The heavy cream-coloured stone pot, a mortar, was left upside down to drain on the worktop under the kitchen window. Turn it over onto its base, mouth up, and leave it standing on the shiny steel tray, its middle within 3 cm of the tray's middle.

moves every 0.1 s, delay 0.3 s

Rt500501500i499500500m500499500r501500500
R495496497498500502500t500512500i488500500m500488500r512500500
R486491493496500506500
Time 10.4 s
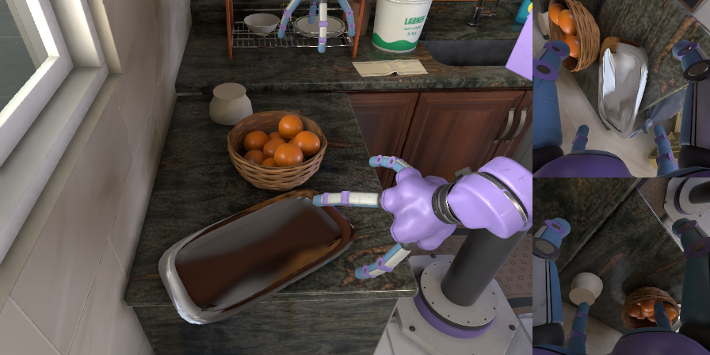C543 R538616545500600500505500400195t500390679i609500679m500609679r391500679 L550636373462575555590542506196t500610679i610500679m500390679r390500679

R477485488493501509500t500510499i489500499m500489499r511500499
R469479483490501512500t500506499i490500499m500490499r510500499
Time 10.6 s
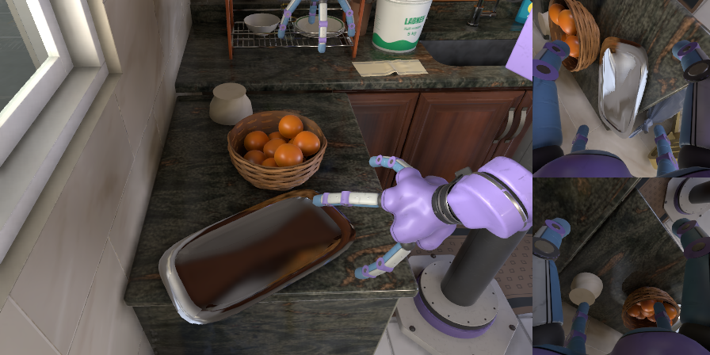C543 R538616545500600500505500400195t500391679i608500679m500608679r392500679 L550636373462575555590542506196t500610679i610500679m500390679r390500679

R466476482488501514500t500505500i496500500m500496500r504500500
R466477482487500515500t500506500i496500500m500496500r504500500
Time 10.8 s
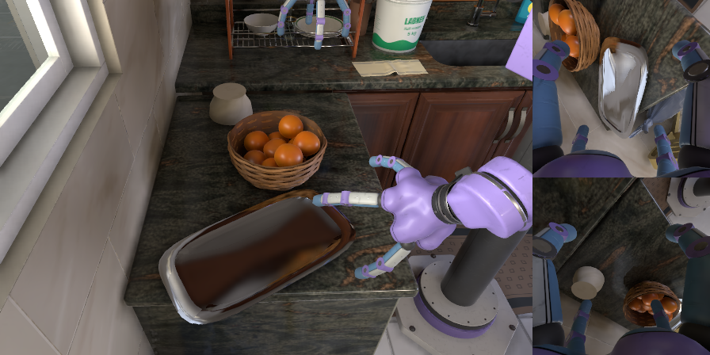C543 R534614543494600496505496400177t500402679i598500679m500598679r402500679 L550636373462575554590542506196t500610679i610500679m500390679r390500679

R468479483486500514500t500499501i493500501m500493501r507500501
R470482484485499514500t500508502i478500501m500478501r522500501
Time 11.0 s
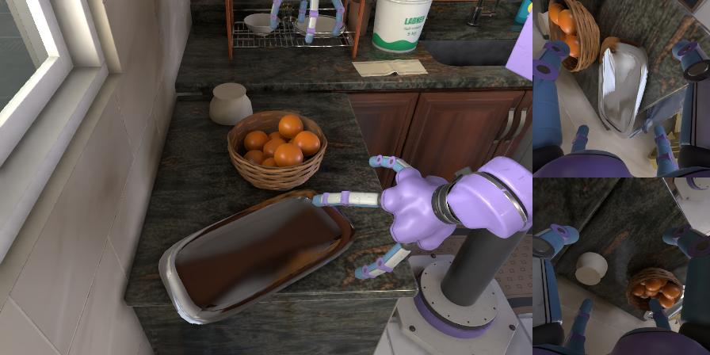C543 R527609539486598489505489401168t500405679i593500679m500592679r408500679 L550636373462575554590542506196t500610679i610500679m500390679r390500679

R472486486484498514500t500501501i496500501m500496501r504500501
R474491488484497513500t500513500i486500500m500486500r514500500
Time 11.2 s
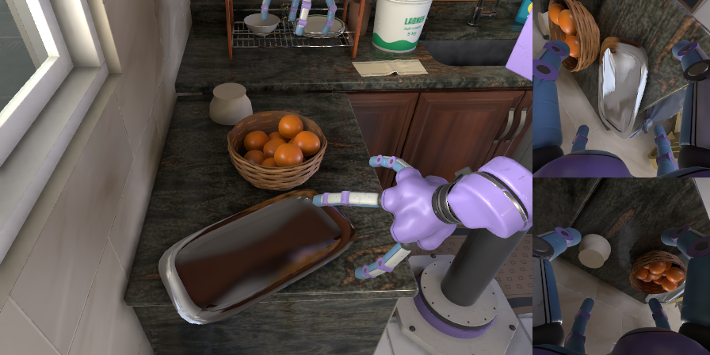C543 R519604535476595480507481402163t500409679i592500679m500592679r408500679 L550636373462575554590542506196t500610679i610500679m500390679r390500679

R475496490485497512500t500498499i512500499m500511499r488500499
R477500492485497512500i510500499m500510499r490500499
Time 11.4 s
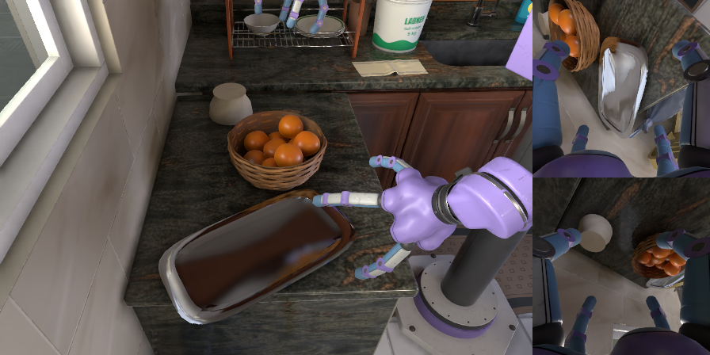C543 R513600531467589470510472405150t500411680i580500680m500580680r420500680 L550636373462575554590542506196t500610679i610500679m500390679r390500679

R479505493484498513500t500494499
R481509494484498513500
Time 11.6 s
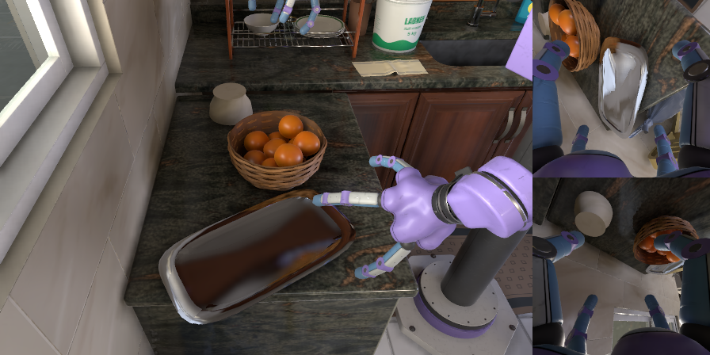C543 R507598528460582460515462409142t500416680i578500680m500578680r422500680 L550636373462575554590542506196t500610679i610500679m500390679r390500679

R482514494485498513500
R483517494485499513500
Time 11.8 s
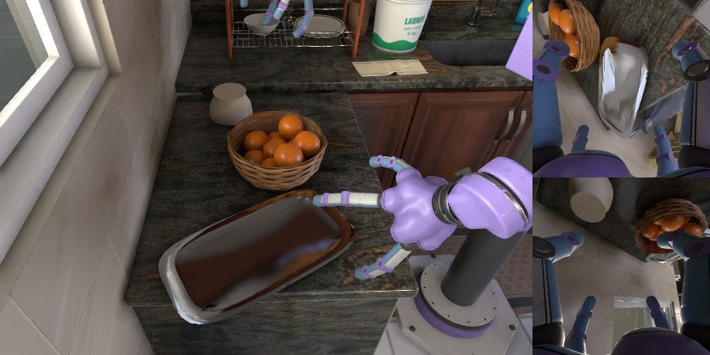C543 R503598527456576453519457412153t500412680i585500680m500584680r415500680 L550636373462575555590542506196t500610679i610500679m500390679r390500679

R484520494485500513500
R484522494485501513500
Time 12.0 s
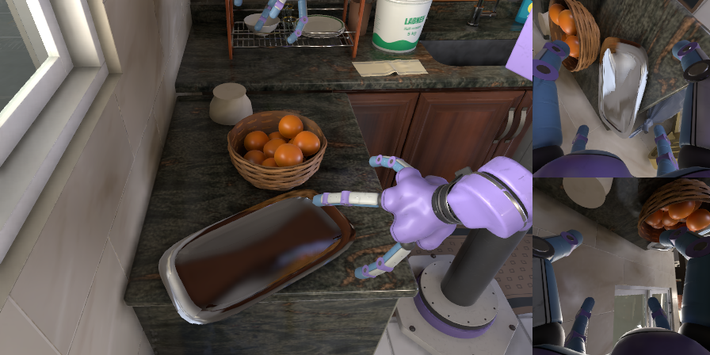C543 R498600525449563442527447419159t500410679i589500679m500589679r411500679 L550636373462575555590542506196t500610679i610500679m500390679r390500679

R486524493486503513500
R488526493487505513500
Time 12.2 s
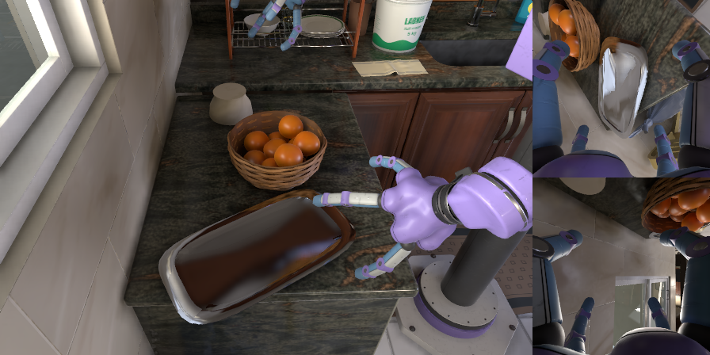C543 R495603524444552435532442425160t500410679i590500679m500590679r410500679 L550636373462575555590542506196t500610679i610500679m500390679r390500679

R488526493488507512500
R488526492488508512500
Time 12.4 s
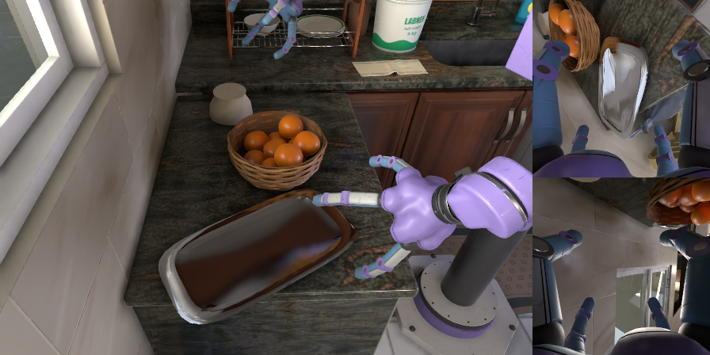C543 R491608522439539431538438432160t500410679i590500679m500590679r410500679 L550636373462575554590542506196t500610679i610500679m500390679r390500679

R490525491488510511500
R490523491489512510500
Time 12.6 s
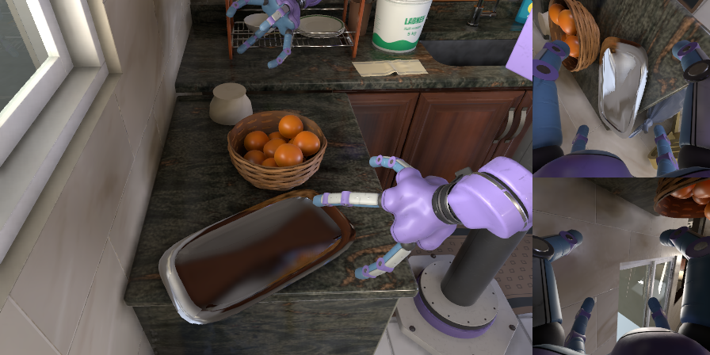C543 R489613521434527430541435436160t500410679i590500679m500590679r410500679 L550636373462575554590542506196t500610679i610500679m500390679r390500679

R489517493490514508500
R488510497491516506500
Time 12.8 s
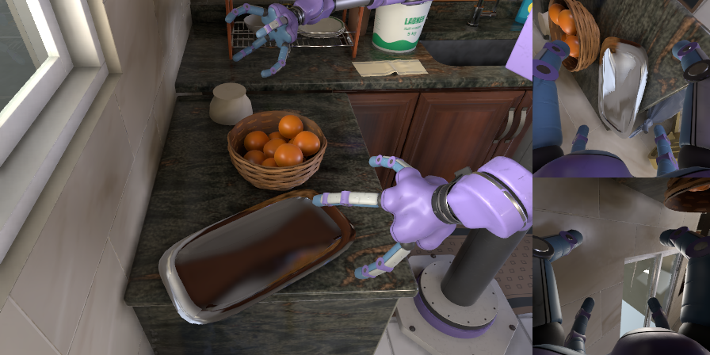C543 R486616520429518432543434438160t500410679i590500679m500590679r410500679 L550636373462575554590542506196t500610679i610500679m500390679r390500679

R487501503491517505500
R486492509492517504500
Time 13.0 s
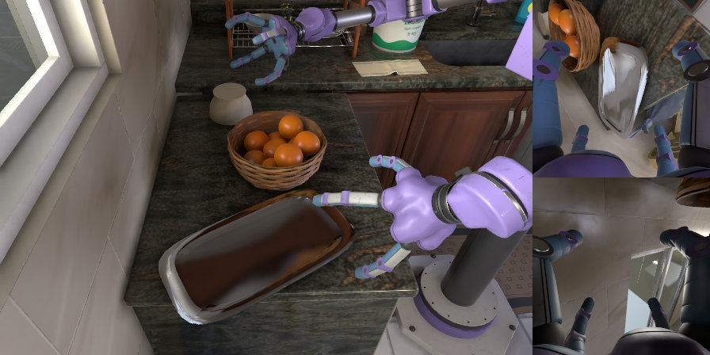C543 R484621518423507437543432440160t500410679i590500679m500590679r410500679 L550636373462575554590542506196t500610679i610500679m500390679r390500679

R484485515492517502500
R483480521493518499500
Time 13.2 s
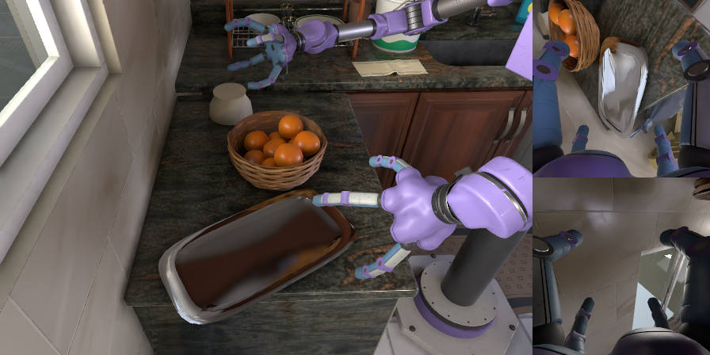C543 R481623517416499446539430440160t500410679i590500679m500590679r410500679 L550636373462575554590542506196t500610679i610500679m500390679r390500679

R483479524493518496500
R485482524493517493500
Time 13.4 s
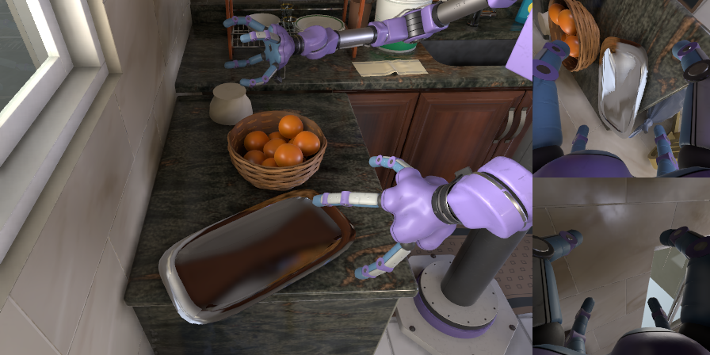C543 R477621521409492459533427440160t500410679i590500679m500590679r410500679 L550636373462575554590542506196t500610679i610500679m500390679r390500679

R487491519494514489500
R490501512495511486500
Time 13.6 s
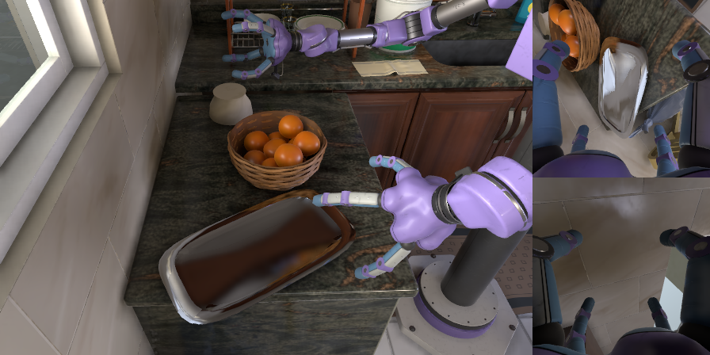C543 R473616526404492472524423440160t500410679i590500679m500590679r410500679 L550636373462575554590542506196t500610679i610500679m500390679r390500679

R493510505497507483500
R495515499499504482500
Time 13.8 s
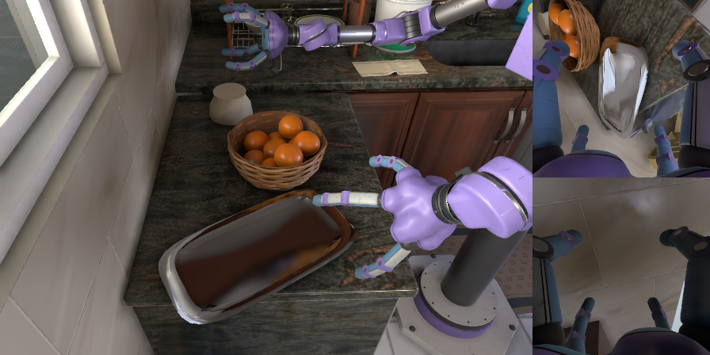C543 R470613531401496483513419442160t500410679i590500679m500590679r410500679 L550636373462575554590542506196t500610679i610500679m500390679r390500679

R495515497500501481500
R496514497501499481500
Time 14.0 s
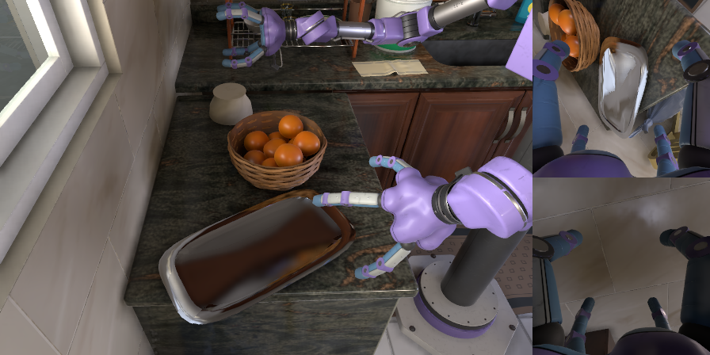C543 R468615533401507490500417445160t500410679i590500679m500590679r410500679 L550636373462575554590542506196t500610679i610500679m500390679r390500679

R498512498502498481500
R499511499503497481500
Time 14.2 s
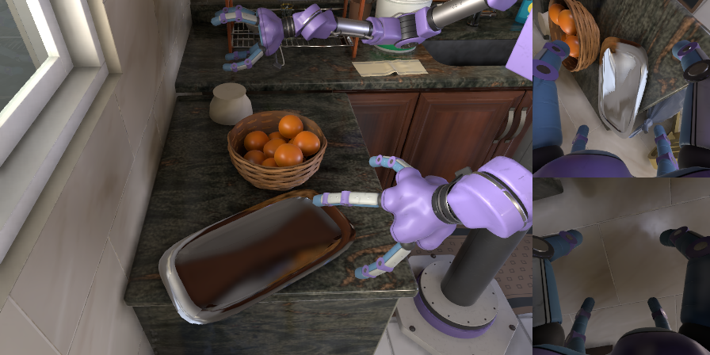C543 R467619533402520492487417445160t500410679i590500679m500590679r410500679 L550636373462575554590542506196t500610679i610500679m500390679r390500679

R499509501504497481500
R501508503504496482500
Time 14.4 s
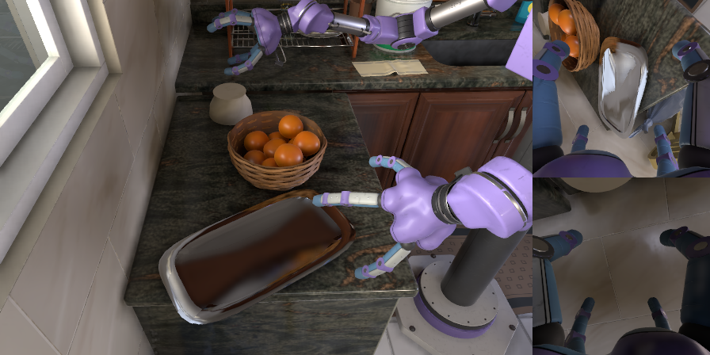C543 R466622532406534491477420444160t500410679i590500679m500590679r410500679 L550636373462575554590542506196t500610679i610500679m500390679r390500679

R502509503504496482500
R504511503505496482500
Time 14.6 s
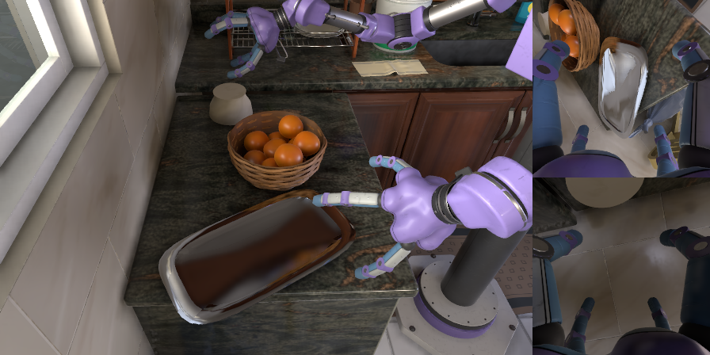C543 R466625532412547490467425442160t500410679i590500679m500590679r410500679 L550636373462575554590542506196t500610679i610500679m500390679r390500679

R505513502506496482500
R507516501506497482500
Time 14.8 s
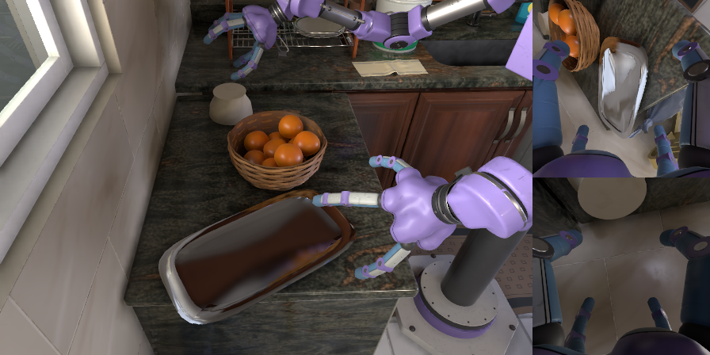C543 R467627533419558489460432439160t500410679i590500679m500590679r410500679 L550636373462575554590542506196t500610679i610500679m500390679r390500679

R508519500506498482500
R509521498506498481500
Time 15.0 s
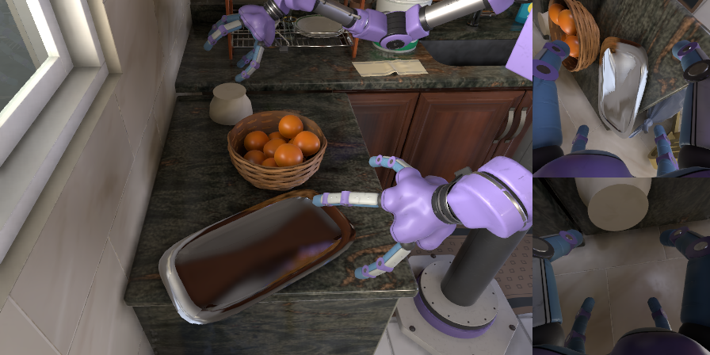C543 R468630533428568488454440435160t500410679i590500679m500590679r410500679 L550636373462575554590542506196t500610679i610500679m500390679r390500679

R510519496506498483500
R510515495506498486500
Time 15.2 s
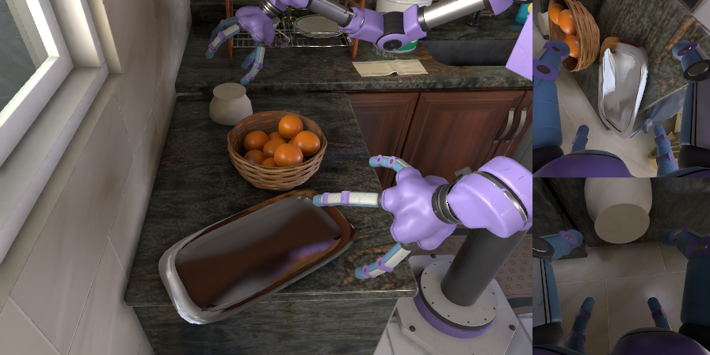C543 R470634534438578490448449431160t500410679i590500679m500590679r410500679 L550636373462575554590542506196t500610679i610500679m500390679r390500679

R508512496505499489500
R506508497504499492500
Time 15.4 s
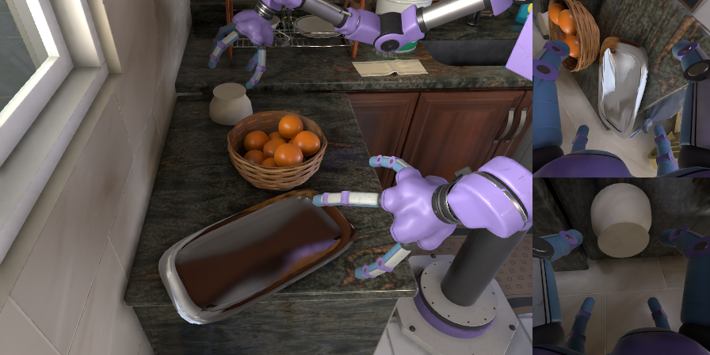C543 R473639533449586492443460428160t500410679i590500679m500590679r410500679 L550636373462575554590542506196t500610679i610500679m500390679r390500679

R504504498503499495500
hold
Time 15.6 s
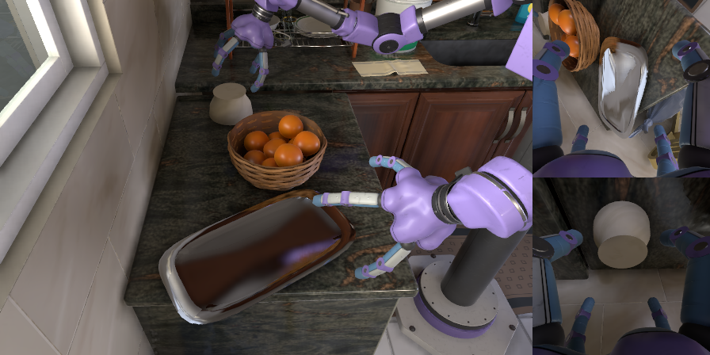C543 R475642532457590495441468426160t500410679i590500679m500590679r410500679 L550636373462575554590542506196t500610679i610500679m500390679r390500679

R500501500
hold
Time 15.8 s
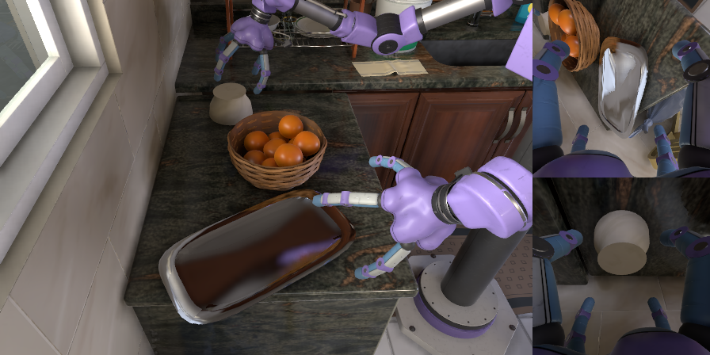C543 R476644532461592496440472425160t500410679i590500679m500590679r410500679 L550636373462575554590542506196t500610679i610500679m500390679r390500679

Rt500503500
R498502500500501499500t500508500i489500500m500489500r511500500
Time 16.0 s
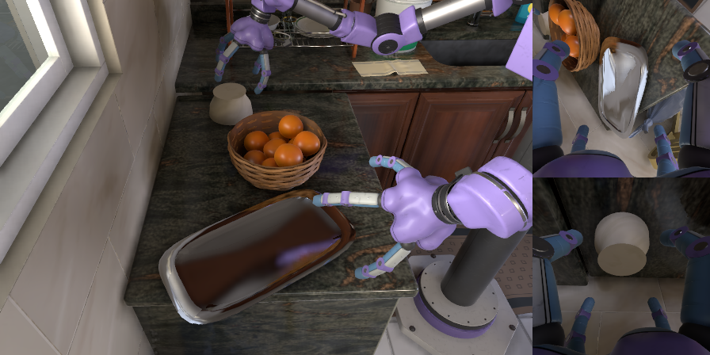C543 R477644532463593497440474424160t500410679i590500679m500590679r410500679 L550636373462575554590542506196t500610679i610500679m500390679r390500679

R494505499500501496500t500510500
R490509498501500492500t500510500i489500500m500489500r511500500
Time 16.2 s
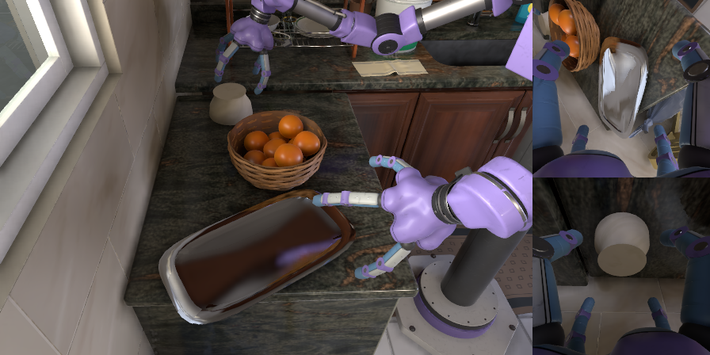C543 R477644531463593497440474424160t500410679i590500679m500590679r410500679 L550636373462575554590542506196t500610679i610500679m500390679r390500679

R488513498501500490500t500502500i497500500m500497500r503500500
R488516498501500490500t500494500i498500500m500498500r502500500
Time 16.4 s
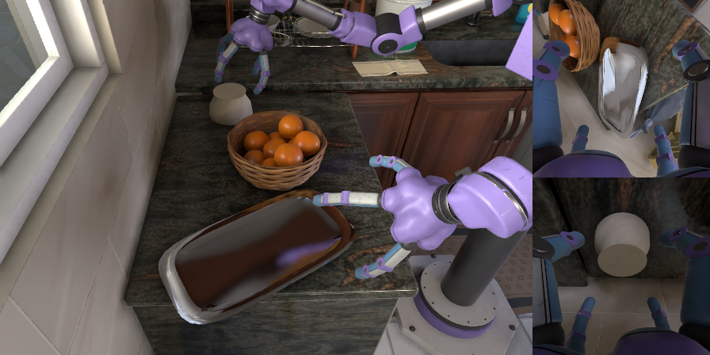C543 R476645532464593497439475425150t500415679i585500679m500585679r415500679 L550636373462575554590542506196t500610679i610500679m500390679r390500679

R490520498501500492500t500498500i498500500m500498500r502500500
R491524498501500494500t500503500
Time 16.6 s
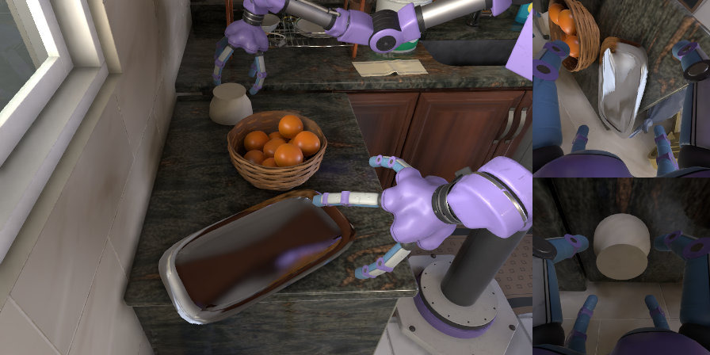C543 R474647531471596498438479425138t500422679i579500679m500579679r421500679 L550636373462575554590542506196t500610679i610500679m500390679r390500679

R493524499501500496500t500506500i494500500m500494500r506500500
R496522499t500515499i480500498m500480498r520500498
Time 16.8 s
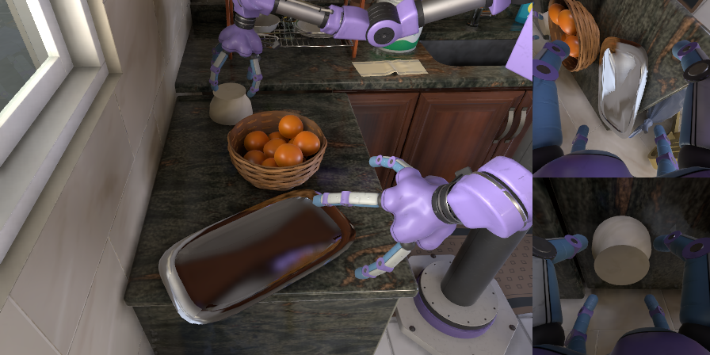C543 R472651531478598498437484424141t500417679i578500679m500578679r422500679 L550636373462575554590542506196t500610679i610500679m500390679r390500679

R498518500t500502500i497500500m500497500r503500500
R498513501i506500500m500506500r494500500
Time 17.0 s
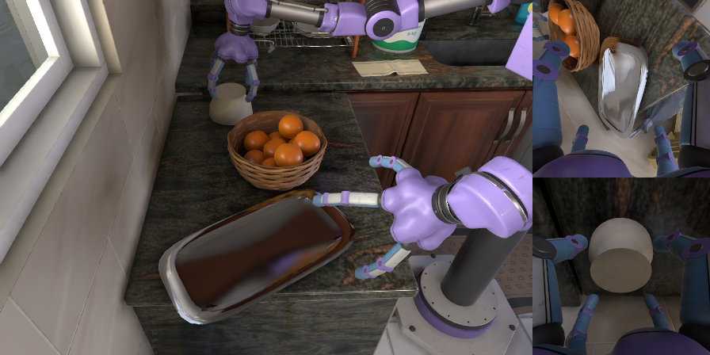C543 R470657530483598498436487424137t500420679i577500679m500577679r423500679 L550636373462575554590542506196t500610679i610500679m500390679r390500679

R499507500r488500500
Rr493500500
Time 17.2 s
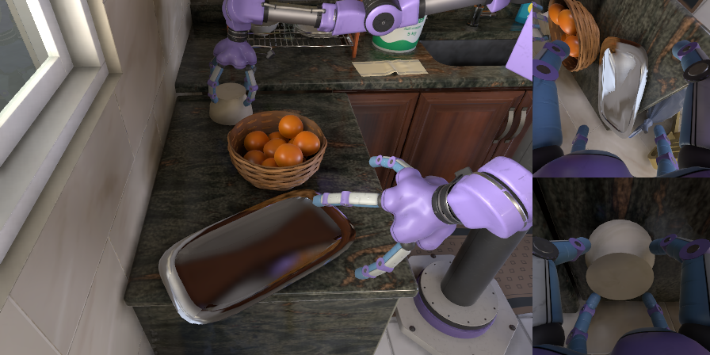C543 R470661530484599498436488424119t500428679i567500678m500567678r433500678 L550636373462575554590542506196t500610679i610500679m500390679r390500679

Rm500502500r498500500
hold
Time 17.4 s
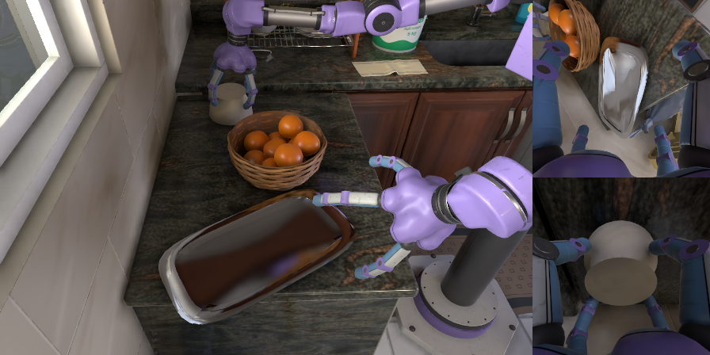C543 R470663530483599498436488424129t500424679i573500679m500573679r427500679 L550636373462575554590542506196t500610679i610500679m500390679r390500679

Rt500503500i496500500m500496500r504500500
Rt500505500i495500500m500495500r505500500
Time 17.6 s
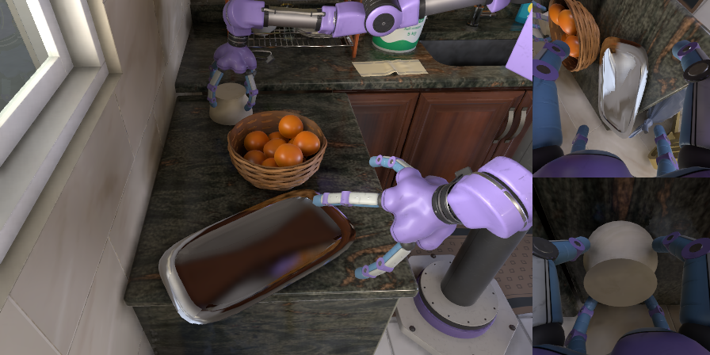C543 R470664530483599498436488424133t500424679i576500679m500576679r423500679 L550636373462575554590542506196t500610679i610500679m500390679r390500679

Ri495500500m500495500r505500500
Rt500505500i495500500m500495500r505500500
Rt500505500i495500500m500495500r505500500
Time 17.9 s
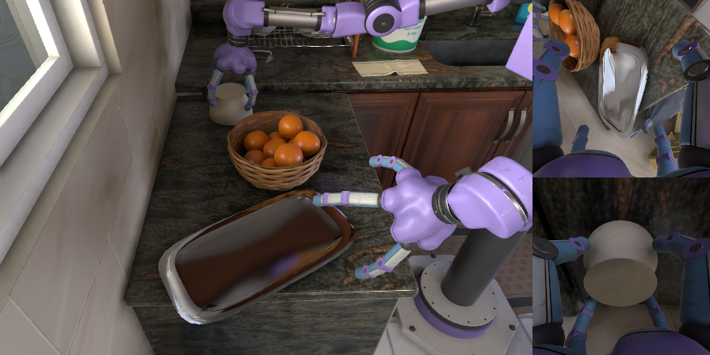C543 R469663530483599498436488424131t500425679i575500679m500575679r424500679 L550636373462575555590542506196t500610679i610500679m500390679r390500679

Rt500505500i495500500m500495500r505500500
Rt500505500i495500500m500495500r505500500
Rt500505500i495500500m500495500r505500500
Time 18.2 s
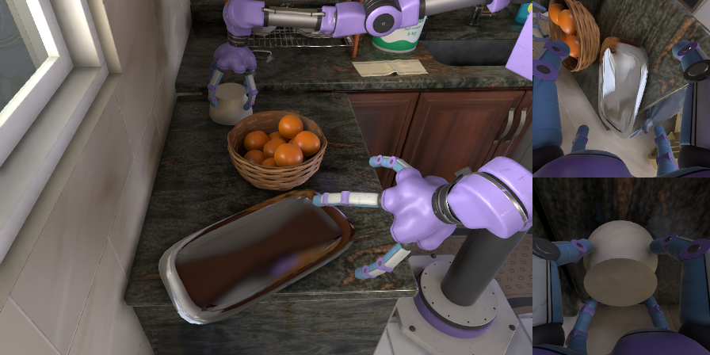C543 R469663530483599498436488424123t500429679i572500679m500571679r428500679 L550636373462575555590542506196t500610679i610500679m500390679r390500679

Rt500501500i495500500m500495500r505500500
Rt500499500i499500500m500495500r505500500
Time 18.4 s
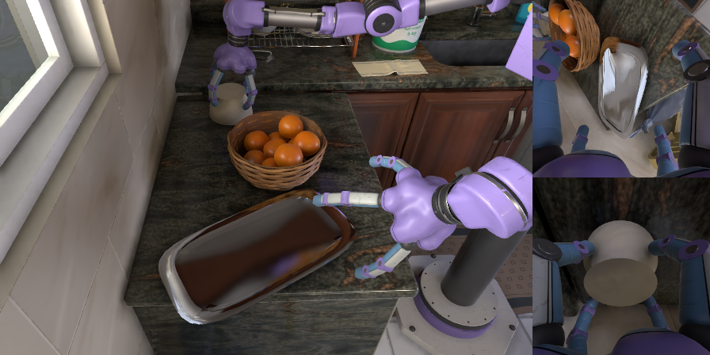C543 R469663530483599498436488424117t500432679i568500679m500568679r431500679 L550636373462575554590542506196t500610679i610500679m500390679r390500679

Rm500495500r500500499
Rt500509498i488500498m500489498r511500498
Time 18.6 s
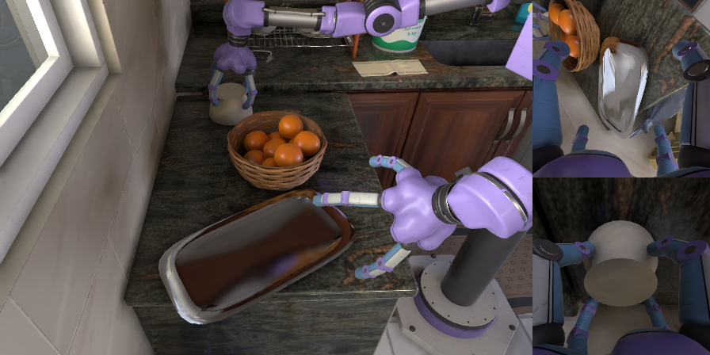C543 R470663530483599499436488424112t500434679i566500679m500566679r434500679 L550636373462575554590542506196t500610679i610500679m500390679r390500679

Rt500521496i473500494m500476494r526500494
Rt500530493i461500489m500463488r539500489
Ri462499489m500462488r539500489
Rt500526493
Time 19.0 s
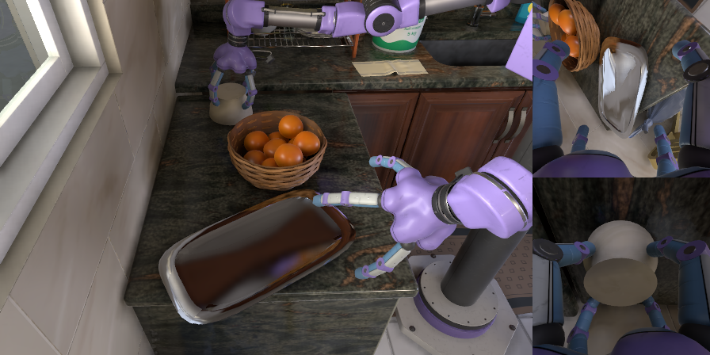C543 R469663530483599498436488424109t500434679i565500679m500563679r435500678 L550636373462575554590542506196t500610679i610500679m500390679r390500679

hold
Rr539499488
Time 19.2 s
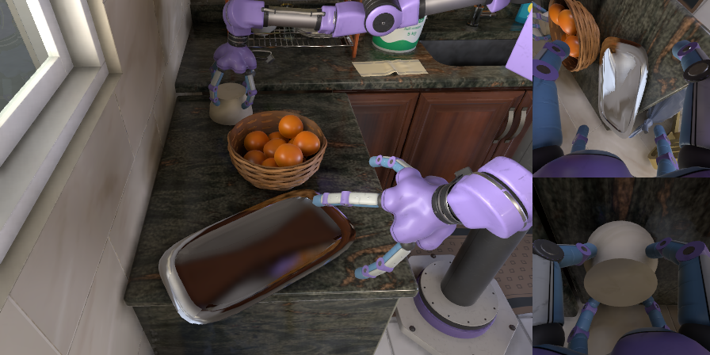C543 R470664530483599498436488424106t500437679i563501678m500562679r436500678 L550636373462575554590542506196t500610679i610500679m500390679r390500679

Ri463497489
Lt500496500i496500500m500504500r504500500
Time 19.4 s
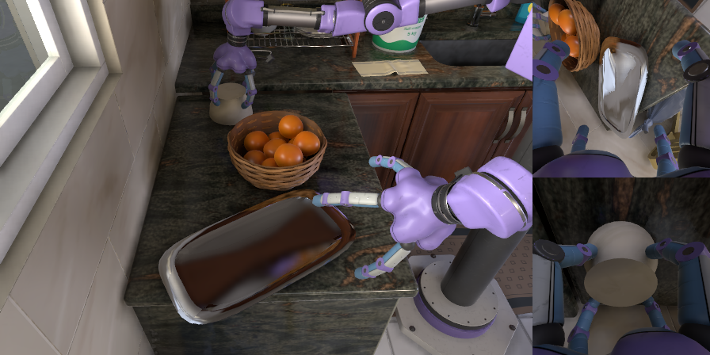C543 R470663530484599498436488424105t500438678i562501678m500562679r437500678 L550636373462575554590542506196t500610679i610500679m500390679r390500679

R499498500 L499495501500500502500t500495500i495500500m500505500r505500500
R499494500 L497489502501501503500t500495500i495500500m500505500r505500500
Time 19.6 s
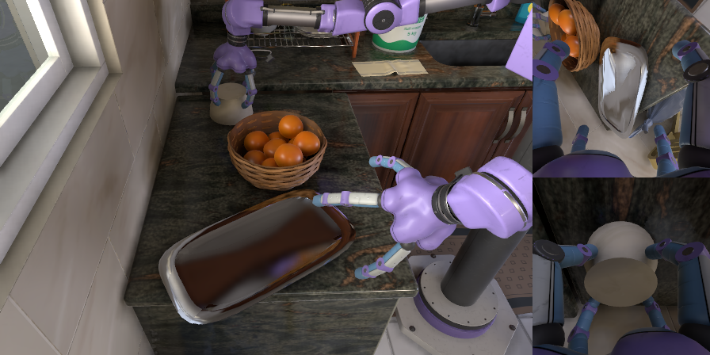C543 R470663530485599498436489424104t500438678i562502678m500562679r437500678 L550636373462575554590542506196t500610679i610500679m500390679r390500679

R500487500 L496482504502501506500i499500500m500501500r501500500
R501479499499500502500 L494476505503501508500t500495501i492500502m500508502r508500502
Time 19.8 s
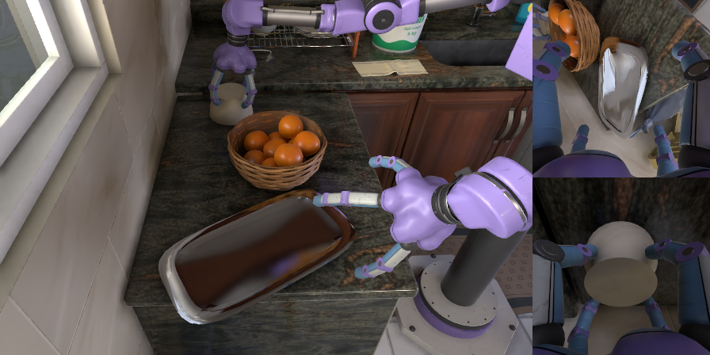C543 R470663530485599498436489424104t500438678i562501678m500562679r437500678 L550636373461574555590543506196t500607679i607500679m500393679r393500679

R502467498497500502500i466498489m497464488r537502489 L493471506503501509500t500500499i498500500m500502500r502500500
R503454495494500501500i465500489m498465488r536501489 L492466507503502511500t500496501i491500502m500509502r509500502
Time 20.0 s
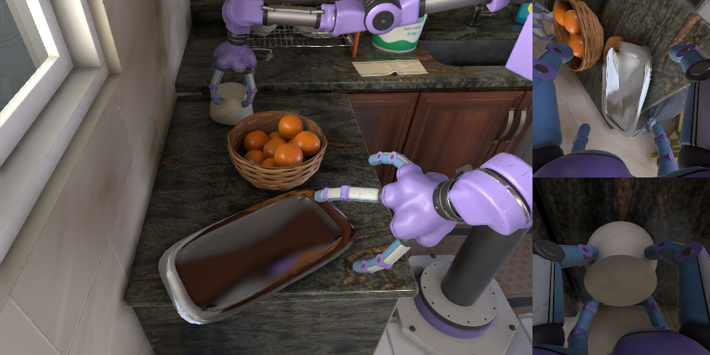C543 R470662530485599499436489424102t500439678i560501679m501560679r438499678 L549633374460573556589545506189t500604679i604500679m500396679r396500679

R506441491491500499500 L491465507504502511500t500501500i502500499m500498499r498500499
R507436488488500498500 L491465507504502511500i503500499m500497499r497500499
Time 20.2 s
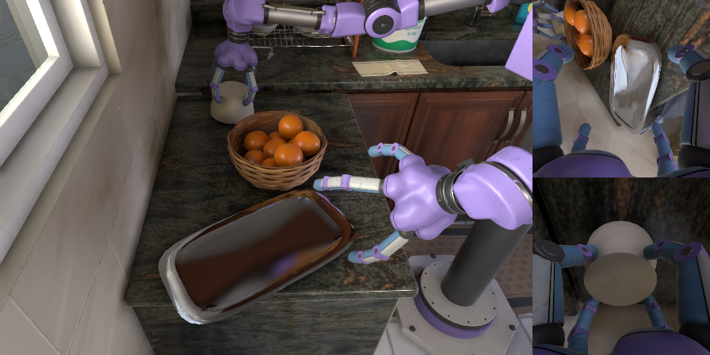C543 R471659530485599498436488424101t500438678i560499678m502559679r439499678 L547628376456569557586551506184t500602679i602500680m500398680r398500680

R508437483486500498500 L492465507504502512500
R510444480484499497500 L491466507504501512500
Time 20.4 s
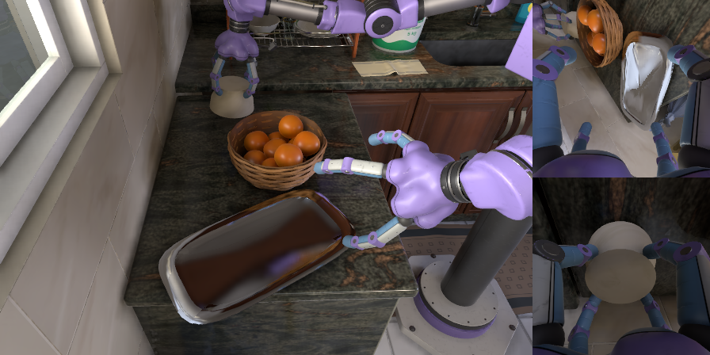C543 R472651528485599493436485425101t500438678i560499679m501559679r440499678 L545620377451564560582557506181t500601679i599500680m500401680r401500680

R511447474482499496500 L490466507504501512500
R511451469481499496500 L491465508504502512500
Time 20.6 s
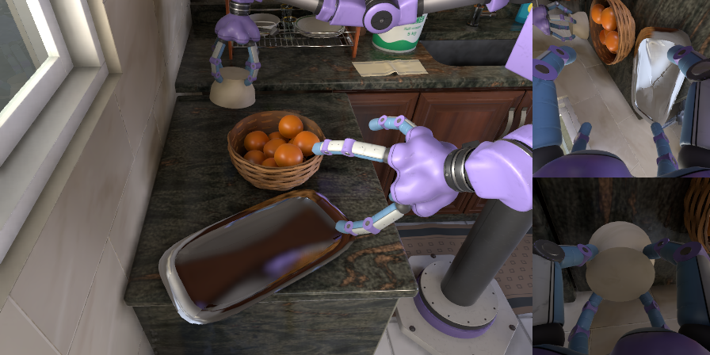C543 R474639525486598484435479427101t500438678i560499679m500559679r440499678 L543612379447558562577563506184t500602679i601500679m500399679r399500679

R511455463481499496500 L491467508504502512500
R511458460481500496500 L490469508504502512500
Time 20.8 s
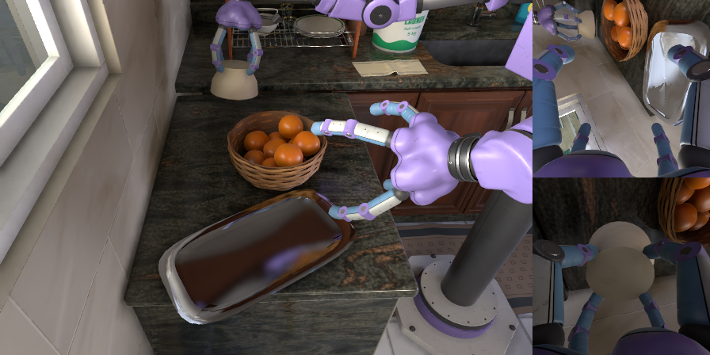C543 R476629520489596473435473429101t500438678i560499679m500559679r440499678 L540605380443552564571570508186t500602679i602500679m500398679r398500679

R512461458480500495500 L489471509504501513500
R512463458479499495500 L489474509504501513500
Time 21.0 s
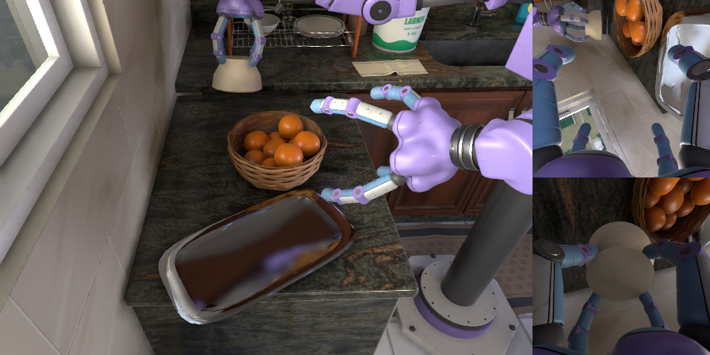C543 R479621512492592461434466433101t500438678i560499679m500559679r439499678 L538597382440545566565575508186t500603679i603500679m500397679r397500679

R512464457479499496500 L489479509505502512500
R513464456480499496500 L489483509505502512500
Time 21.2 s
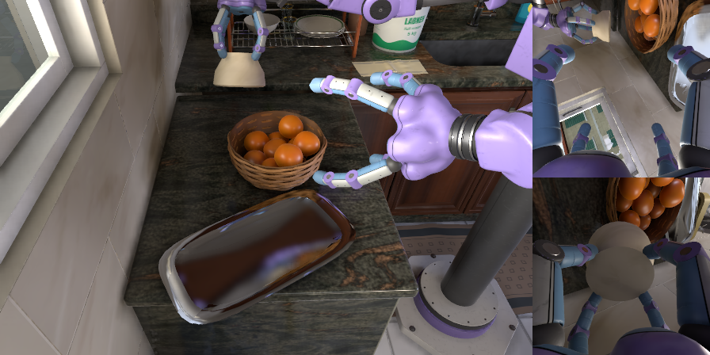C543 R480616506494588452433461437101t500438678i560499679m500558679r439499678 L536592384438539568560579509186t500603679i603500679m500397679r397500679

R513466456479499496500i467501489m502467489r536503489 L488488510504501513500
R513468456479499496500 L488492510504501513500
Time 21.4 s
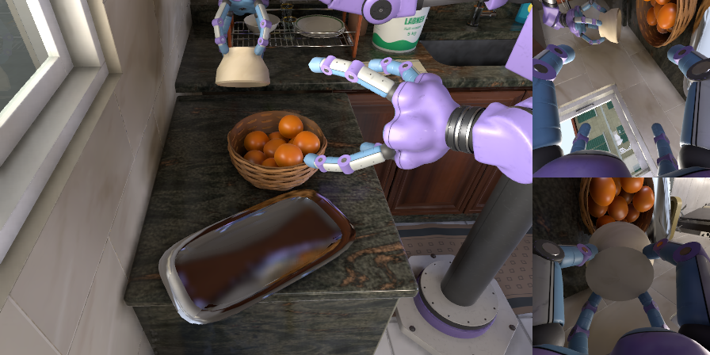C543 R484608494498579438431454444101t500438678i559499679m499558679r439498678 L533585386435529570551585511186t500603679i603500679m500397679r397500679

R514471457479500496500 L488495510504501513500
R515473456478500495500 L487497510504502513500
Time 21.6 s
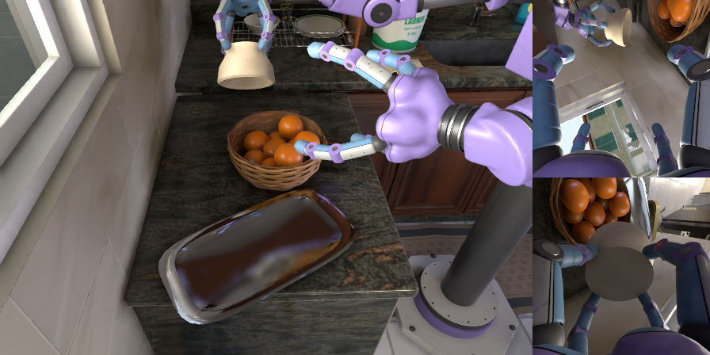C543 R486604487499573431430450448101t500438678i559499679m499558679r439498678 L531582388435523572546588513186t500603679i603500679m500397679r397500679

R515476457478499495500 L487500510505502512500
R515479458478499496500 L487501510505501512500
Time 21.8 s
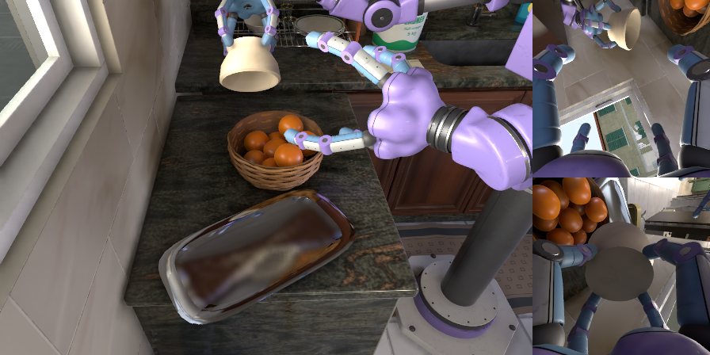C543 R488599477502563422429446455101t500437678i559499679m499558679r439498678 L528580390434515573537592515186t500603679i603500679m500397679r397500679

R516480457478499496500 L487502510504501512500
R517480457478500496500 L487502511504501512500
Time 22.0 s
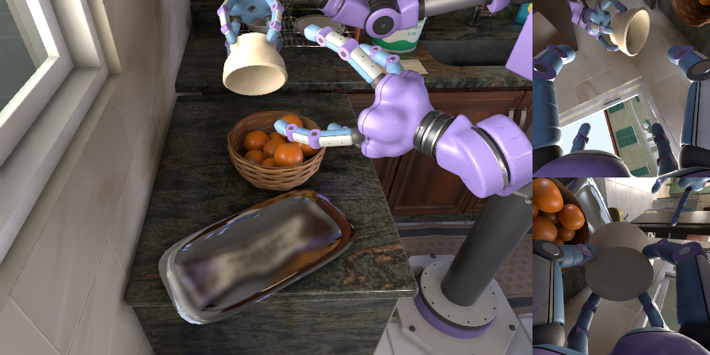C543 R492593465504549413426442465101t500437678i559499679m499558679r439498678 L524579393434505575526595517186t500603679i603500679m500397679r397500679

R516480457478500495500i467500489m504467489r536504489 L488503509504501511500
R516481458478499495500 L491503508503501509500
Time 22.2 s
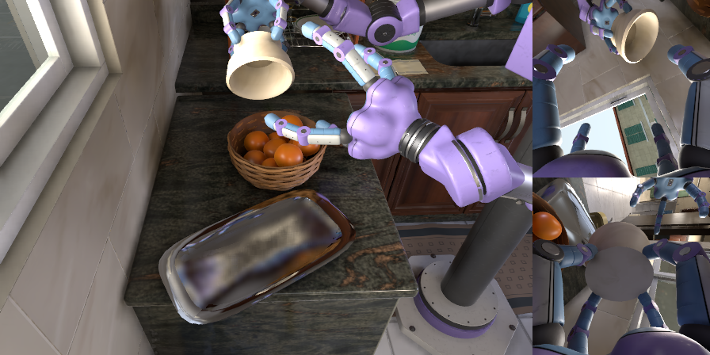C543 R495590456505536407425440472101t500437678i559499679m499558679r439498678 L521579395435496576518596521186t500603679i603500679m500397679r397500679

R515482462480499496500 L493501506502501507500
R513484467483500497500 L495500504502501505500
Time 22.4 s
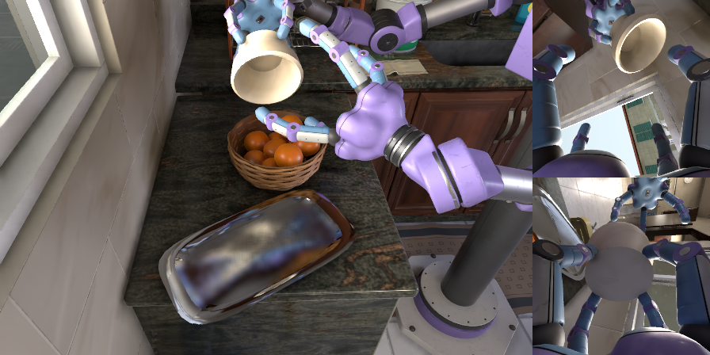C543 R499587446506523403423439481101t500437678i559499679m498558679r439498678 L518579397436488576510597523186t500603679i603500679m500397679r397500679

R509487476486500497500 L498500502
R507489483489500498500 L500500501
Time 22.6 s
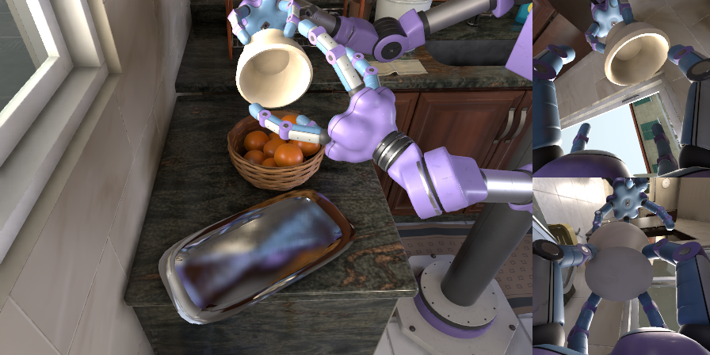C543 R502584437507510401421440488101t500437678i559498679m499557679r439498678 L516580399438483577504597525186t500603679i603500679m500397679r397500679

R504493492493500499500i466502488m501467488r536502489
R502494497
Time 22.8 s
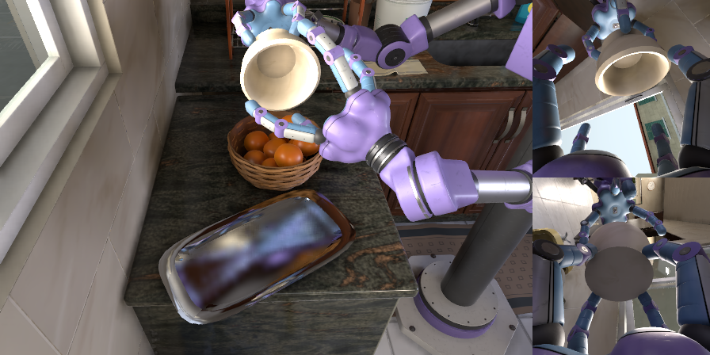C543 R504582431507500400420440494101t500437678i559498679m499557679r439498678 L515580400440480577501596526186t500603679i603500679m500397679r397500679

hold
hold
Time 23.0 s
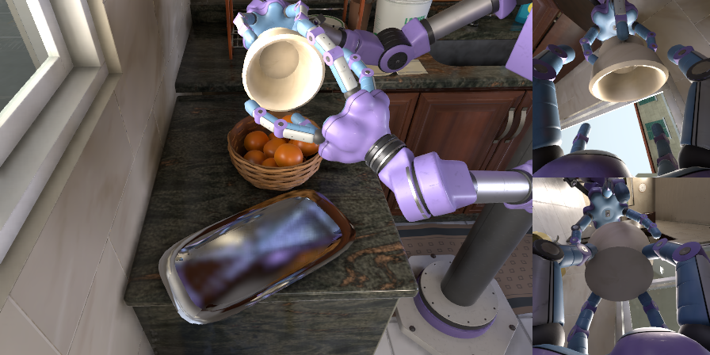C543 R505581428507495400419441497101t500437678i559498679m499557679r439498678 L515580400439480577501596526186t500603679i603500679m500397679r397500679

hold
hold
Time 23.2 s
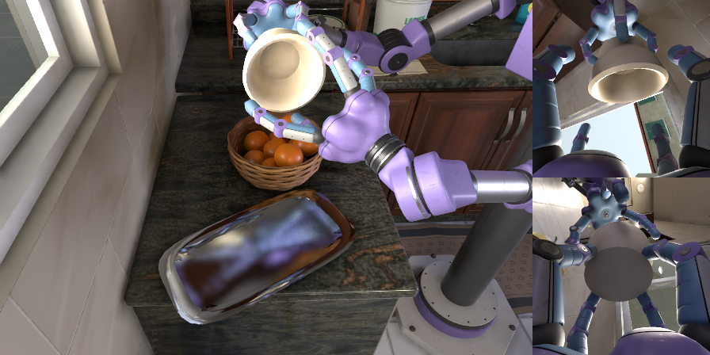C543 R505580427507494400419441497101t500437678i558499678m497557678r438496678 L515580400439480577501596526186t500603679i603500679m500397679r397500679

hold
R502495500
L501499500
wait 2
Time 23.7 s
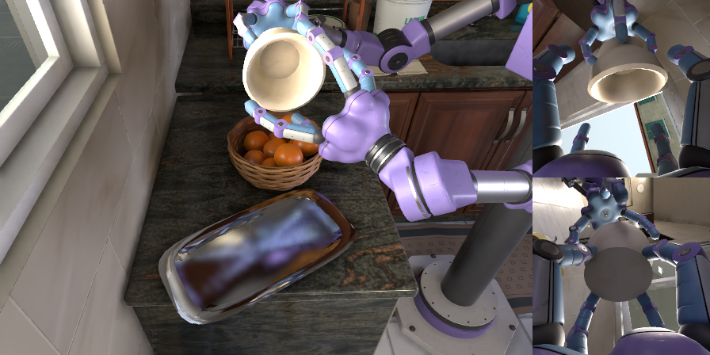C543 R505580427507494400419441497101t500437678i558499678m496557678r437496678 L515580400439480577501596526186t500603679i603500679m500397679r397500679

R501496500497500499500 L496502503502503501500t500496500i497500500m500503500r503500500
R501495500496500499500 L492503508503506501500t500494500i495500500m500505500r505500500
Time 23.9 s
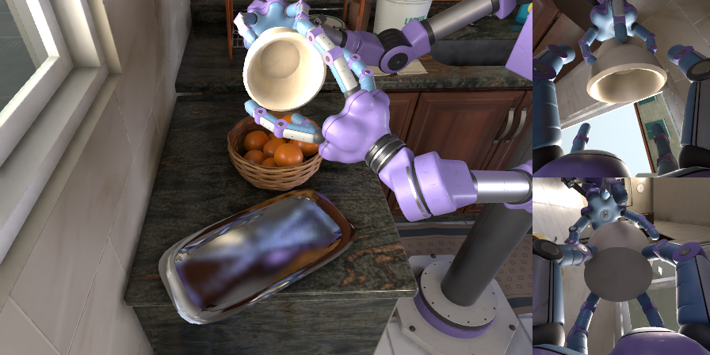C543 R506580427507494400419441497101t500437678i558499678m496557678r437496678 L515580400439480577501596526186t500603679i603500679m500397679r397500679

L488502515504507501500
R501496500 L486500521504507500500i496500500m500504500r504500500
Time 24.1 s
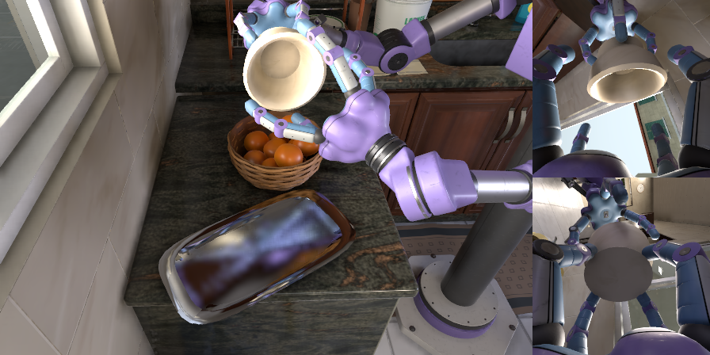C543 R506580427507494400419441497101t500437678i558499678m496557678r437496678 L515580400439480577501596526186t500603679i603500679m500397679r397500679

R501496500497500500500 L487500524503505500500i496500500m500504500r504500500
L490498523t500499500i496500500m500504500r504500500
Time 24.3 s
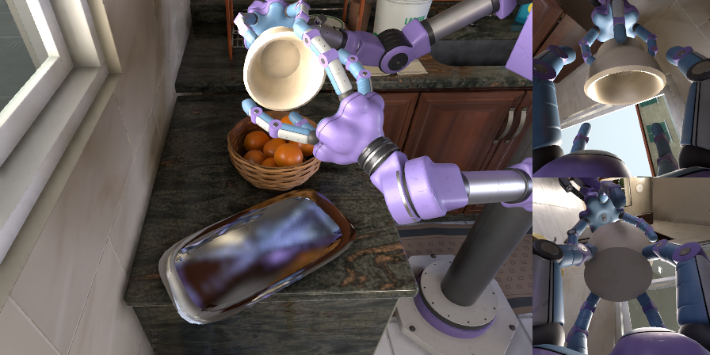C543 R506580427507493400419441498101t500437678i558499678m496557678r437496678 L514580401443477579501596529179t500599679i600500679m500400679r400500679

L493498518t500498500i496500500m500504500r504500500
R501496500497500500500 L495497513t500497500i496500500m500504500r504500500
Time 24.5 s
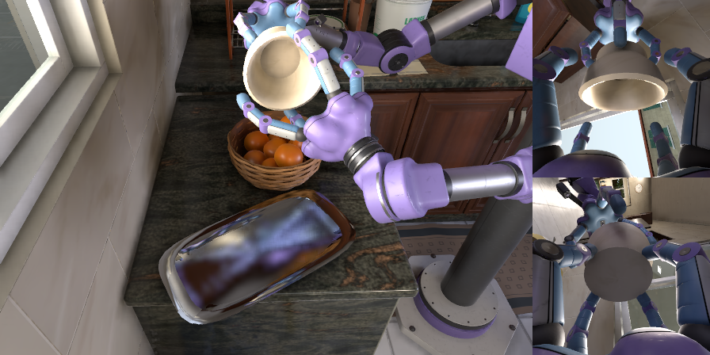C543 R506580427507493401419441498101t500437678i558499678m496557678r437496678 L511581406447474581503595532175t500597679i597500679m500403679r403500679

L497498508t500497500i496500500m500504500r504500500
R501496499 Lt500497500i496500500m500505500r504500500
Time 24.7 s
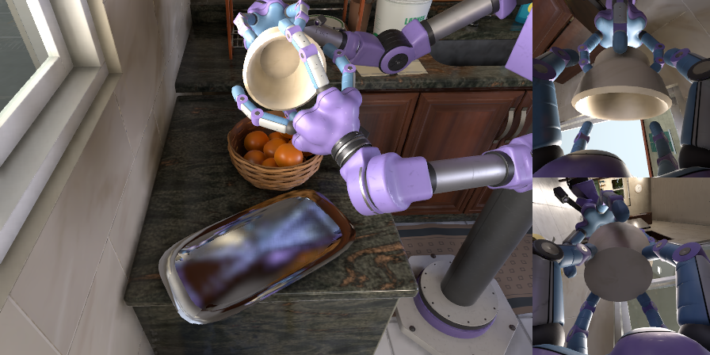C543 R505580427507493401419441498101t500437678i558499678m496557678r437496678 L509581411449473582503594533172t500596679i595500679m500405679r405500679

L501500501t500497499i496500500m500505500r505500500
Lt500497499i495500500m500505500r505500500
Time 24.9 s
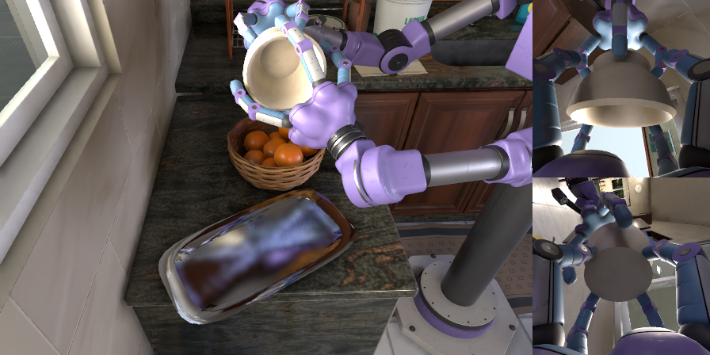C543 R506580427507493401419441498101t500437678i558499678m496557678r437496678 L507580414449473582503594533168t500594679i593500679m500407679r407500679

Lt500497500i495500500m500505500r505500500
Lt500496500i495500500m500505500r505500500
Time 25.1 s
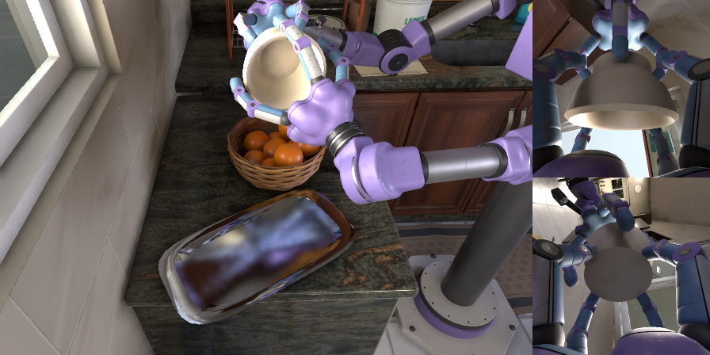C543 R505580427507492401419441499101t500437678i558499678m496557678r437496678 L507580415449473582503594533164t500593680i591500679m500409679r409500679

Lt500496500i495500500m500501500r505500500
Lt500496500i495500500m500499500r505500500
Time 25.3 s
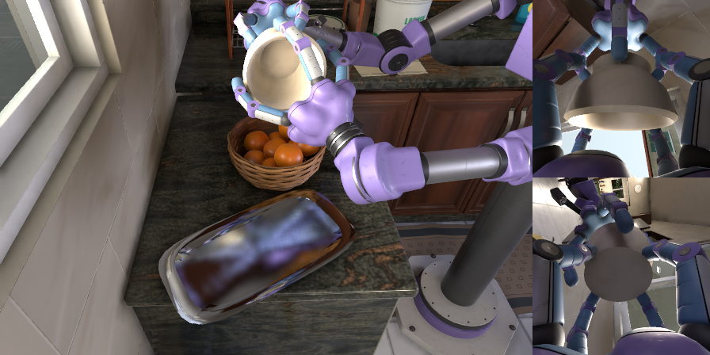C543 R506580427507492401419441499101t500437678i558499678m496557678r437496678 L507580415449474582503594533158t500590679i588500679m500413679r413500679

Lt500496500i495500500r499500500
Lt500496500i495500500r499500500
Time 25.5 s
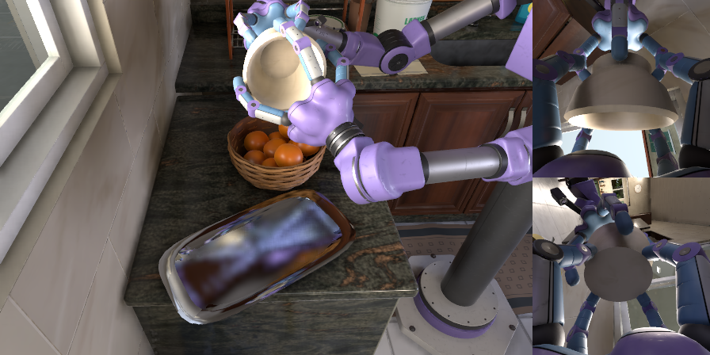C543 R506580427507492401419441499101t500437678i558499678m496557678r437496678 L507580415449474582503594533155t500589679i585500679m500414679r415500679

Lt500496500i495500500
R501496500 Lt500496500i495500500
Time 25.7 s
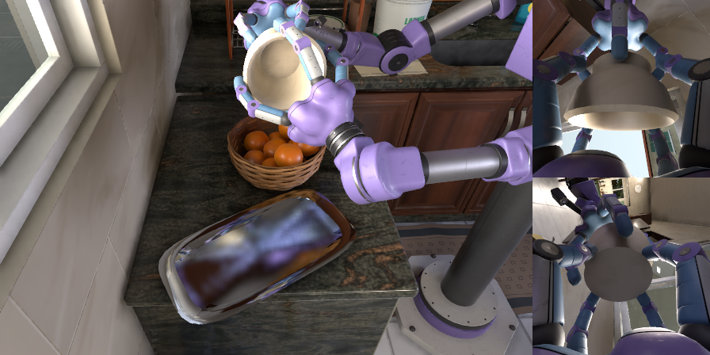C543 R506580427507492401419441498101t500437678i558499678m496557678r437496678 L507580415449474582503594533152t500586679i582500679m500415679r417500679

Lt500497500i495500500
Lt500497500i495500500
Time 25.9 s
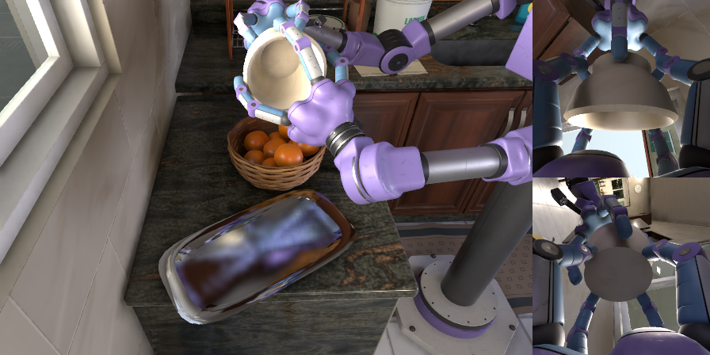C543 R506580427507492401419441498101t500437678i558499678m496557678r437496678 L507580415449474582503595533150t500584679i580500679m500414679r416500679

Li495500500
Lt500498500i495500500
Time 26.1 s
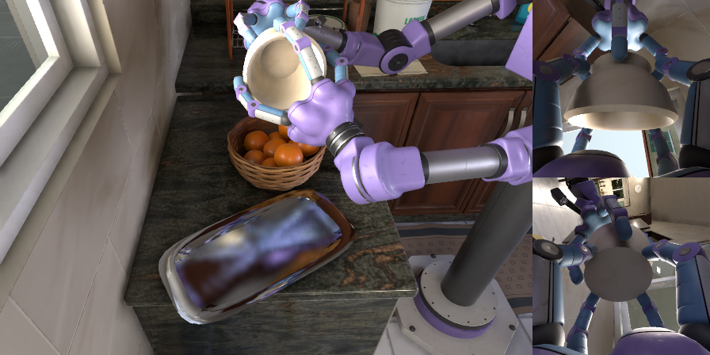C543 R506580427507492401419441498101t500437678i558499678m496557678r437496678 L507580415449474582503595533148t500581679i576500679m500414679r416500679

Lt500498500i495500500
Lt500501500i497500500m500504500r504500500
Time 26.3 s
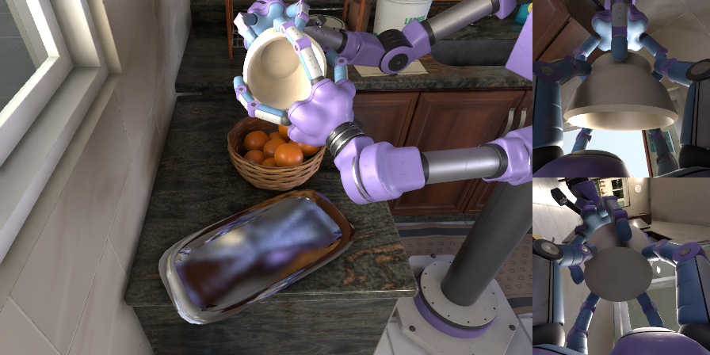C543 R506580427507492401419441498101t500437678i558499678m496557678r437496678 L507580415449474582503595533146t500579679i573500679m500414679r416500679

Lt500493500i485500498m500516500r517500500
Lt500483499i471500495m500531499r531500499
Lt500474497i460500490m500542496r542500495
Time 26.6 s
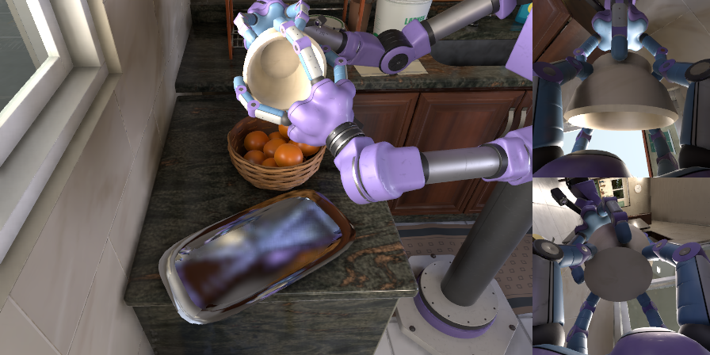C543 R506580427507492401419441499101t500437678i558499678m496557678r437496678 L507580415449474582503595533144t500577679i571500679m500414679r416500679

hold
L501500500500500500500i461498490m500536496
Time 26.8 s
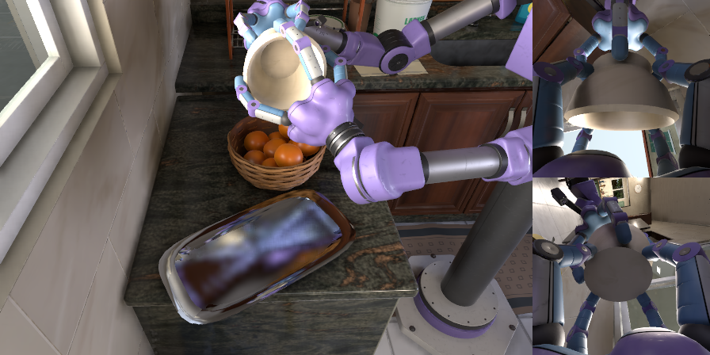C543 R506580427507493401419441498101t500436678i557499678m496557678r437496678 L507580415449474582503594533137t500574679i569501679m500418679r418501679

Lm500534496
hold
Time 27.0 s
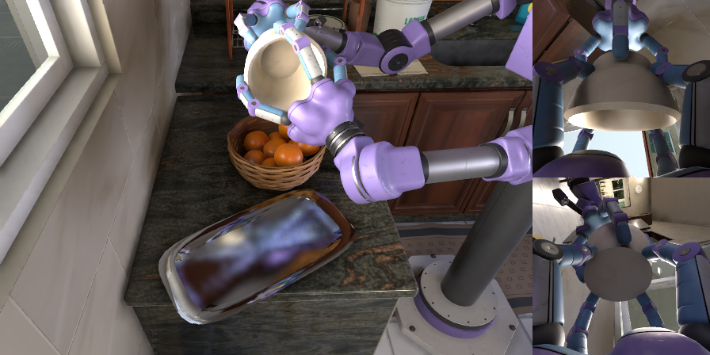C543 R506580427508493401419441498101t500436678i557499678m496557678r437495678 L507580415449474582503595532130t500571679i569502679m500422679r421502679

Lr537498495
hold
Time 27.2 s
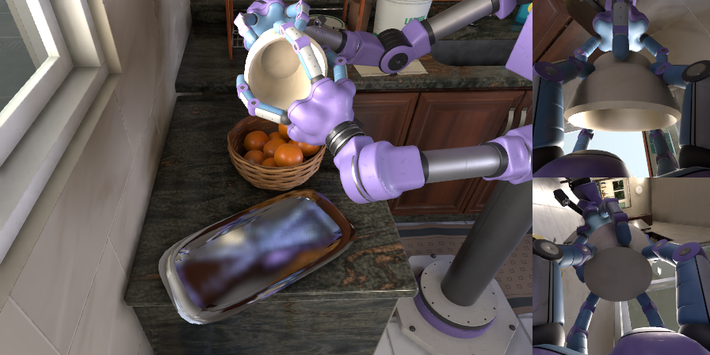C543 R506580427508493401419441497101t500436678i557499678m496557678r437495678 L507580415449474582503595532129t500571679i569502679m500423679r422502679

R500498501499501500500t500518497i479501494m503478494r525503495
Rt500504499i495500499m501495499r506501499
Rt500498500i501500500m500501500r499500500 L500500499
Rt500497500i504500500m501504500r497501500 Lm502532496r536499496
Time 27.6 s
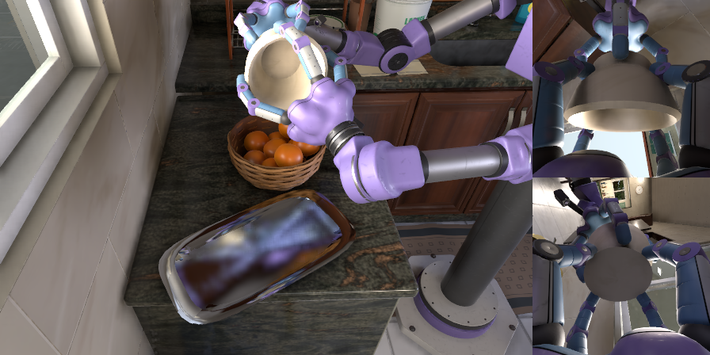C543 R506580427508493401419441497101t500436678i557499678m496557678r437495678 L507580415449474582504595532129t500571679i569502679m500423679r422501678

Rt500495500i511500500m501510500r499503499 Lt500479497i463500491m504524497r532500496
Rt500483500i523501501m502524501r489505500
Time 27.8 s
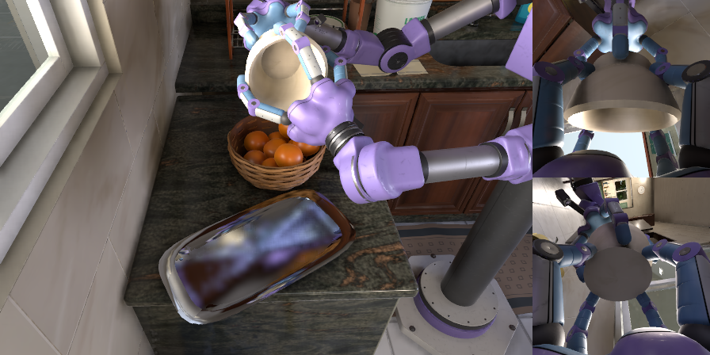C543 R506580427509495401420441496102t500435678i558499678m495557678r436494678 L507580415450474582504595532128t500571679i568502678m499424679r422502678

Rt500469499i531501500m503532500r477506499 Li463500491m505523497
Rt500477499i525501500m503525500r475506499
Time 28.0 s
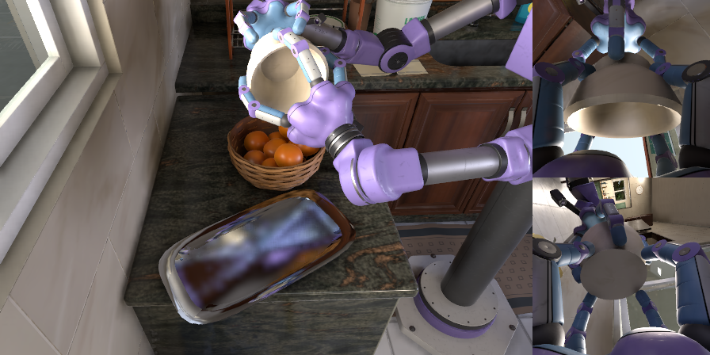C543 R506579427508493401419441497106t500431678i558499678m496557678r428492679 L507581415449474582504594533122t500571679i566501678m498430679r426501679

Rt500492500r487504500 Lt500478497i464497491m501526495r534497495
Rt500504501r500502500
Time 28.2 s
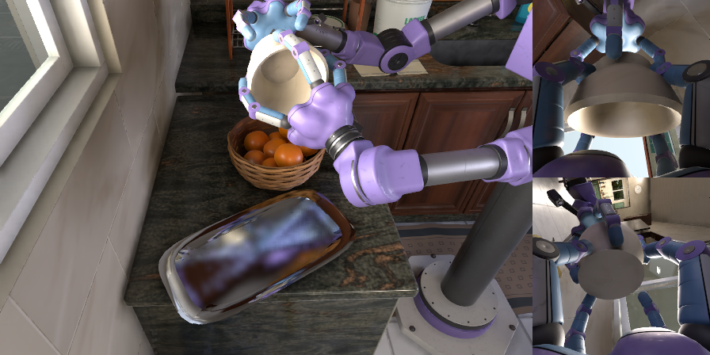C543 R506579427508492401419441498121t500426678i567499678m497567679r424494678 L507581415449474582504595532122t500572679i567502678m499431679r426502679

hold
Rr504500500
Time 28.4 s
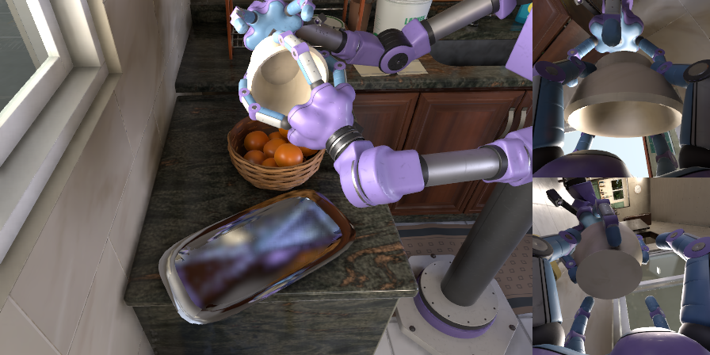C543 R506579427508492401419441498163t500404678i587500679m499587679r407498679 L507582414449474582504595532123t500573679i567503678m499432679r426503679

hold
hold
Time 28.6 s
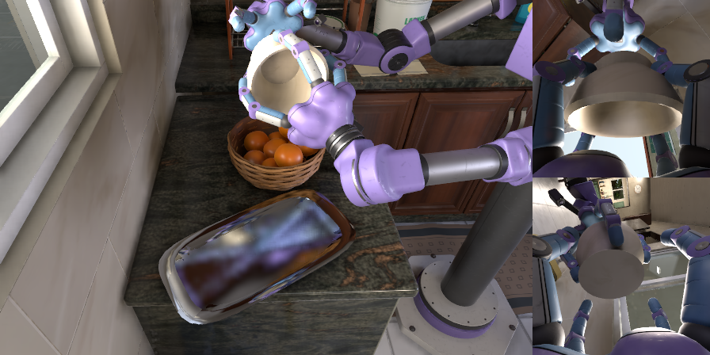C543 R506579427508492401419441498165t500406678i591500679m500591679r404500678 L507581414449474582504595532122t500574679i566503678m498432679r426503679

hold
hold
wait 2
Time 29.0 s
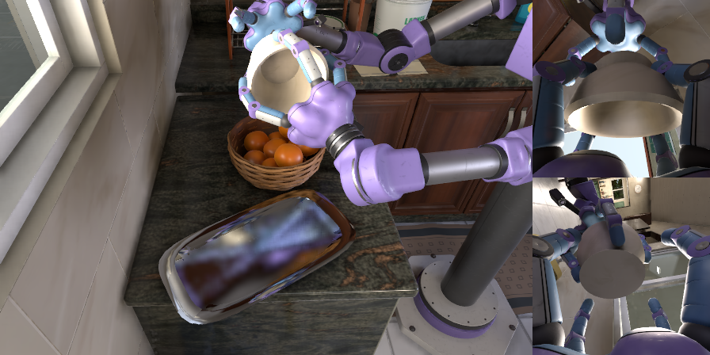C543 R506580427507492401419441498164t500408679i591500679m500591679r407500678 L507581414449474582503595532122t500574678i566503678m498432679r426503679

hold
R501500501
R500500502 L501496500
R500500506 L501496496
R500500512 L502497490499499499500
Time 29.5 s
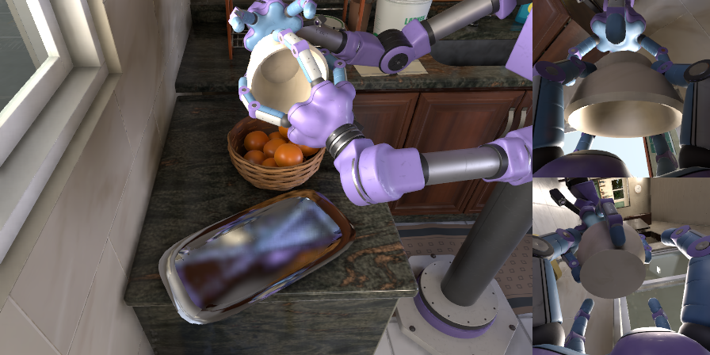C543 R506580427508492401419441498164t500408679i591500679m500591679r407500678 L507581414449474582503595532122t500574678i566503678m498432679r426503679

R500501523 L502500485495498498500
R500500533 L502504484491497497500
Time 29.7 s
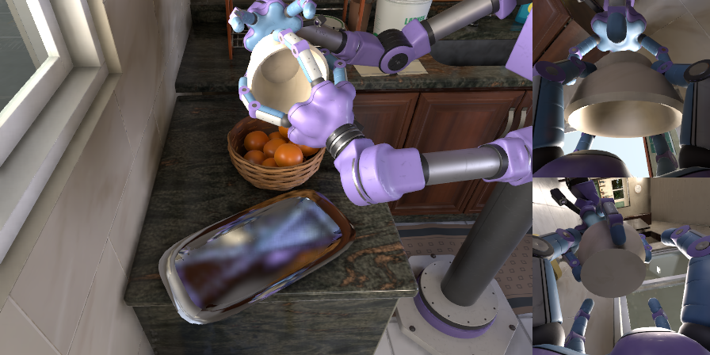C543 R505580428507492401419441498164t500408679i591500679m500591679r407500678 L507581414449474582503595532122t500574678i566503678m498432679r426503679

R502500542 L501506484487496496500
R505499545 L501507485484496494500
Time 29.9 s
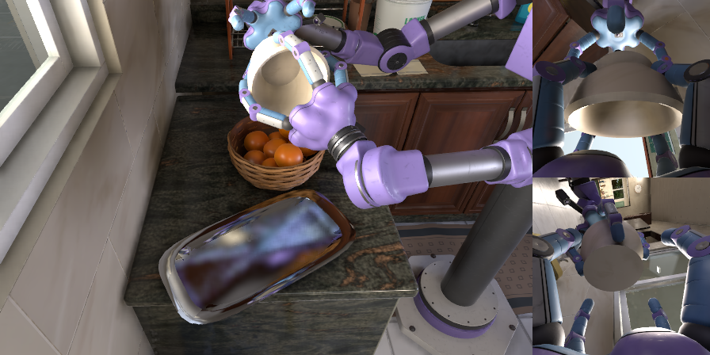C543 R505580431507493401419441498164t500408679i591500679m500591679r407500678 L507581411448476582504595530122t500574678i566503678m498432679r426503679

R508498542 L500509486483495493500
R509498535 L500510488484495494500
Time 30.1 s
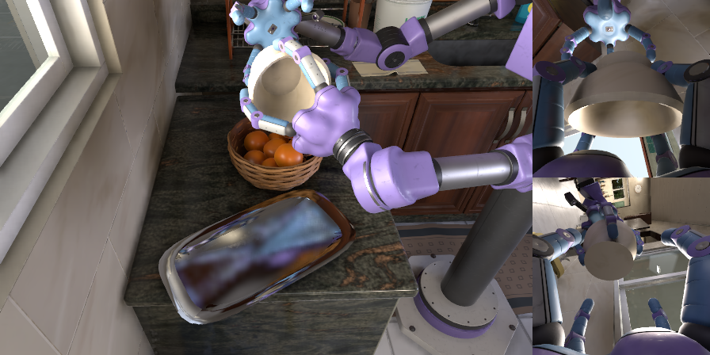C543 R505580439507493401419441499164t500408679i591500679m500591679r407500678 L508584408445485582506597522122t500574678i566503678m498432679r426503679

R508498528 L500510490484495494500
R507498522 L499509491483495494500
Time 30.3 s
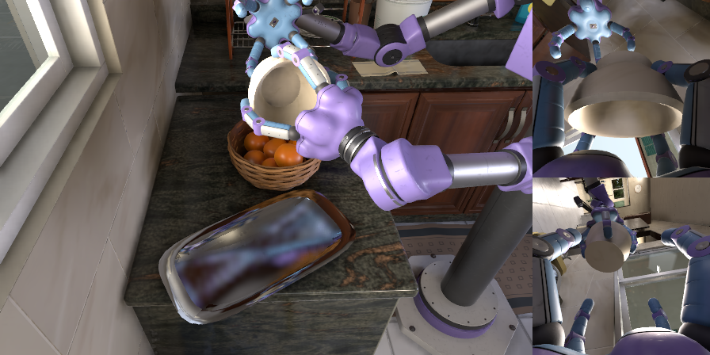C543 R506580449507493401419441499164t500408679i592500679m500591679r407500678 L507587404442498582510599509122t500574678i566504678m498433679r426503679

R506498515 L498510491483495494500
R504499510 L499512491483495494500
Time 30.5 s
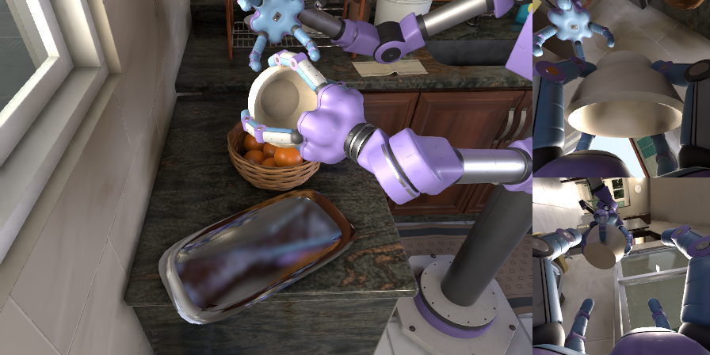C543 R508580454507493400419441499164t500408679i592500679m500591679r407500678 L507590402440508580513599500122t500574678i566504678m498433679r426503679

R502499505 L499516491483495494500
L499520491483495494500
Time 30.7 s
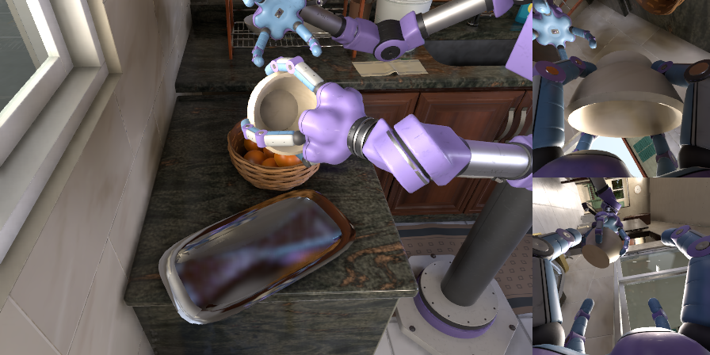C543 R510579460507493401419441499164t500408679i592500679m500591679r407500678 L507594400437524574519597485122t500574678i566504678m498433679r426503679

L498527492483495493500
L497531493483495493500
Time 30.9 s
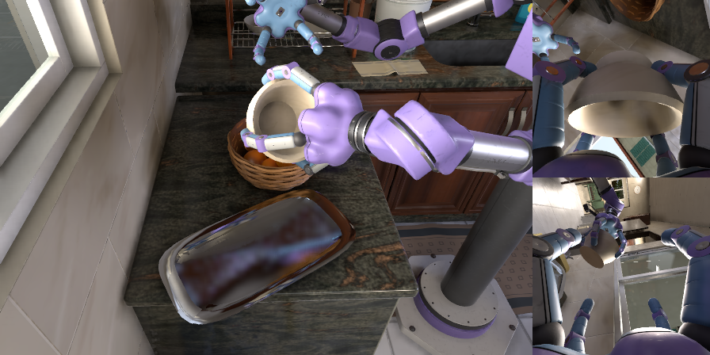C543 R510579462507493401419441499164t500408679i592500679m500591679r407500678 L506597398436533570523594477122t500574678i566504678m498433679r426503679

L497534493483495494500
L498536493483495494500
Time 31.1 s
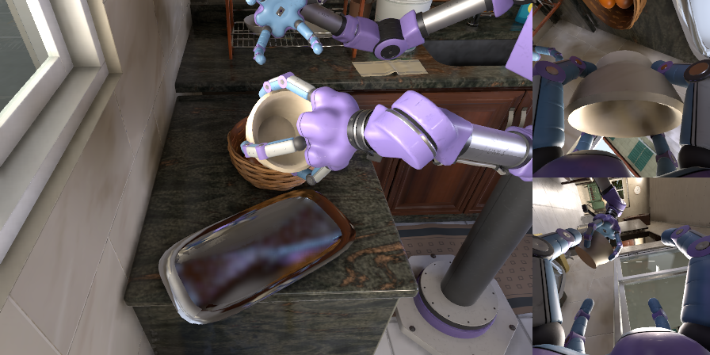C543 R510579462507493401419441498164t500408679i592500679m500591679r407500678 L505604395435547560529588463122t500574678i567504678m498432679r426503679

L498538493483495494500
L497540494483494494500
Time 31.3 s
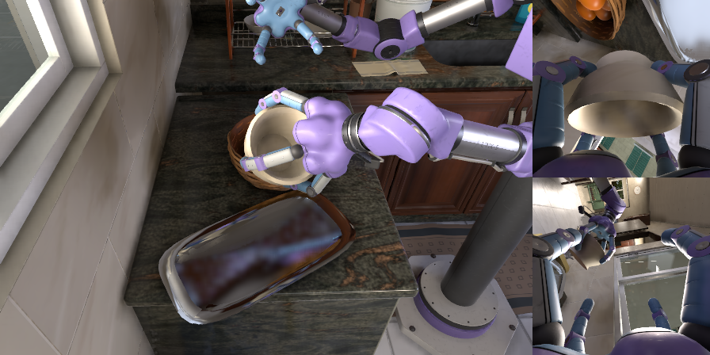C543 R510579462508492401419441498164t500408679i592500679m500591679r407500678 L504613394436557551535581453122t500574678i567504678m499432679r426503679

L497542494482494493500
L497544494482495493500
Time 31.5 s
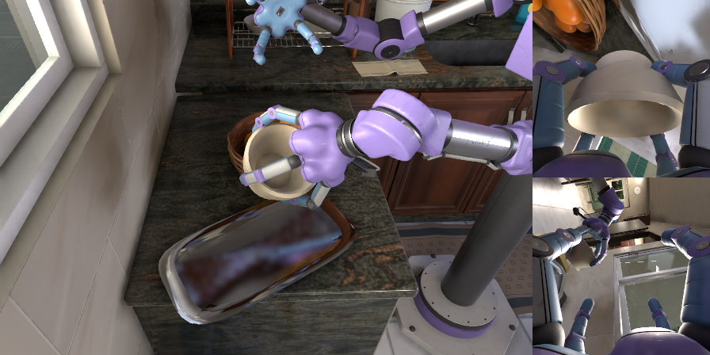C543 R510579462508492401419441498164t500408679i592500679m500591679r407500678 L504622392437566541540573445122t500574678i567504678m499432679r426502679

L497546494483495494500
L497545495486495495500
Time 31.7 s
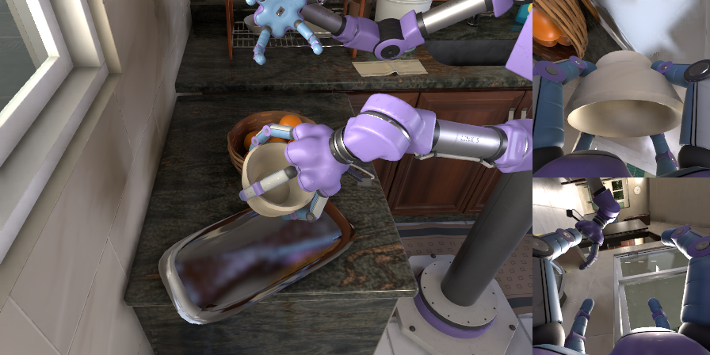C543 R510579462508492401419441498164t500408679i592500679m500591679r407500678 L503629390438571533544566439123t500574678i567504678m499432679r427502679

L498538497489496496500
L499527498492498498500
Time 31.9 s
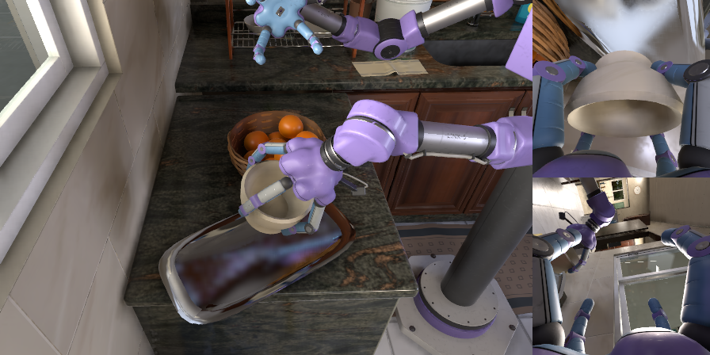C543 R510579462507492401419441498164t500408679i592500679m500591679r407500678 L502640389441578521549556433123t500574679i567504678m499432679r427502679

L501517498495499499500
L501509499
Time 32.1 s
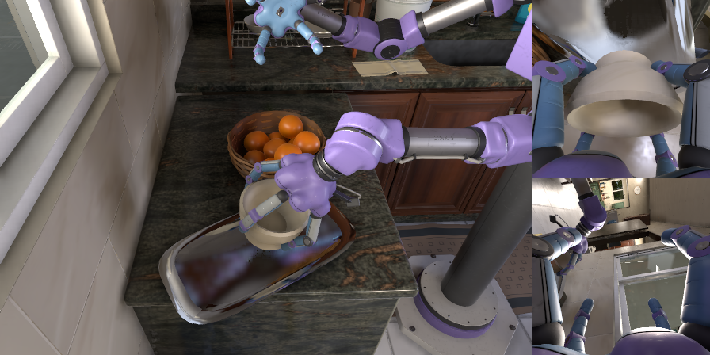C543 R510579462507493401419441498164t500408679i592500679m500591679r407500678 L501654387444582509554545429123t500574679i567504678m500432679r427501679

hold
hold
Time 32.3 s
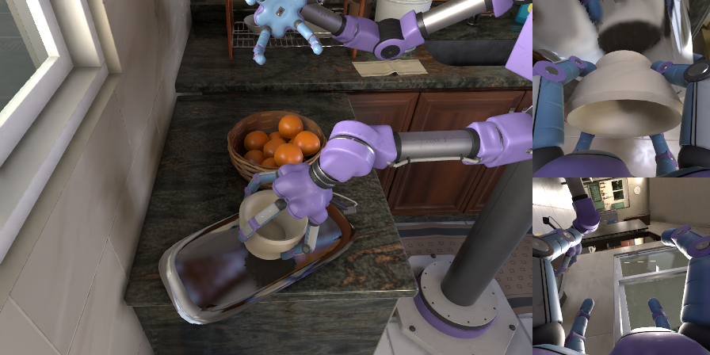C543 R510579462507493401419441498164t500408679i592500679m500591679r407500678 L501660386445583505556541428122t500573679i567504678m500432679r427501679

L501494500
hold
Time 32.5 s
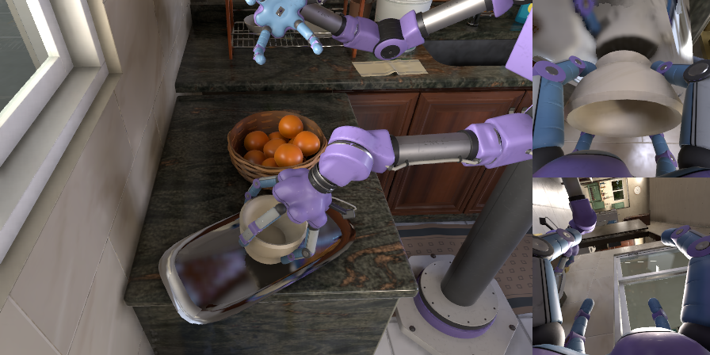C543 R510579462507493401419441498164t500408679i592500679m500591679r407500678 L501663386445583504556540427122t500573679i567504678m500432679r427501679

hold
hold
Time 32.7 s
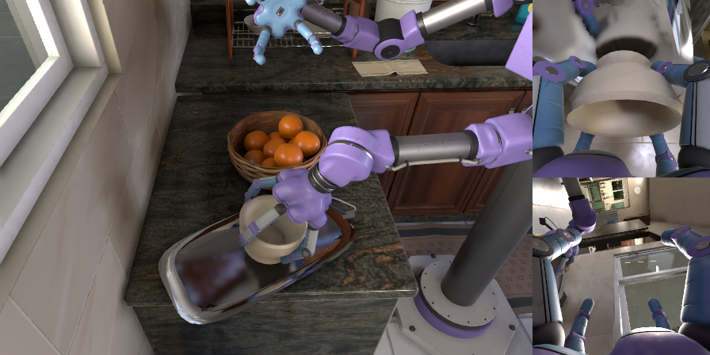C543 R510579462507493401419441498164t500408679i592500679m500591679r407500678 L501663386445583504556540427122t500573679i567504678m500432679r427501679

R501500501
hold
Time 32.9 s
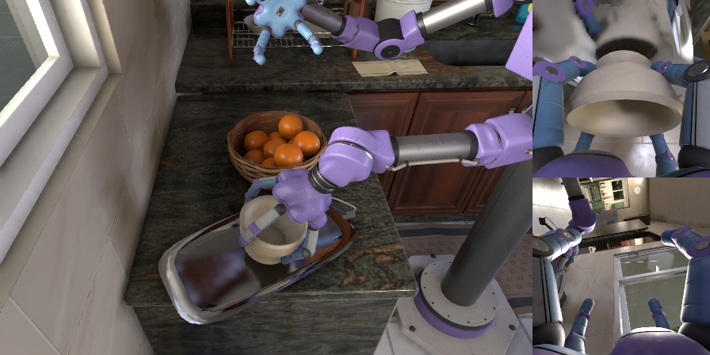C543 R510579462508492401419441498164t500408679i592500679m500591679r407500678 L501663386445583504556540427122t500573679i567504678m500432679r427501679

hold
R500500500
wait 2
L501496500
L500498500
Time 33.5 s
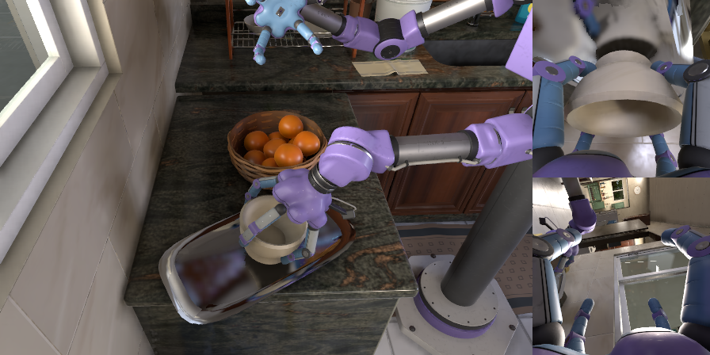C543 R510579462507493401419441498164t500408679i592500679m500591679r407500678 L501663386445583504556540427122t500573679i567504678m500432679r427501679

L500500500
L500499500
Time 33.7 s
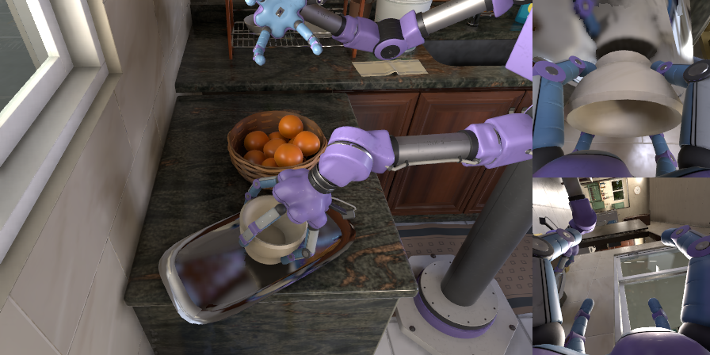C543 R510579462508492401419441498164t500408679i592500679m500591679r407500678 L501663386445583503556540427122t500573679i567504678m500432679r427501679

L501499500
L501500500
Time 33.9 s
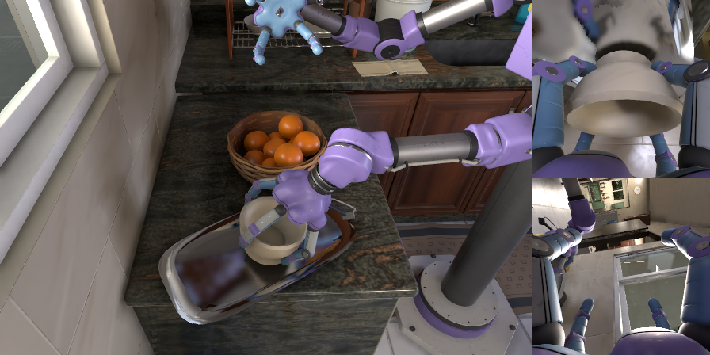C543 R510579462508492401419441498164t500408679i592500679m500591679r407500678 L501664386445583504556540427122t500573679i567504678m500432679r427501679

L501500500
L501499500
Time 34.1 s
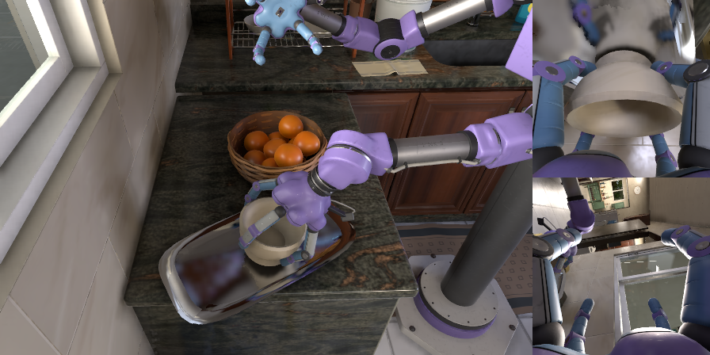C543 R510579462508492401419441498164t500408679i592500679m500591679r407500678 L501665386445583504556540427122t500573679i567504678m500432679r427501679

L501500500
L501501500
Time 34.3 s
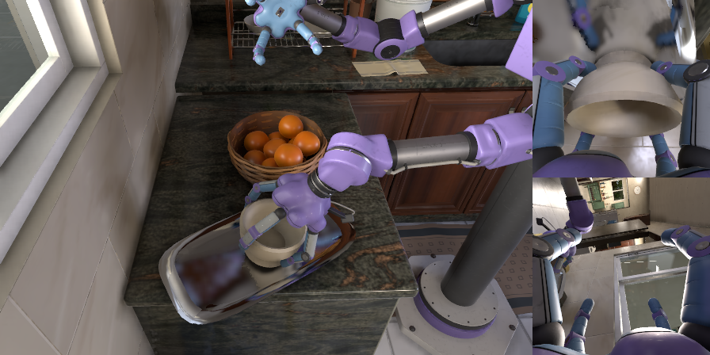C543 R510579462508492401419441498164t500408679i592500679m500591679r407500678 L501666386445583503556540427122t500573679i567503678m500431679r427501679

L501503500
L501504500i463498491m501528495r533500495
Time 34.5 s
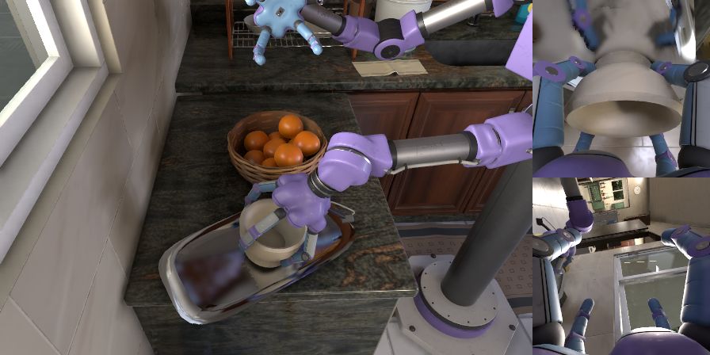C543 R510579462508492401419441498164t500408679i592500679m500591679r407500678 L501666386445583503556540427122t500573679i567503678m500431679r427501679

L501505500
L500506500
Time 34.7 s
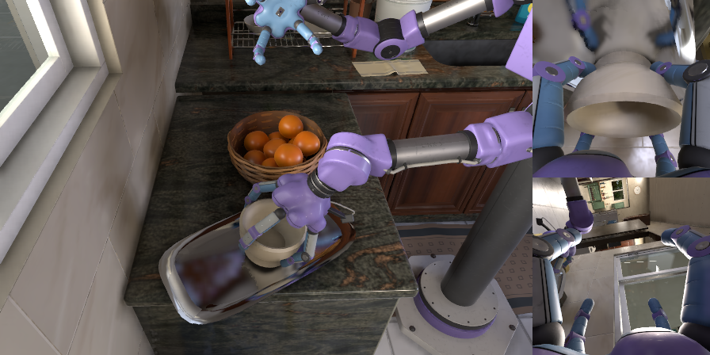C543 R510579462508492401419441498164t500408679i592500679m500591679r407500678 L501666386445584503556539427122t500572678i567502678m499430679r427500679

L501507500
L501509501
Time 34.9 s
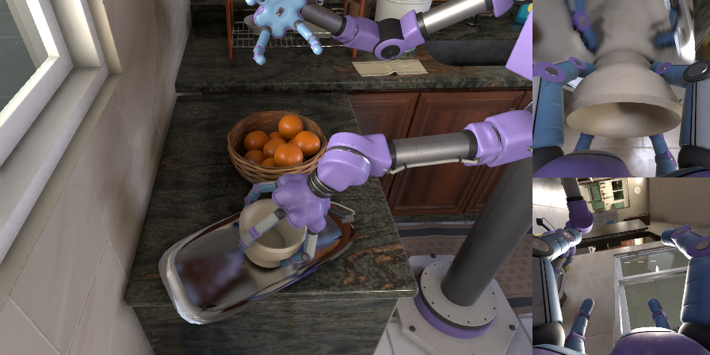C543 R510579462508492401419441498164t500408679i592500679m500591679r407500678 L501667386446584503556539427122t500572678i567502678m499430679r427500679

L501510501
L501511501
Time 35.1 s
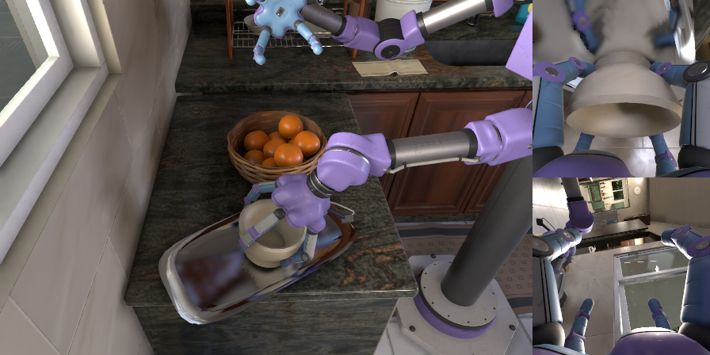C543 R510579462507492401419441498164t500408679i592500679m500591679r407500678 L501667386446584503556539427122t500571678i567502678m499430679r427500679

hold
L500500500500500500500i464500491m503530494r534500494
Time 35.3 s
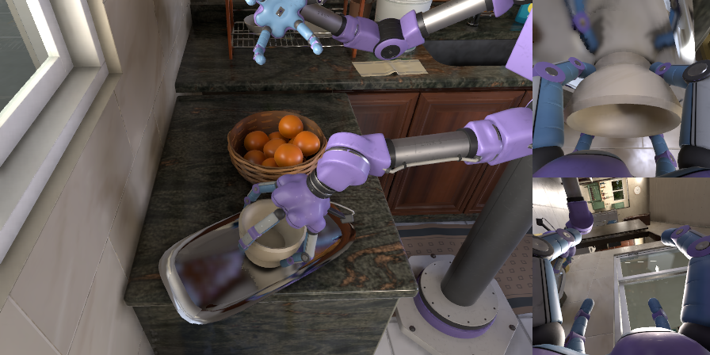C543 R510579462508492401419441498164t500408679i592500679m500591679r407500678 L501667386446584503556539427122t500571678i567501678m499430679r426500679

hold
L499500500501500502500
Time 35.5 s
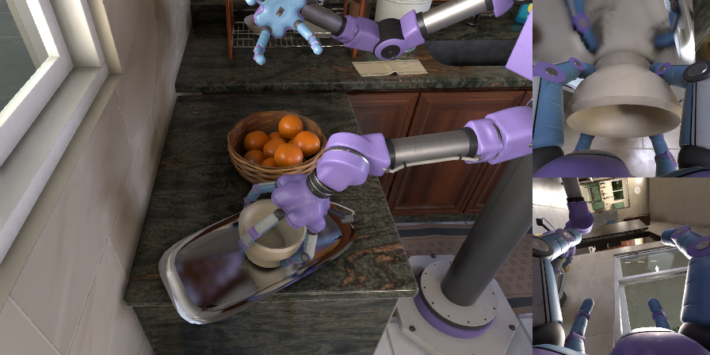C543 R510579462508492401419441498164t500408679i592500679m500591679r407500678 L501667386446584503556538427122t500571678i566501678m498429679r426500679

L499500500
hold
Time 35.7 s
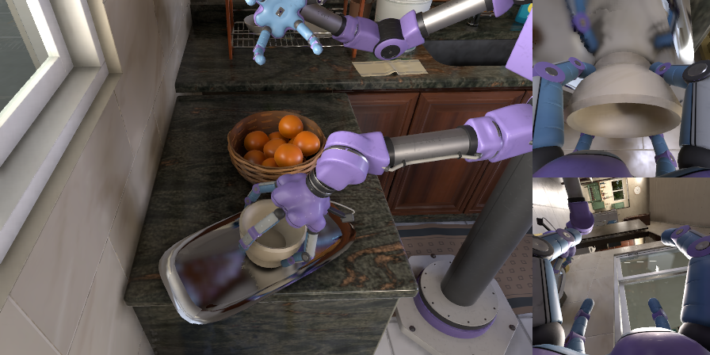C543 R510579462507492401419441498164t500408679i592500679m500591679r407500678 L501667386448585503557537427122t500571678i567502678m499430679r426500679

hold
Lt500483498i469499493m502526496r529500496
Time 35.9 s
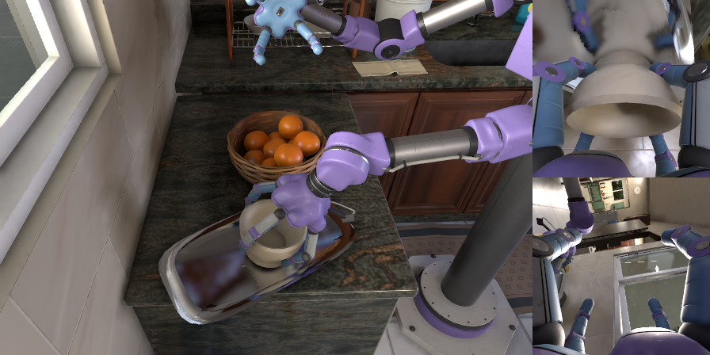C543 R510579462508492401419441498164t500408679i592500679m500591679r407500678 L501667386447585503557538427122t500571678i567502678m499430679r426499679

L499500500501499503500t500493499i487500498m501511499r512500499
Lt500501500i501500500m500499500r499500500
Lt500503500i502500500m500497500r497500500
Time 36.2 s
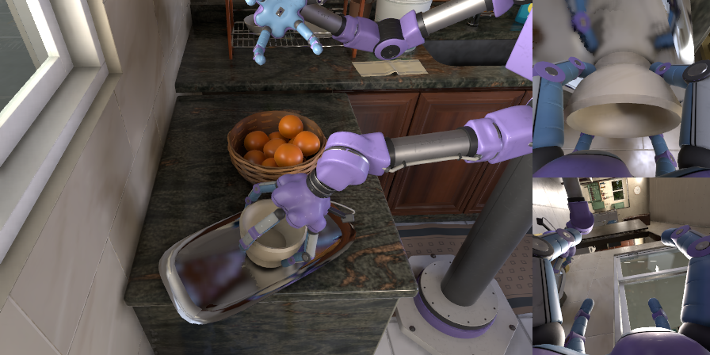C543 R510579462508492401419441498164t500408679i592500679m500591679r407500678 L501667386447585503557538427122t500571678i567502678m499430679r426499679

Lt500504500i504500500m500496500r496500500
L499501500500500501500t500513500i517499500m500487499r488500500
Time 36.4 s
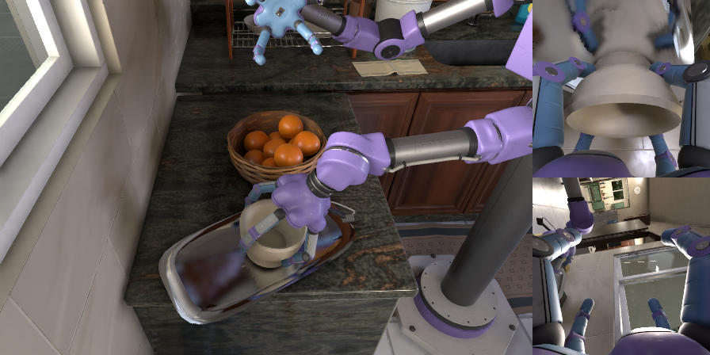C543 R510579462508492401419441498164t500408679i592500679m500591679r407500678 L501667386447585503557538427122t500571678i567502678m499430679r426499679

Lt500523500i530498500m500476499r477501499
Lt500521500i526498500m500476498r476501499
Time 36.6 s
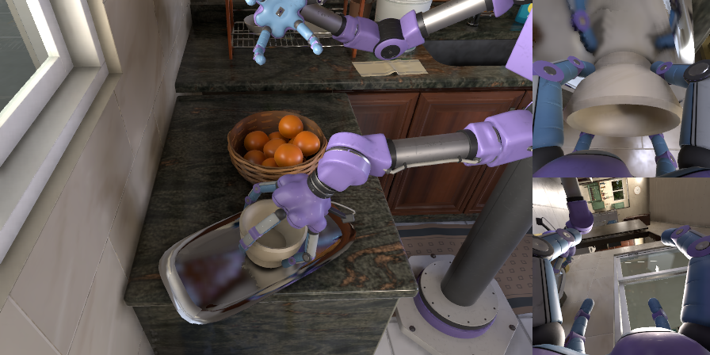C543 R510579462508492401419441498164t500408679i592500679m500591679r407500678 L501667386446584503557539428128t500574678i569502678m499426680r423499679

Lt500510500i512498500m500489499r492501499
Li500499500m501500500r503500500
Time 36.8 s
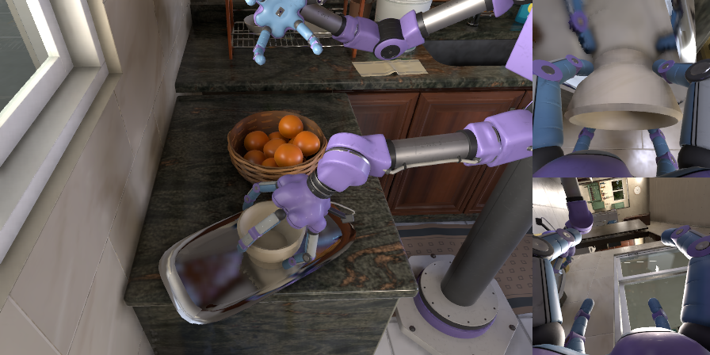C543 R510579462508492401419441498164t500408679i592500679m500591679r407500678 L501667386446584503557539427138t500578678i574502678m500421680r418499679

Lm500504500r507500500
Lt500504499
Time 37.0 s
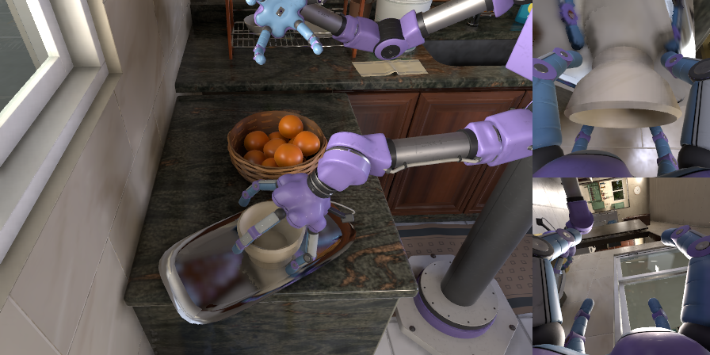C543 R510579462508492401419441498164t500408679i592500679m500591679r407500678 L501666386446584503557539428168t500592679i595501679m500404679r401500679

Lt500505499i499500500m500502500
hold
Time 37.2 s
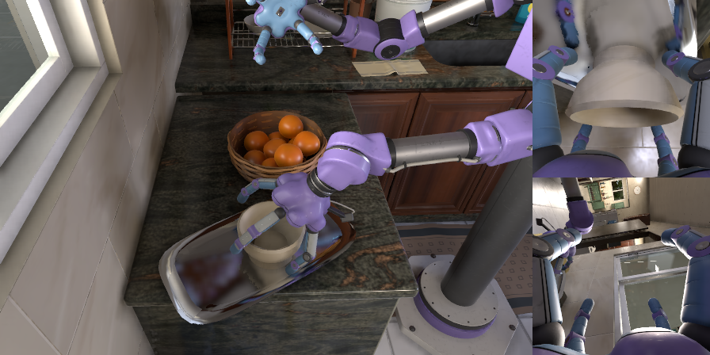C543 R510579462507492401419441498164t500408679i592500679m500591679r407500678 L501666387446584503557539428171t500593679i597500679m500402678r402500679

Lt500505499
hold
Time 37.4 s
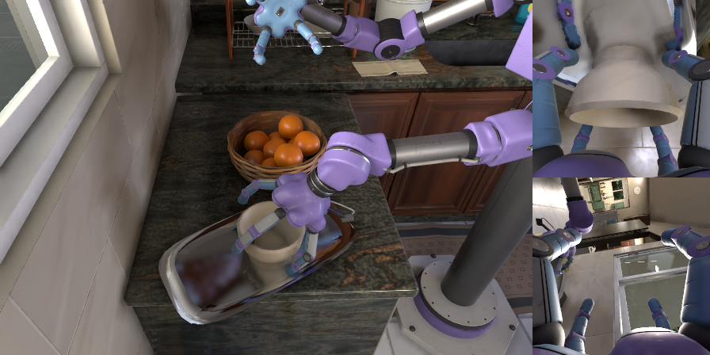C543 R510579462508492401419441498164t500408679i592500679m500591679r407500678 L501666386445584503557539428169t500593679i595500679m500405679r405500679

Lt500506499
L501502499
hold
L501501499t500506499
Lt500506499
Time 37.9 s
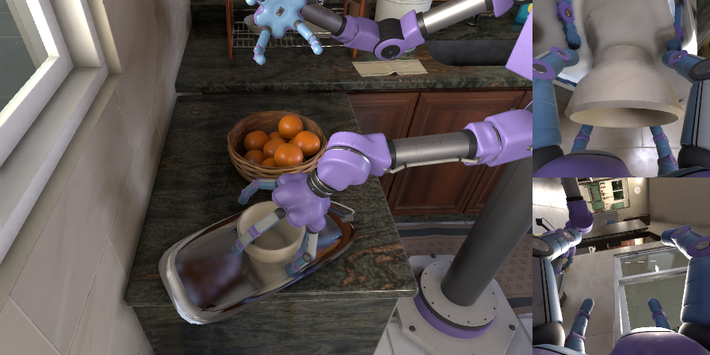C543 R510579462508492401419441498164t500408679i592500679m500591679r407500678 L501666387445584503557539428169t500593679i595500679m500405679r405500679

L501501499t500506499
L501500499t500506499
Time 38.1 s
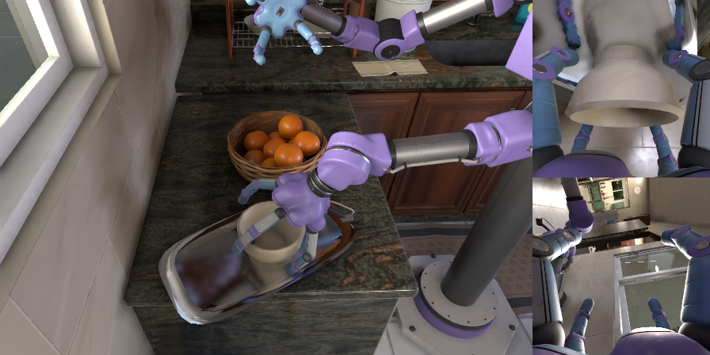C543 R510579462508492401419441498164t500408679i592500679m500591679r407500678 L501666387445584503556540428169t500594679i595500679m500405679r405500679

hold
L502499498
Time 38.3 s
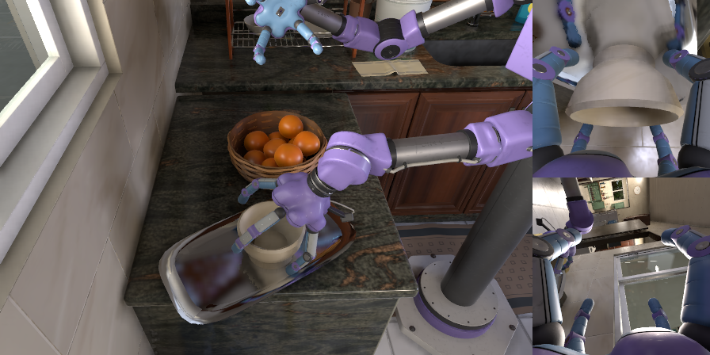C543 R510579462508492401419441498164t500408679i592500679m500591679r407500678 L501666387445584503556540428170t500594679i595500679m500405679r405500679

L503497498
L504496498
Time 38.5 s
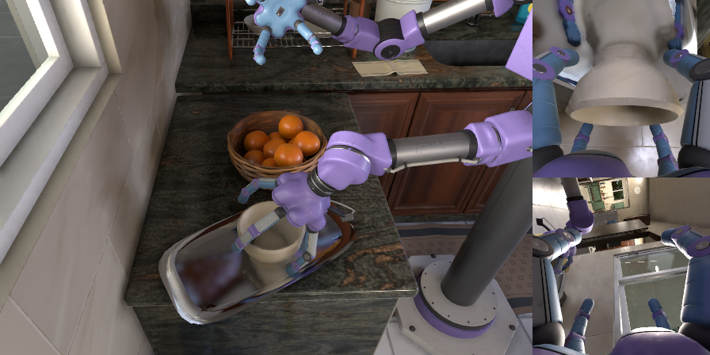C543 R510579462508492401419441498164t500408679i592500679m500591679r407500678 L501666387445584503556540428171t500595679i595500679m500405679r405500679

L505493499
L506488498t500503499
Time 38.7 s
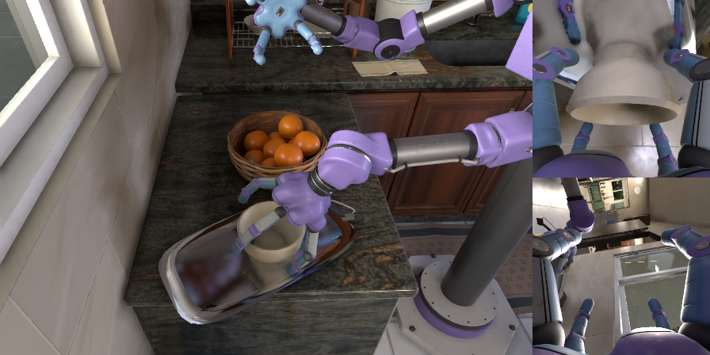C543 R510579462508492401419441498164t500408679i592500679m500591679r407500678 L501665386445584503556540428172t500596679i595500679m500405679r405500679

L509480497
L513473494500500501500t500498500
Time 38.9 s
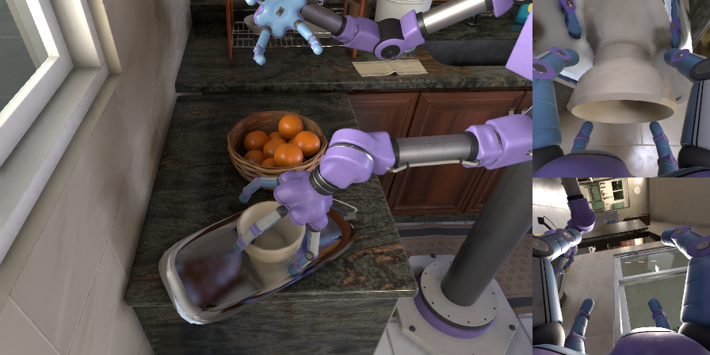C543 R510579462508492401419441498164t500408679i592500679m500591679r407500678 L502664386445584503556540428172t500596679i595500679m500405679r405500679

L518468490t500496501
L522465485500500502500t500496501
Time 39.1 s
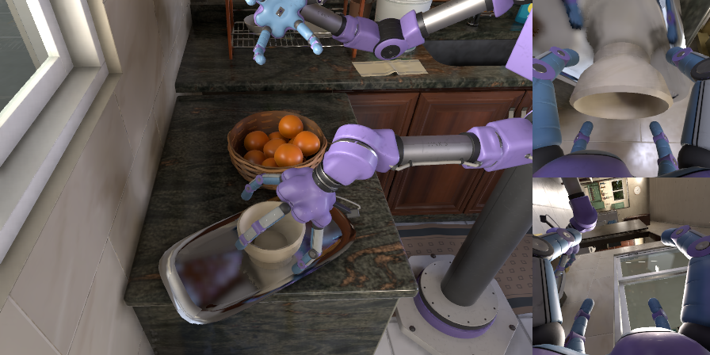C543 R510579462508492401419441498164t500408679i592500679m500591679r407500678 L503661385445584503557539428175t500599678i595500679m500405679r405500679

L523463482500500502500
L524465480501500502500
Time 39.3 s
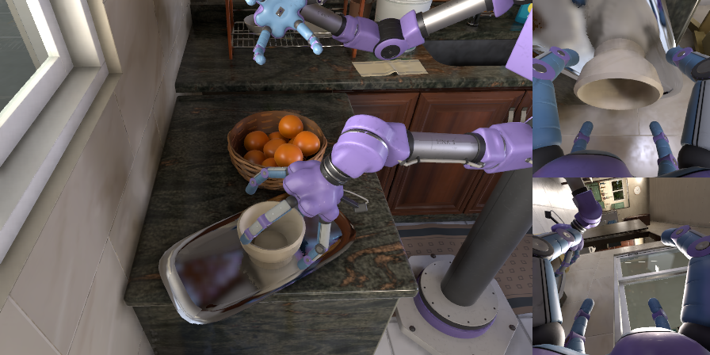C543 R510579462508492401419441498164t500408679i592500679m500591679r407500678 L507654384444583503556540428174t500598678i595500679m500405679r405500679

L522469481501500502500
L519473483500501502500
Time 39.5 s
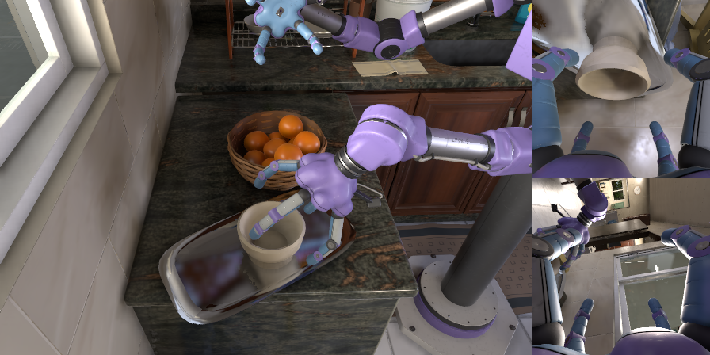C543 R510579462508492401419441498164t500408679i592500679m500591679r407500678 L512647380443582503556541428171t500596679i595500679m500405679r405500679

L514480488500501501500
L509486492500500501500
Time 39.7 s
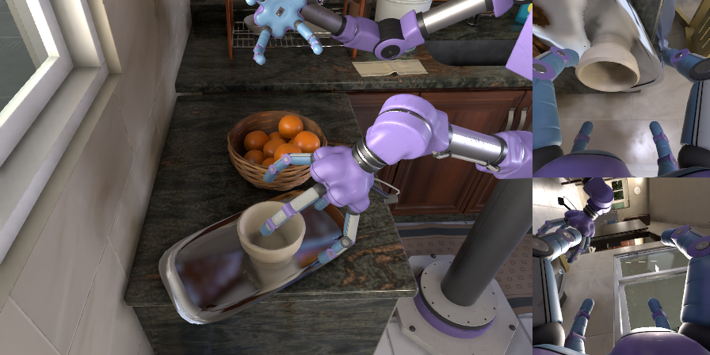C543 R510579462508492401419441498164t500408679i592500679m500591679r407500678 L517639376441581503555542428171t500595679i595500679m500405679r405500679

L504493496
L501497498
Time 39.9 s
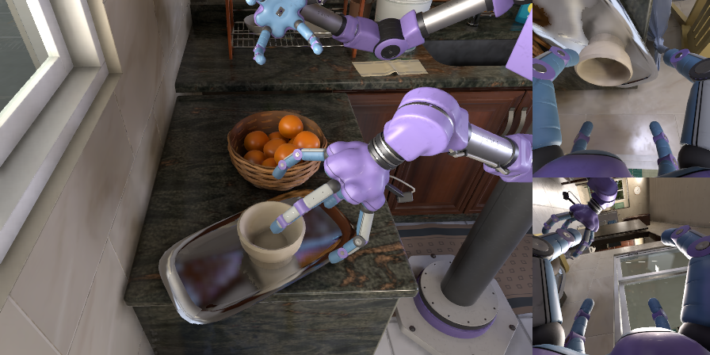C543 R510579462508492401419441498164t500408679i592500679m500591679r407500678 L521634373440580503553543427171t500595679i595500679m500405679r405500679

hold
L500500500
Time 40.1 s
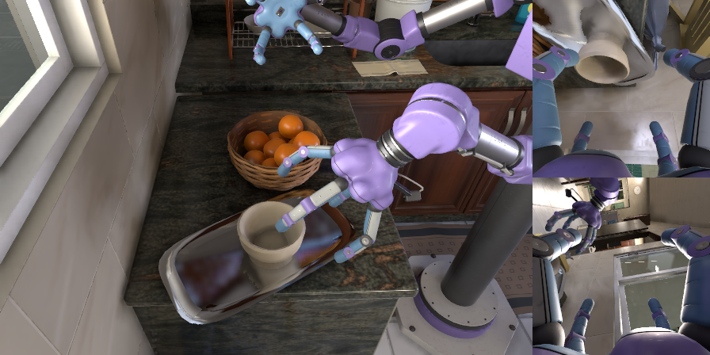C543 R510579462508492401419441498164t500408679i592500679m500591679r407500678 L522631372439579503553544428171t500595679i595500679m500405679r405500679

hold
hold
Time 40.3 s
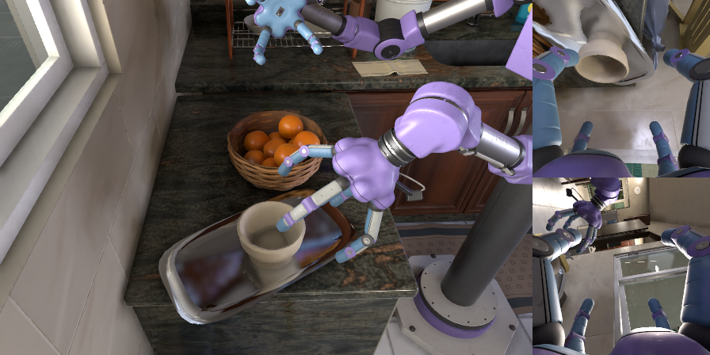C543 R510579462508492401419441498164t500408679i592500679m500591679r407500678 L522631371439580503553544428171t500595679i595500679m500405679r405500679

hold
hold
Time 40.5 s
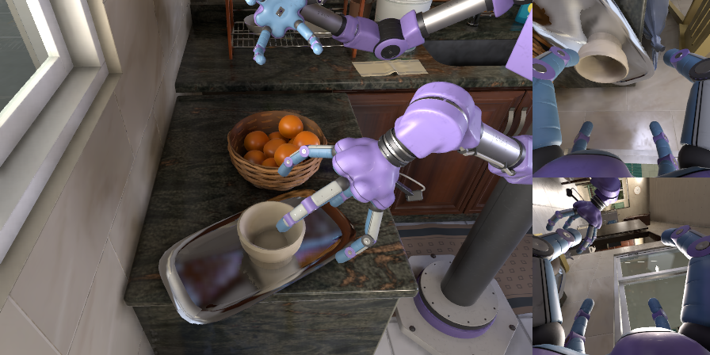C543 R510579462508492401419441498164t500408679i592500679m500591679r407500678 L522631371440580503553544428171t500595679i595500679m500405679r405500679

hold
hold
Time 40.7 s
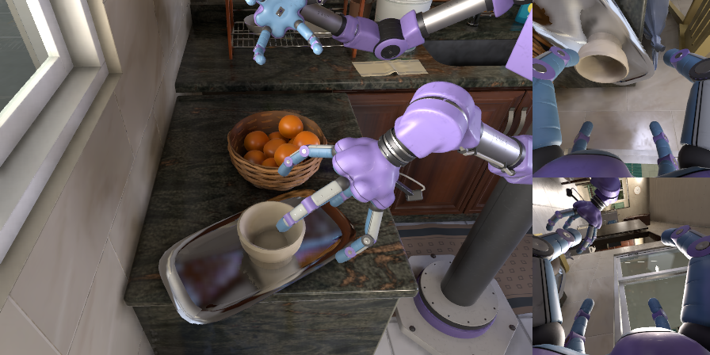C543 R510579462508492401419441498164t500408679i592500679m500591679r407500678 L522631371440580503553544428171t500595679i595500679m500405679r405500679

hold
hold
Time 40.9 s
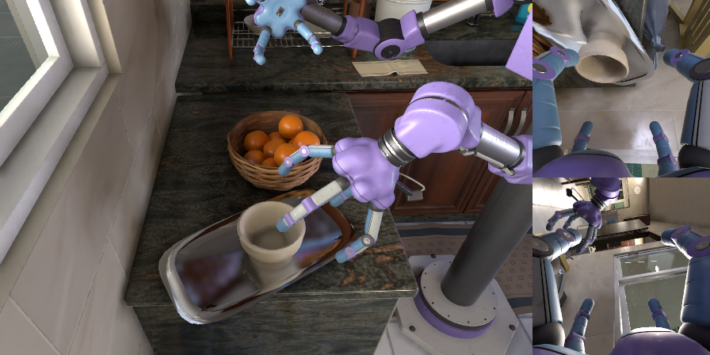C543 R510579462508492401419441498164t500408679i592500679m500591679r407500678 L522631371440580503553544428171t500595679i595500679m500405679r405500679

hold
hold
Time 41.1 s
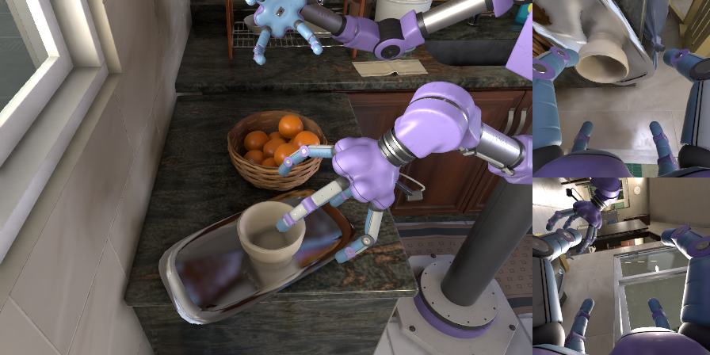C543 R510579462508492401419441498164t500408679i592500679m500591679r407500678 L522631371440580503553544428171t500595679i595500679m500405679r405500679

done
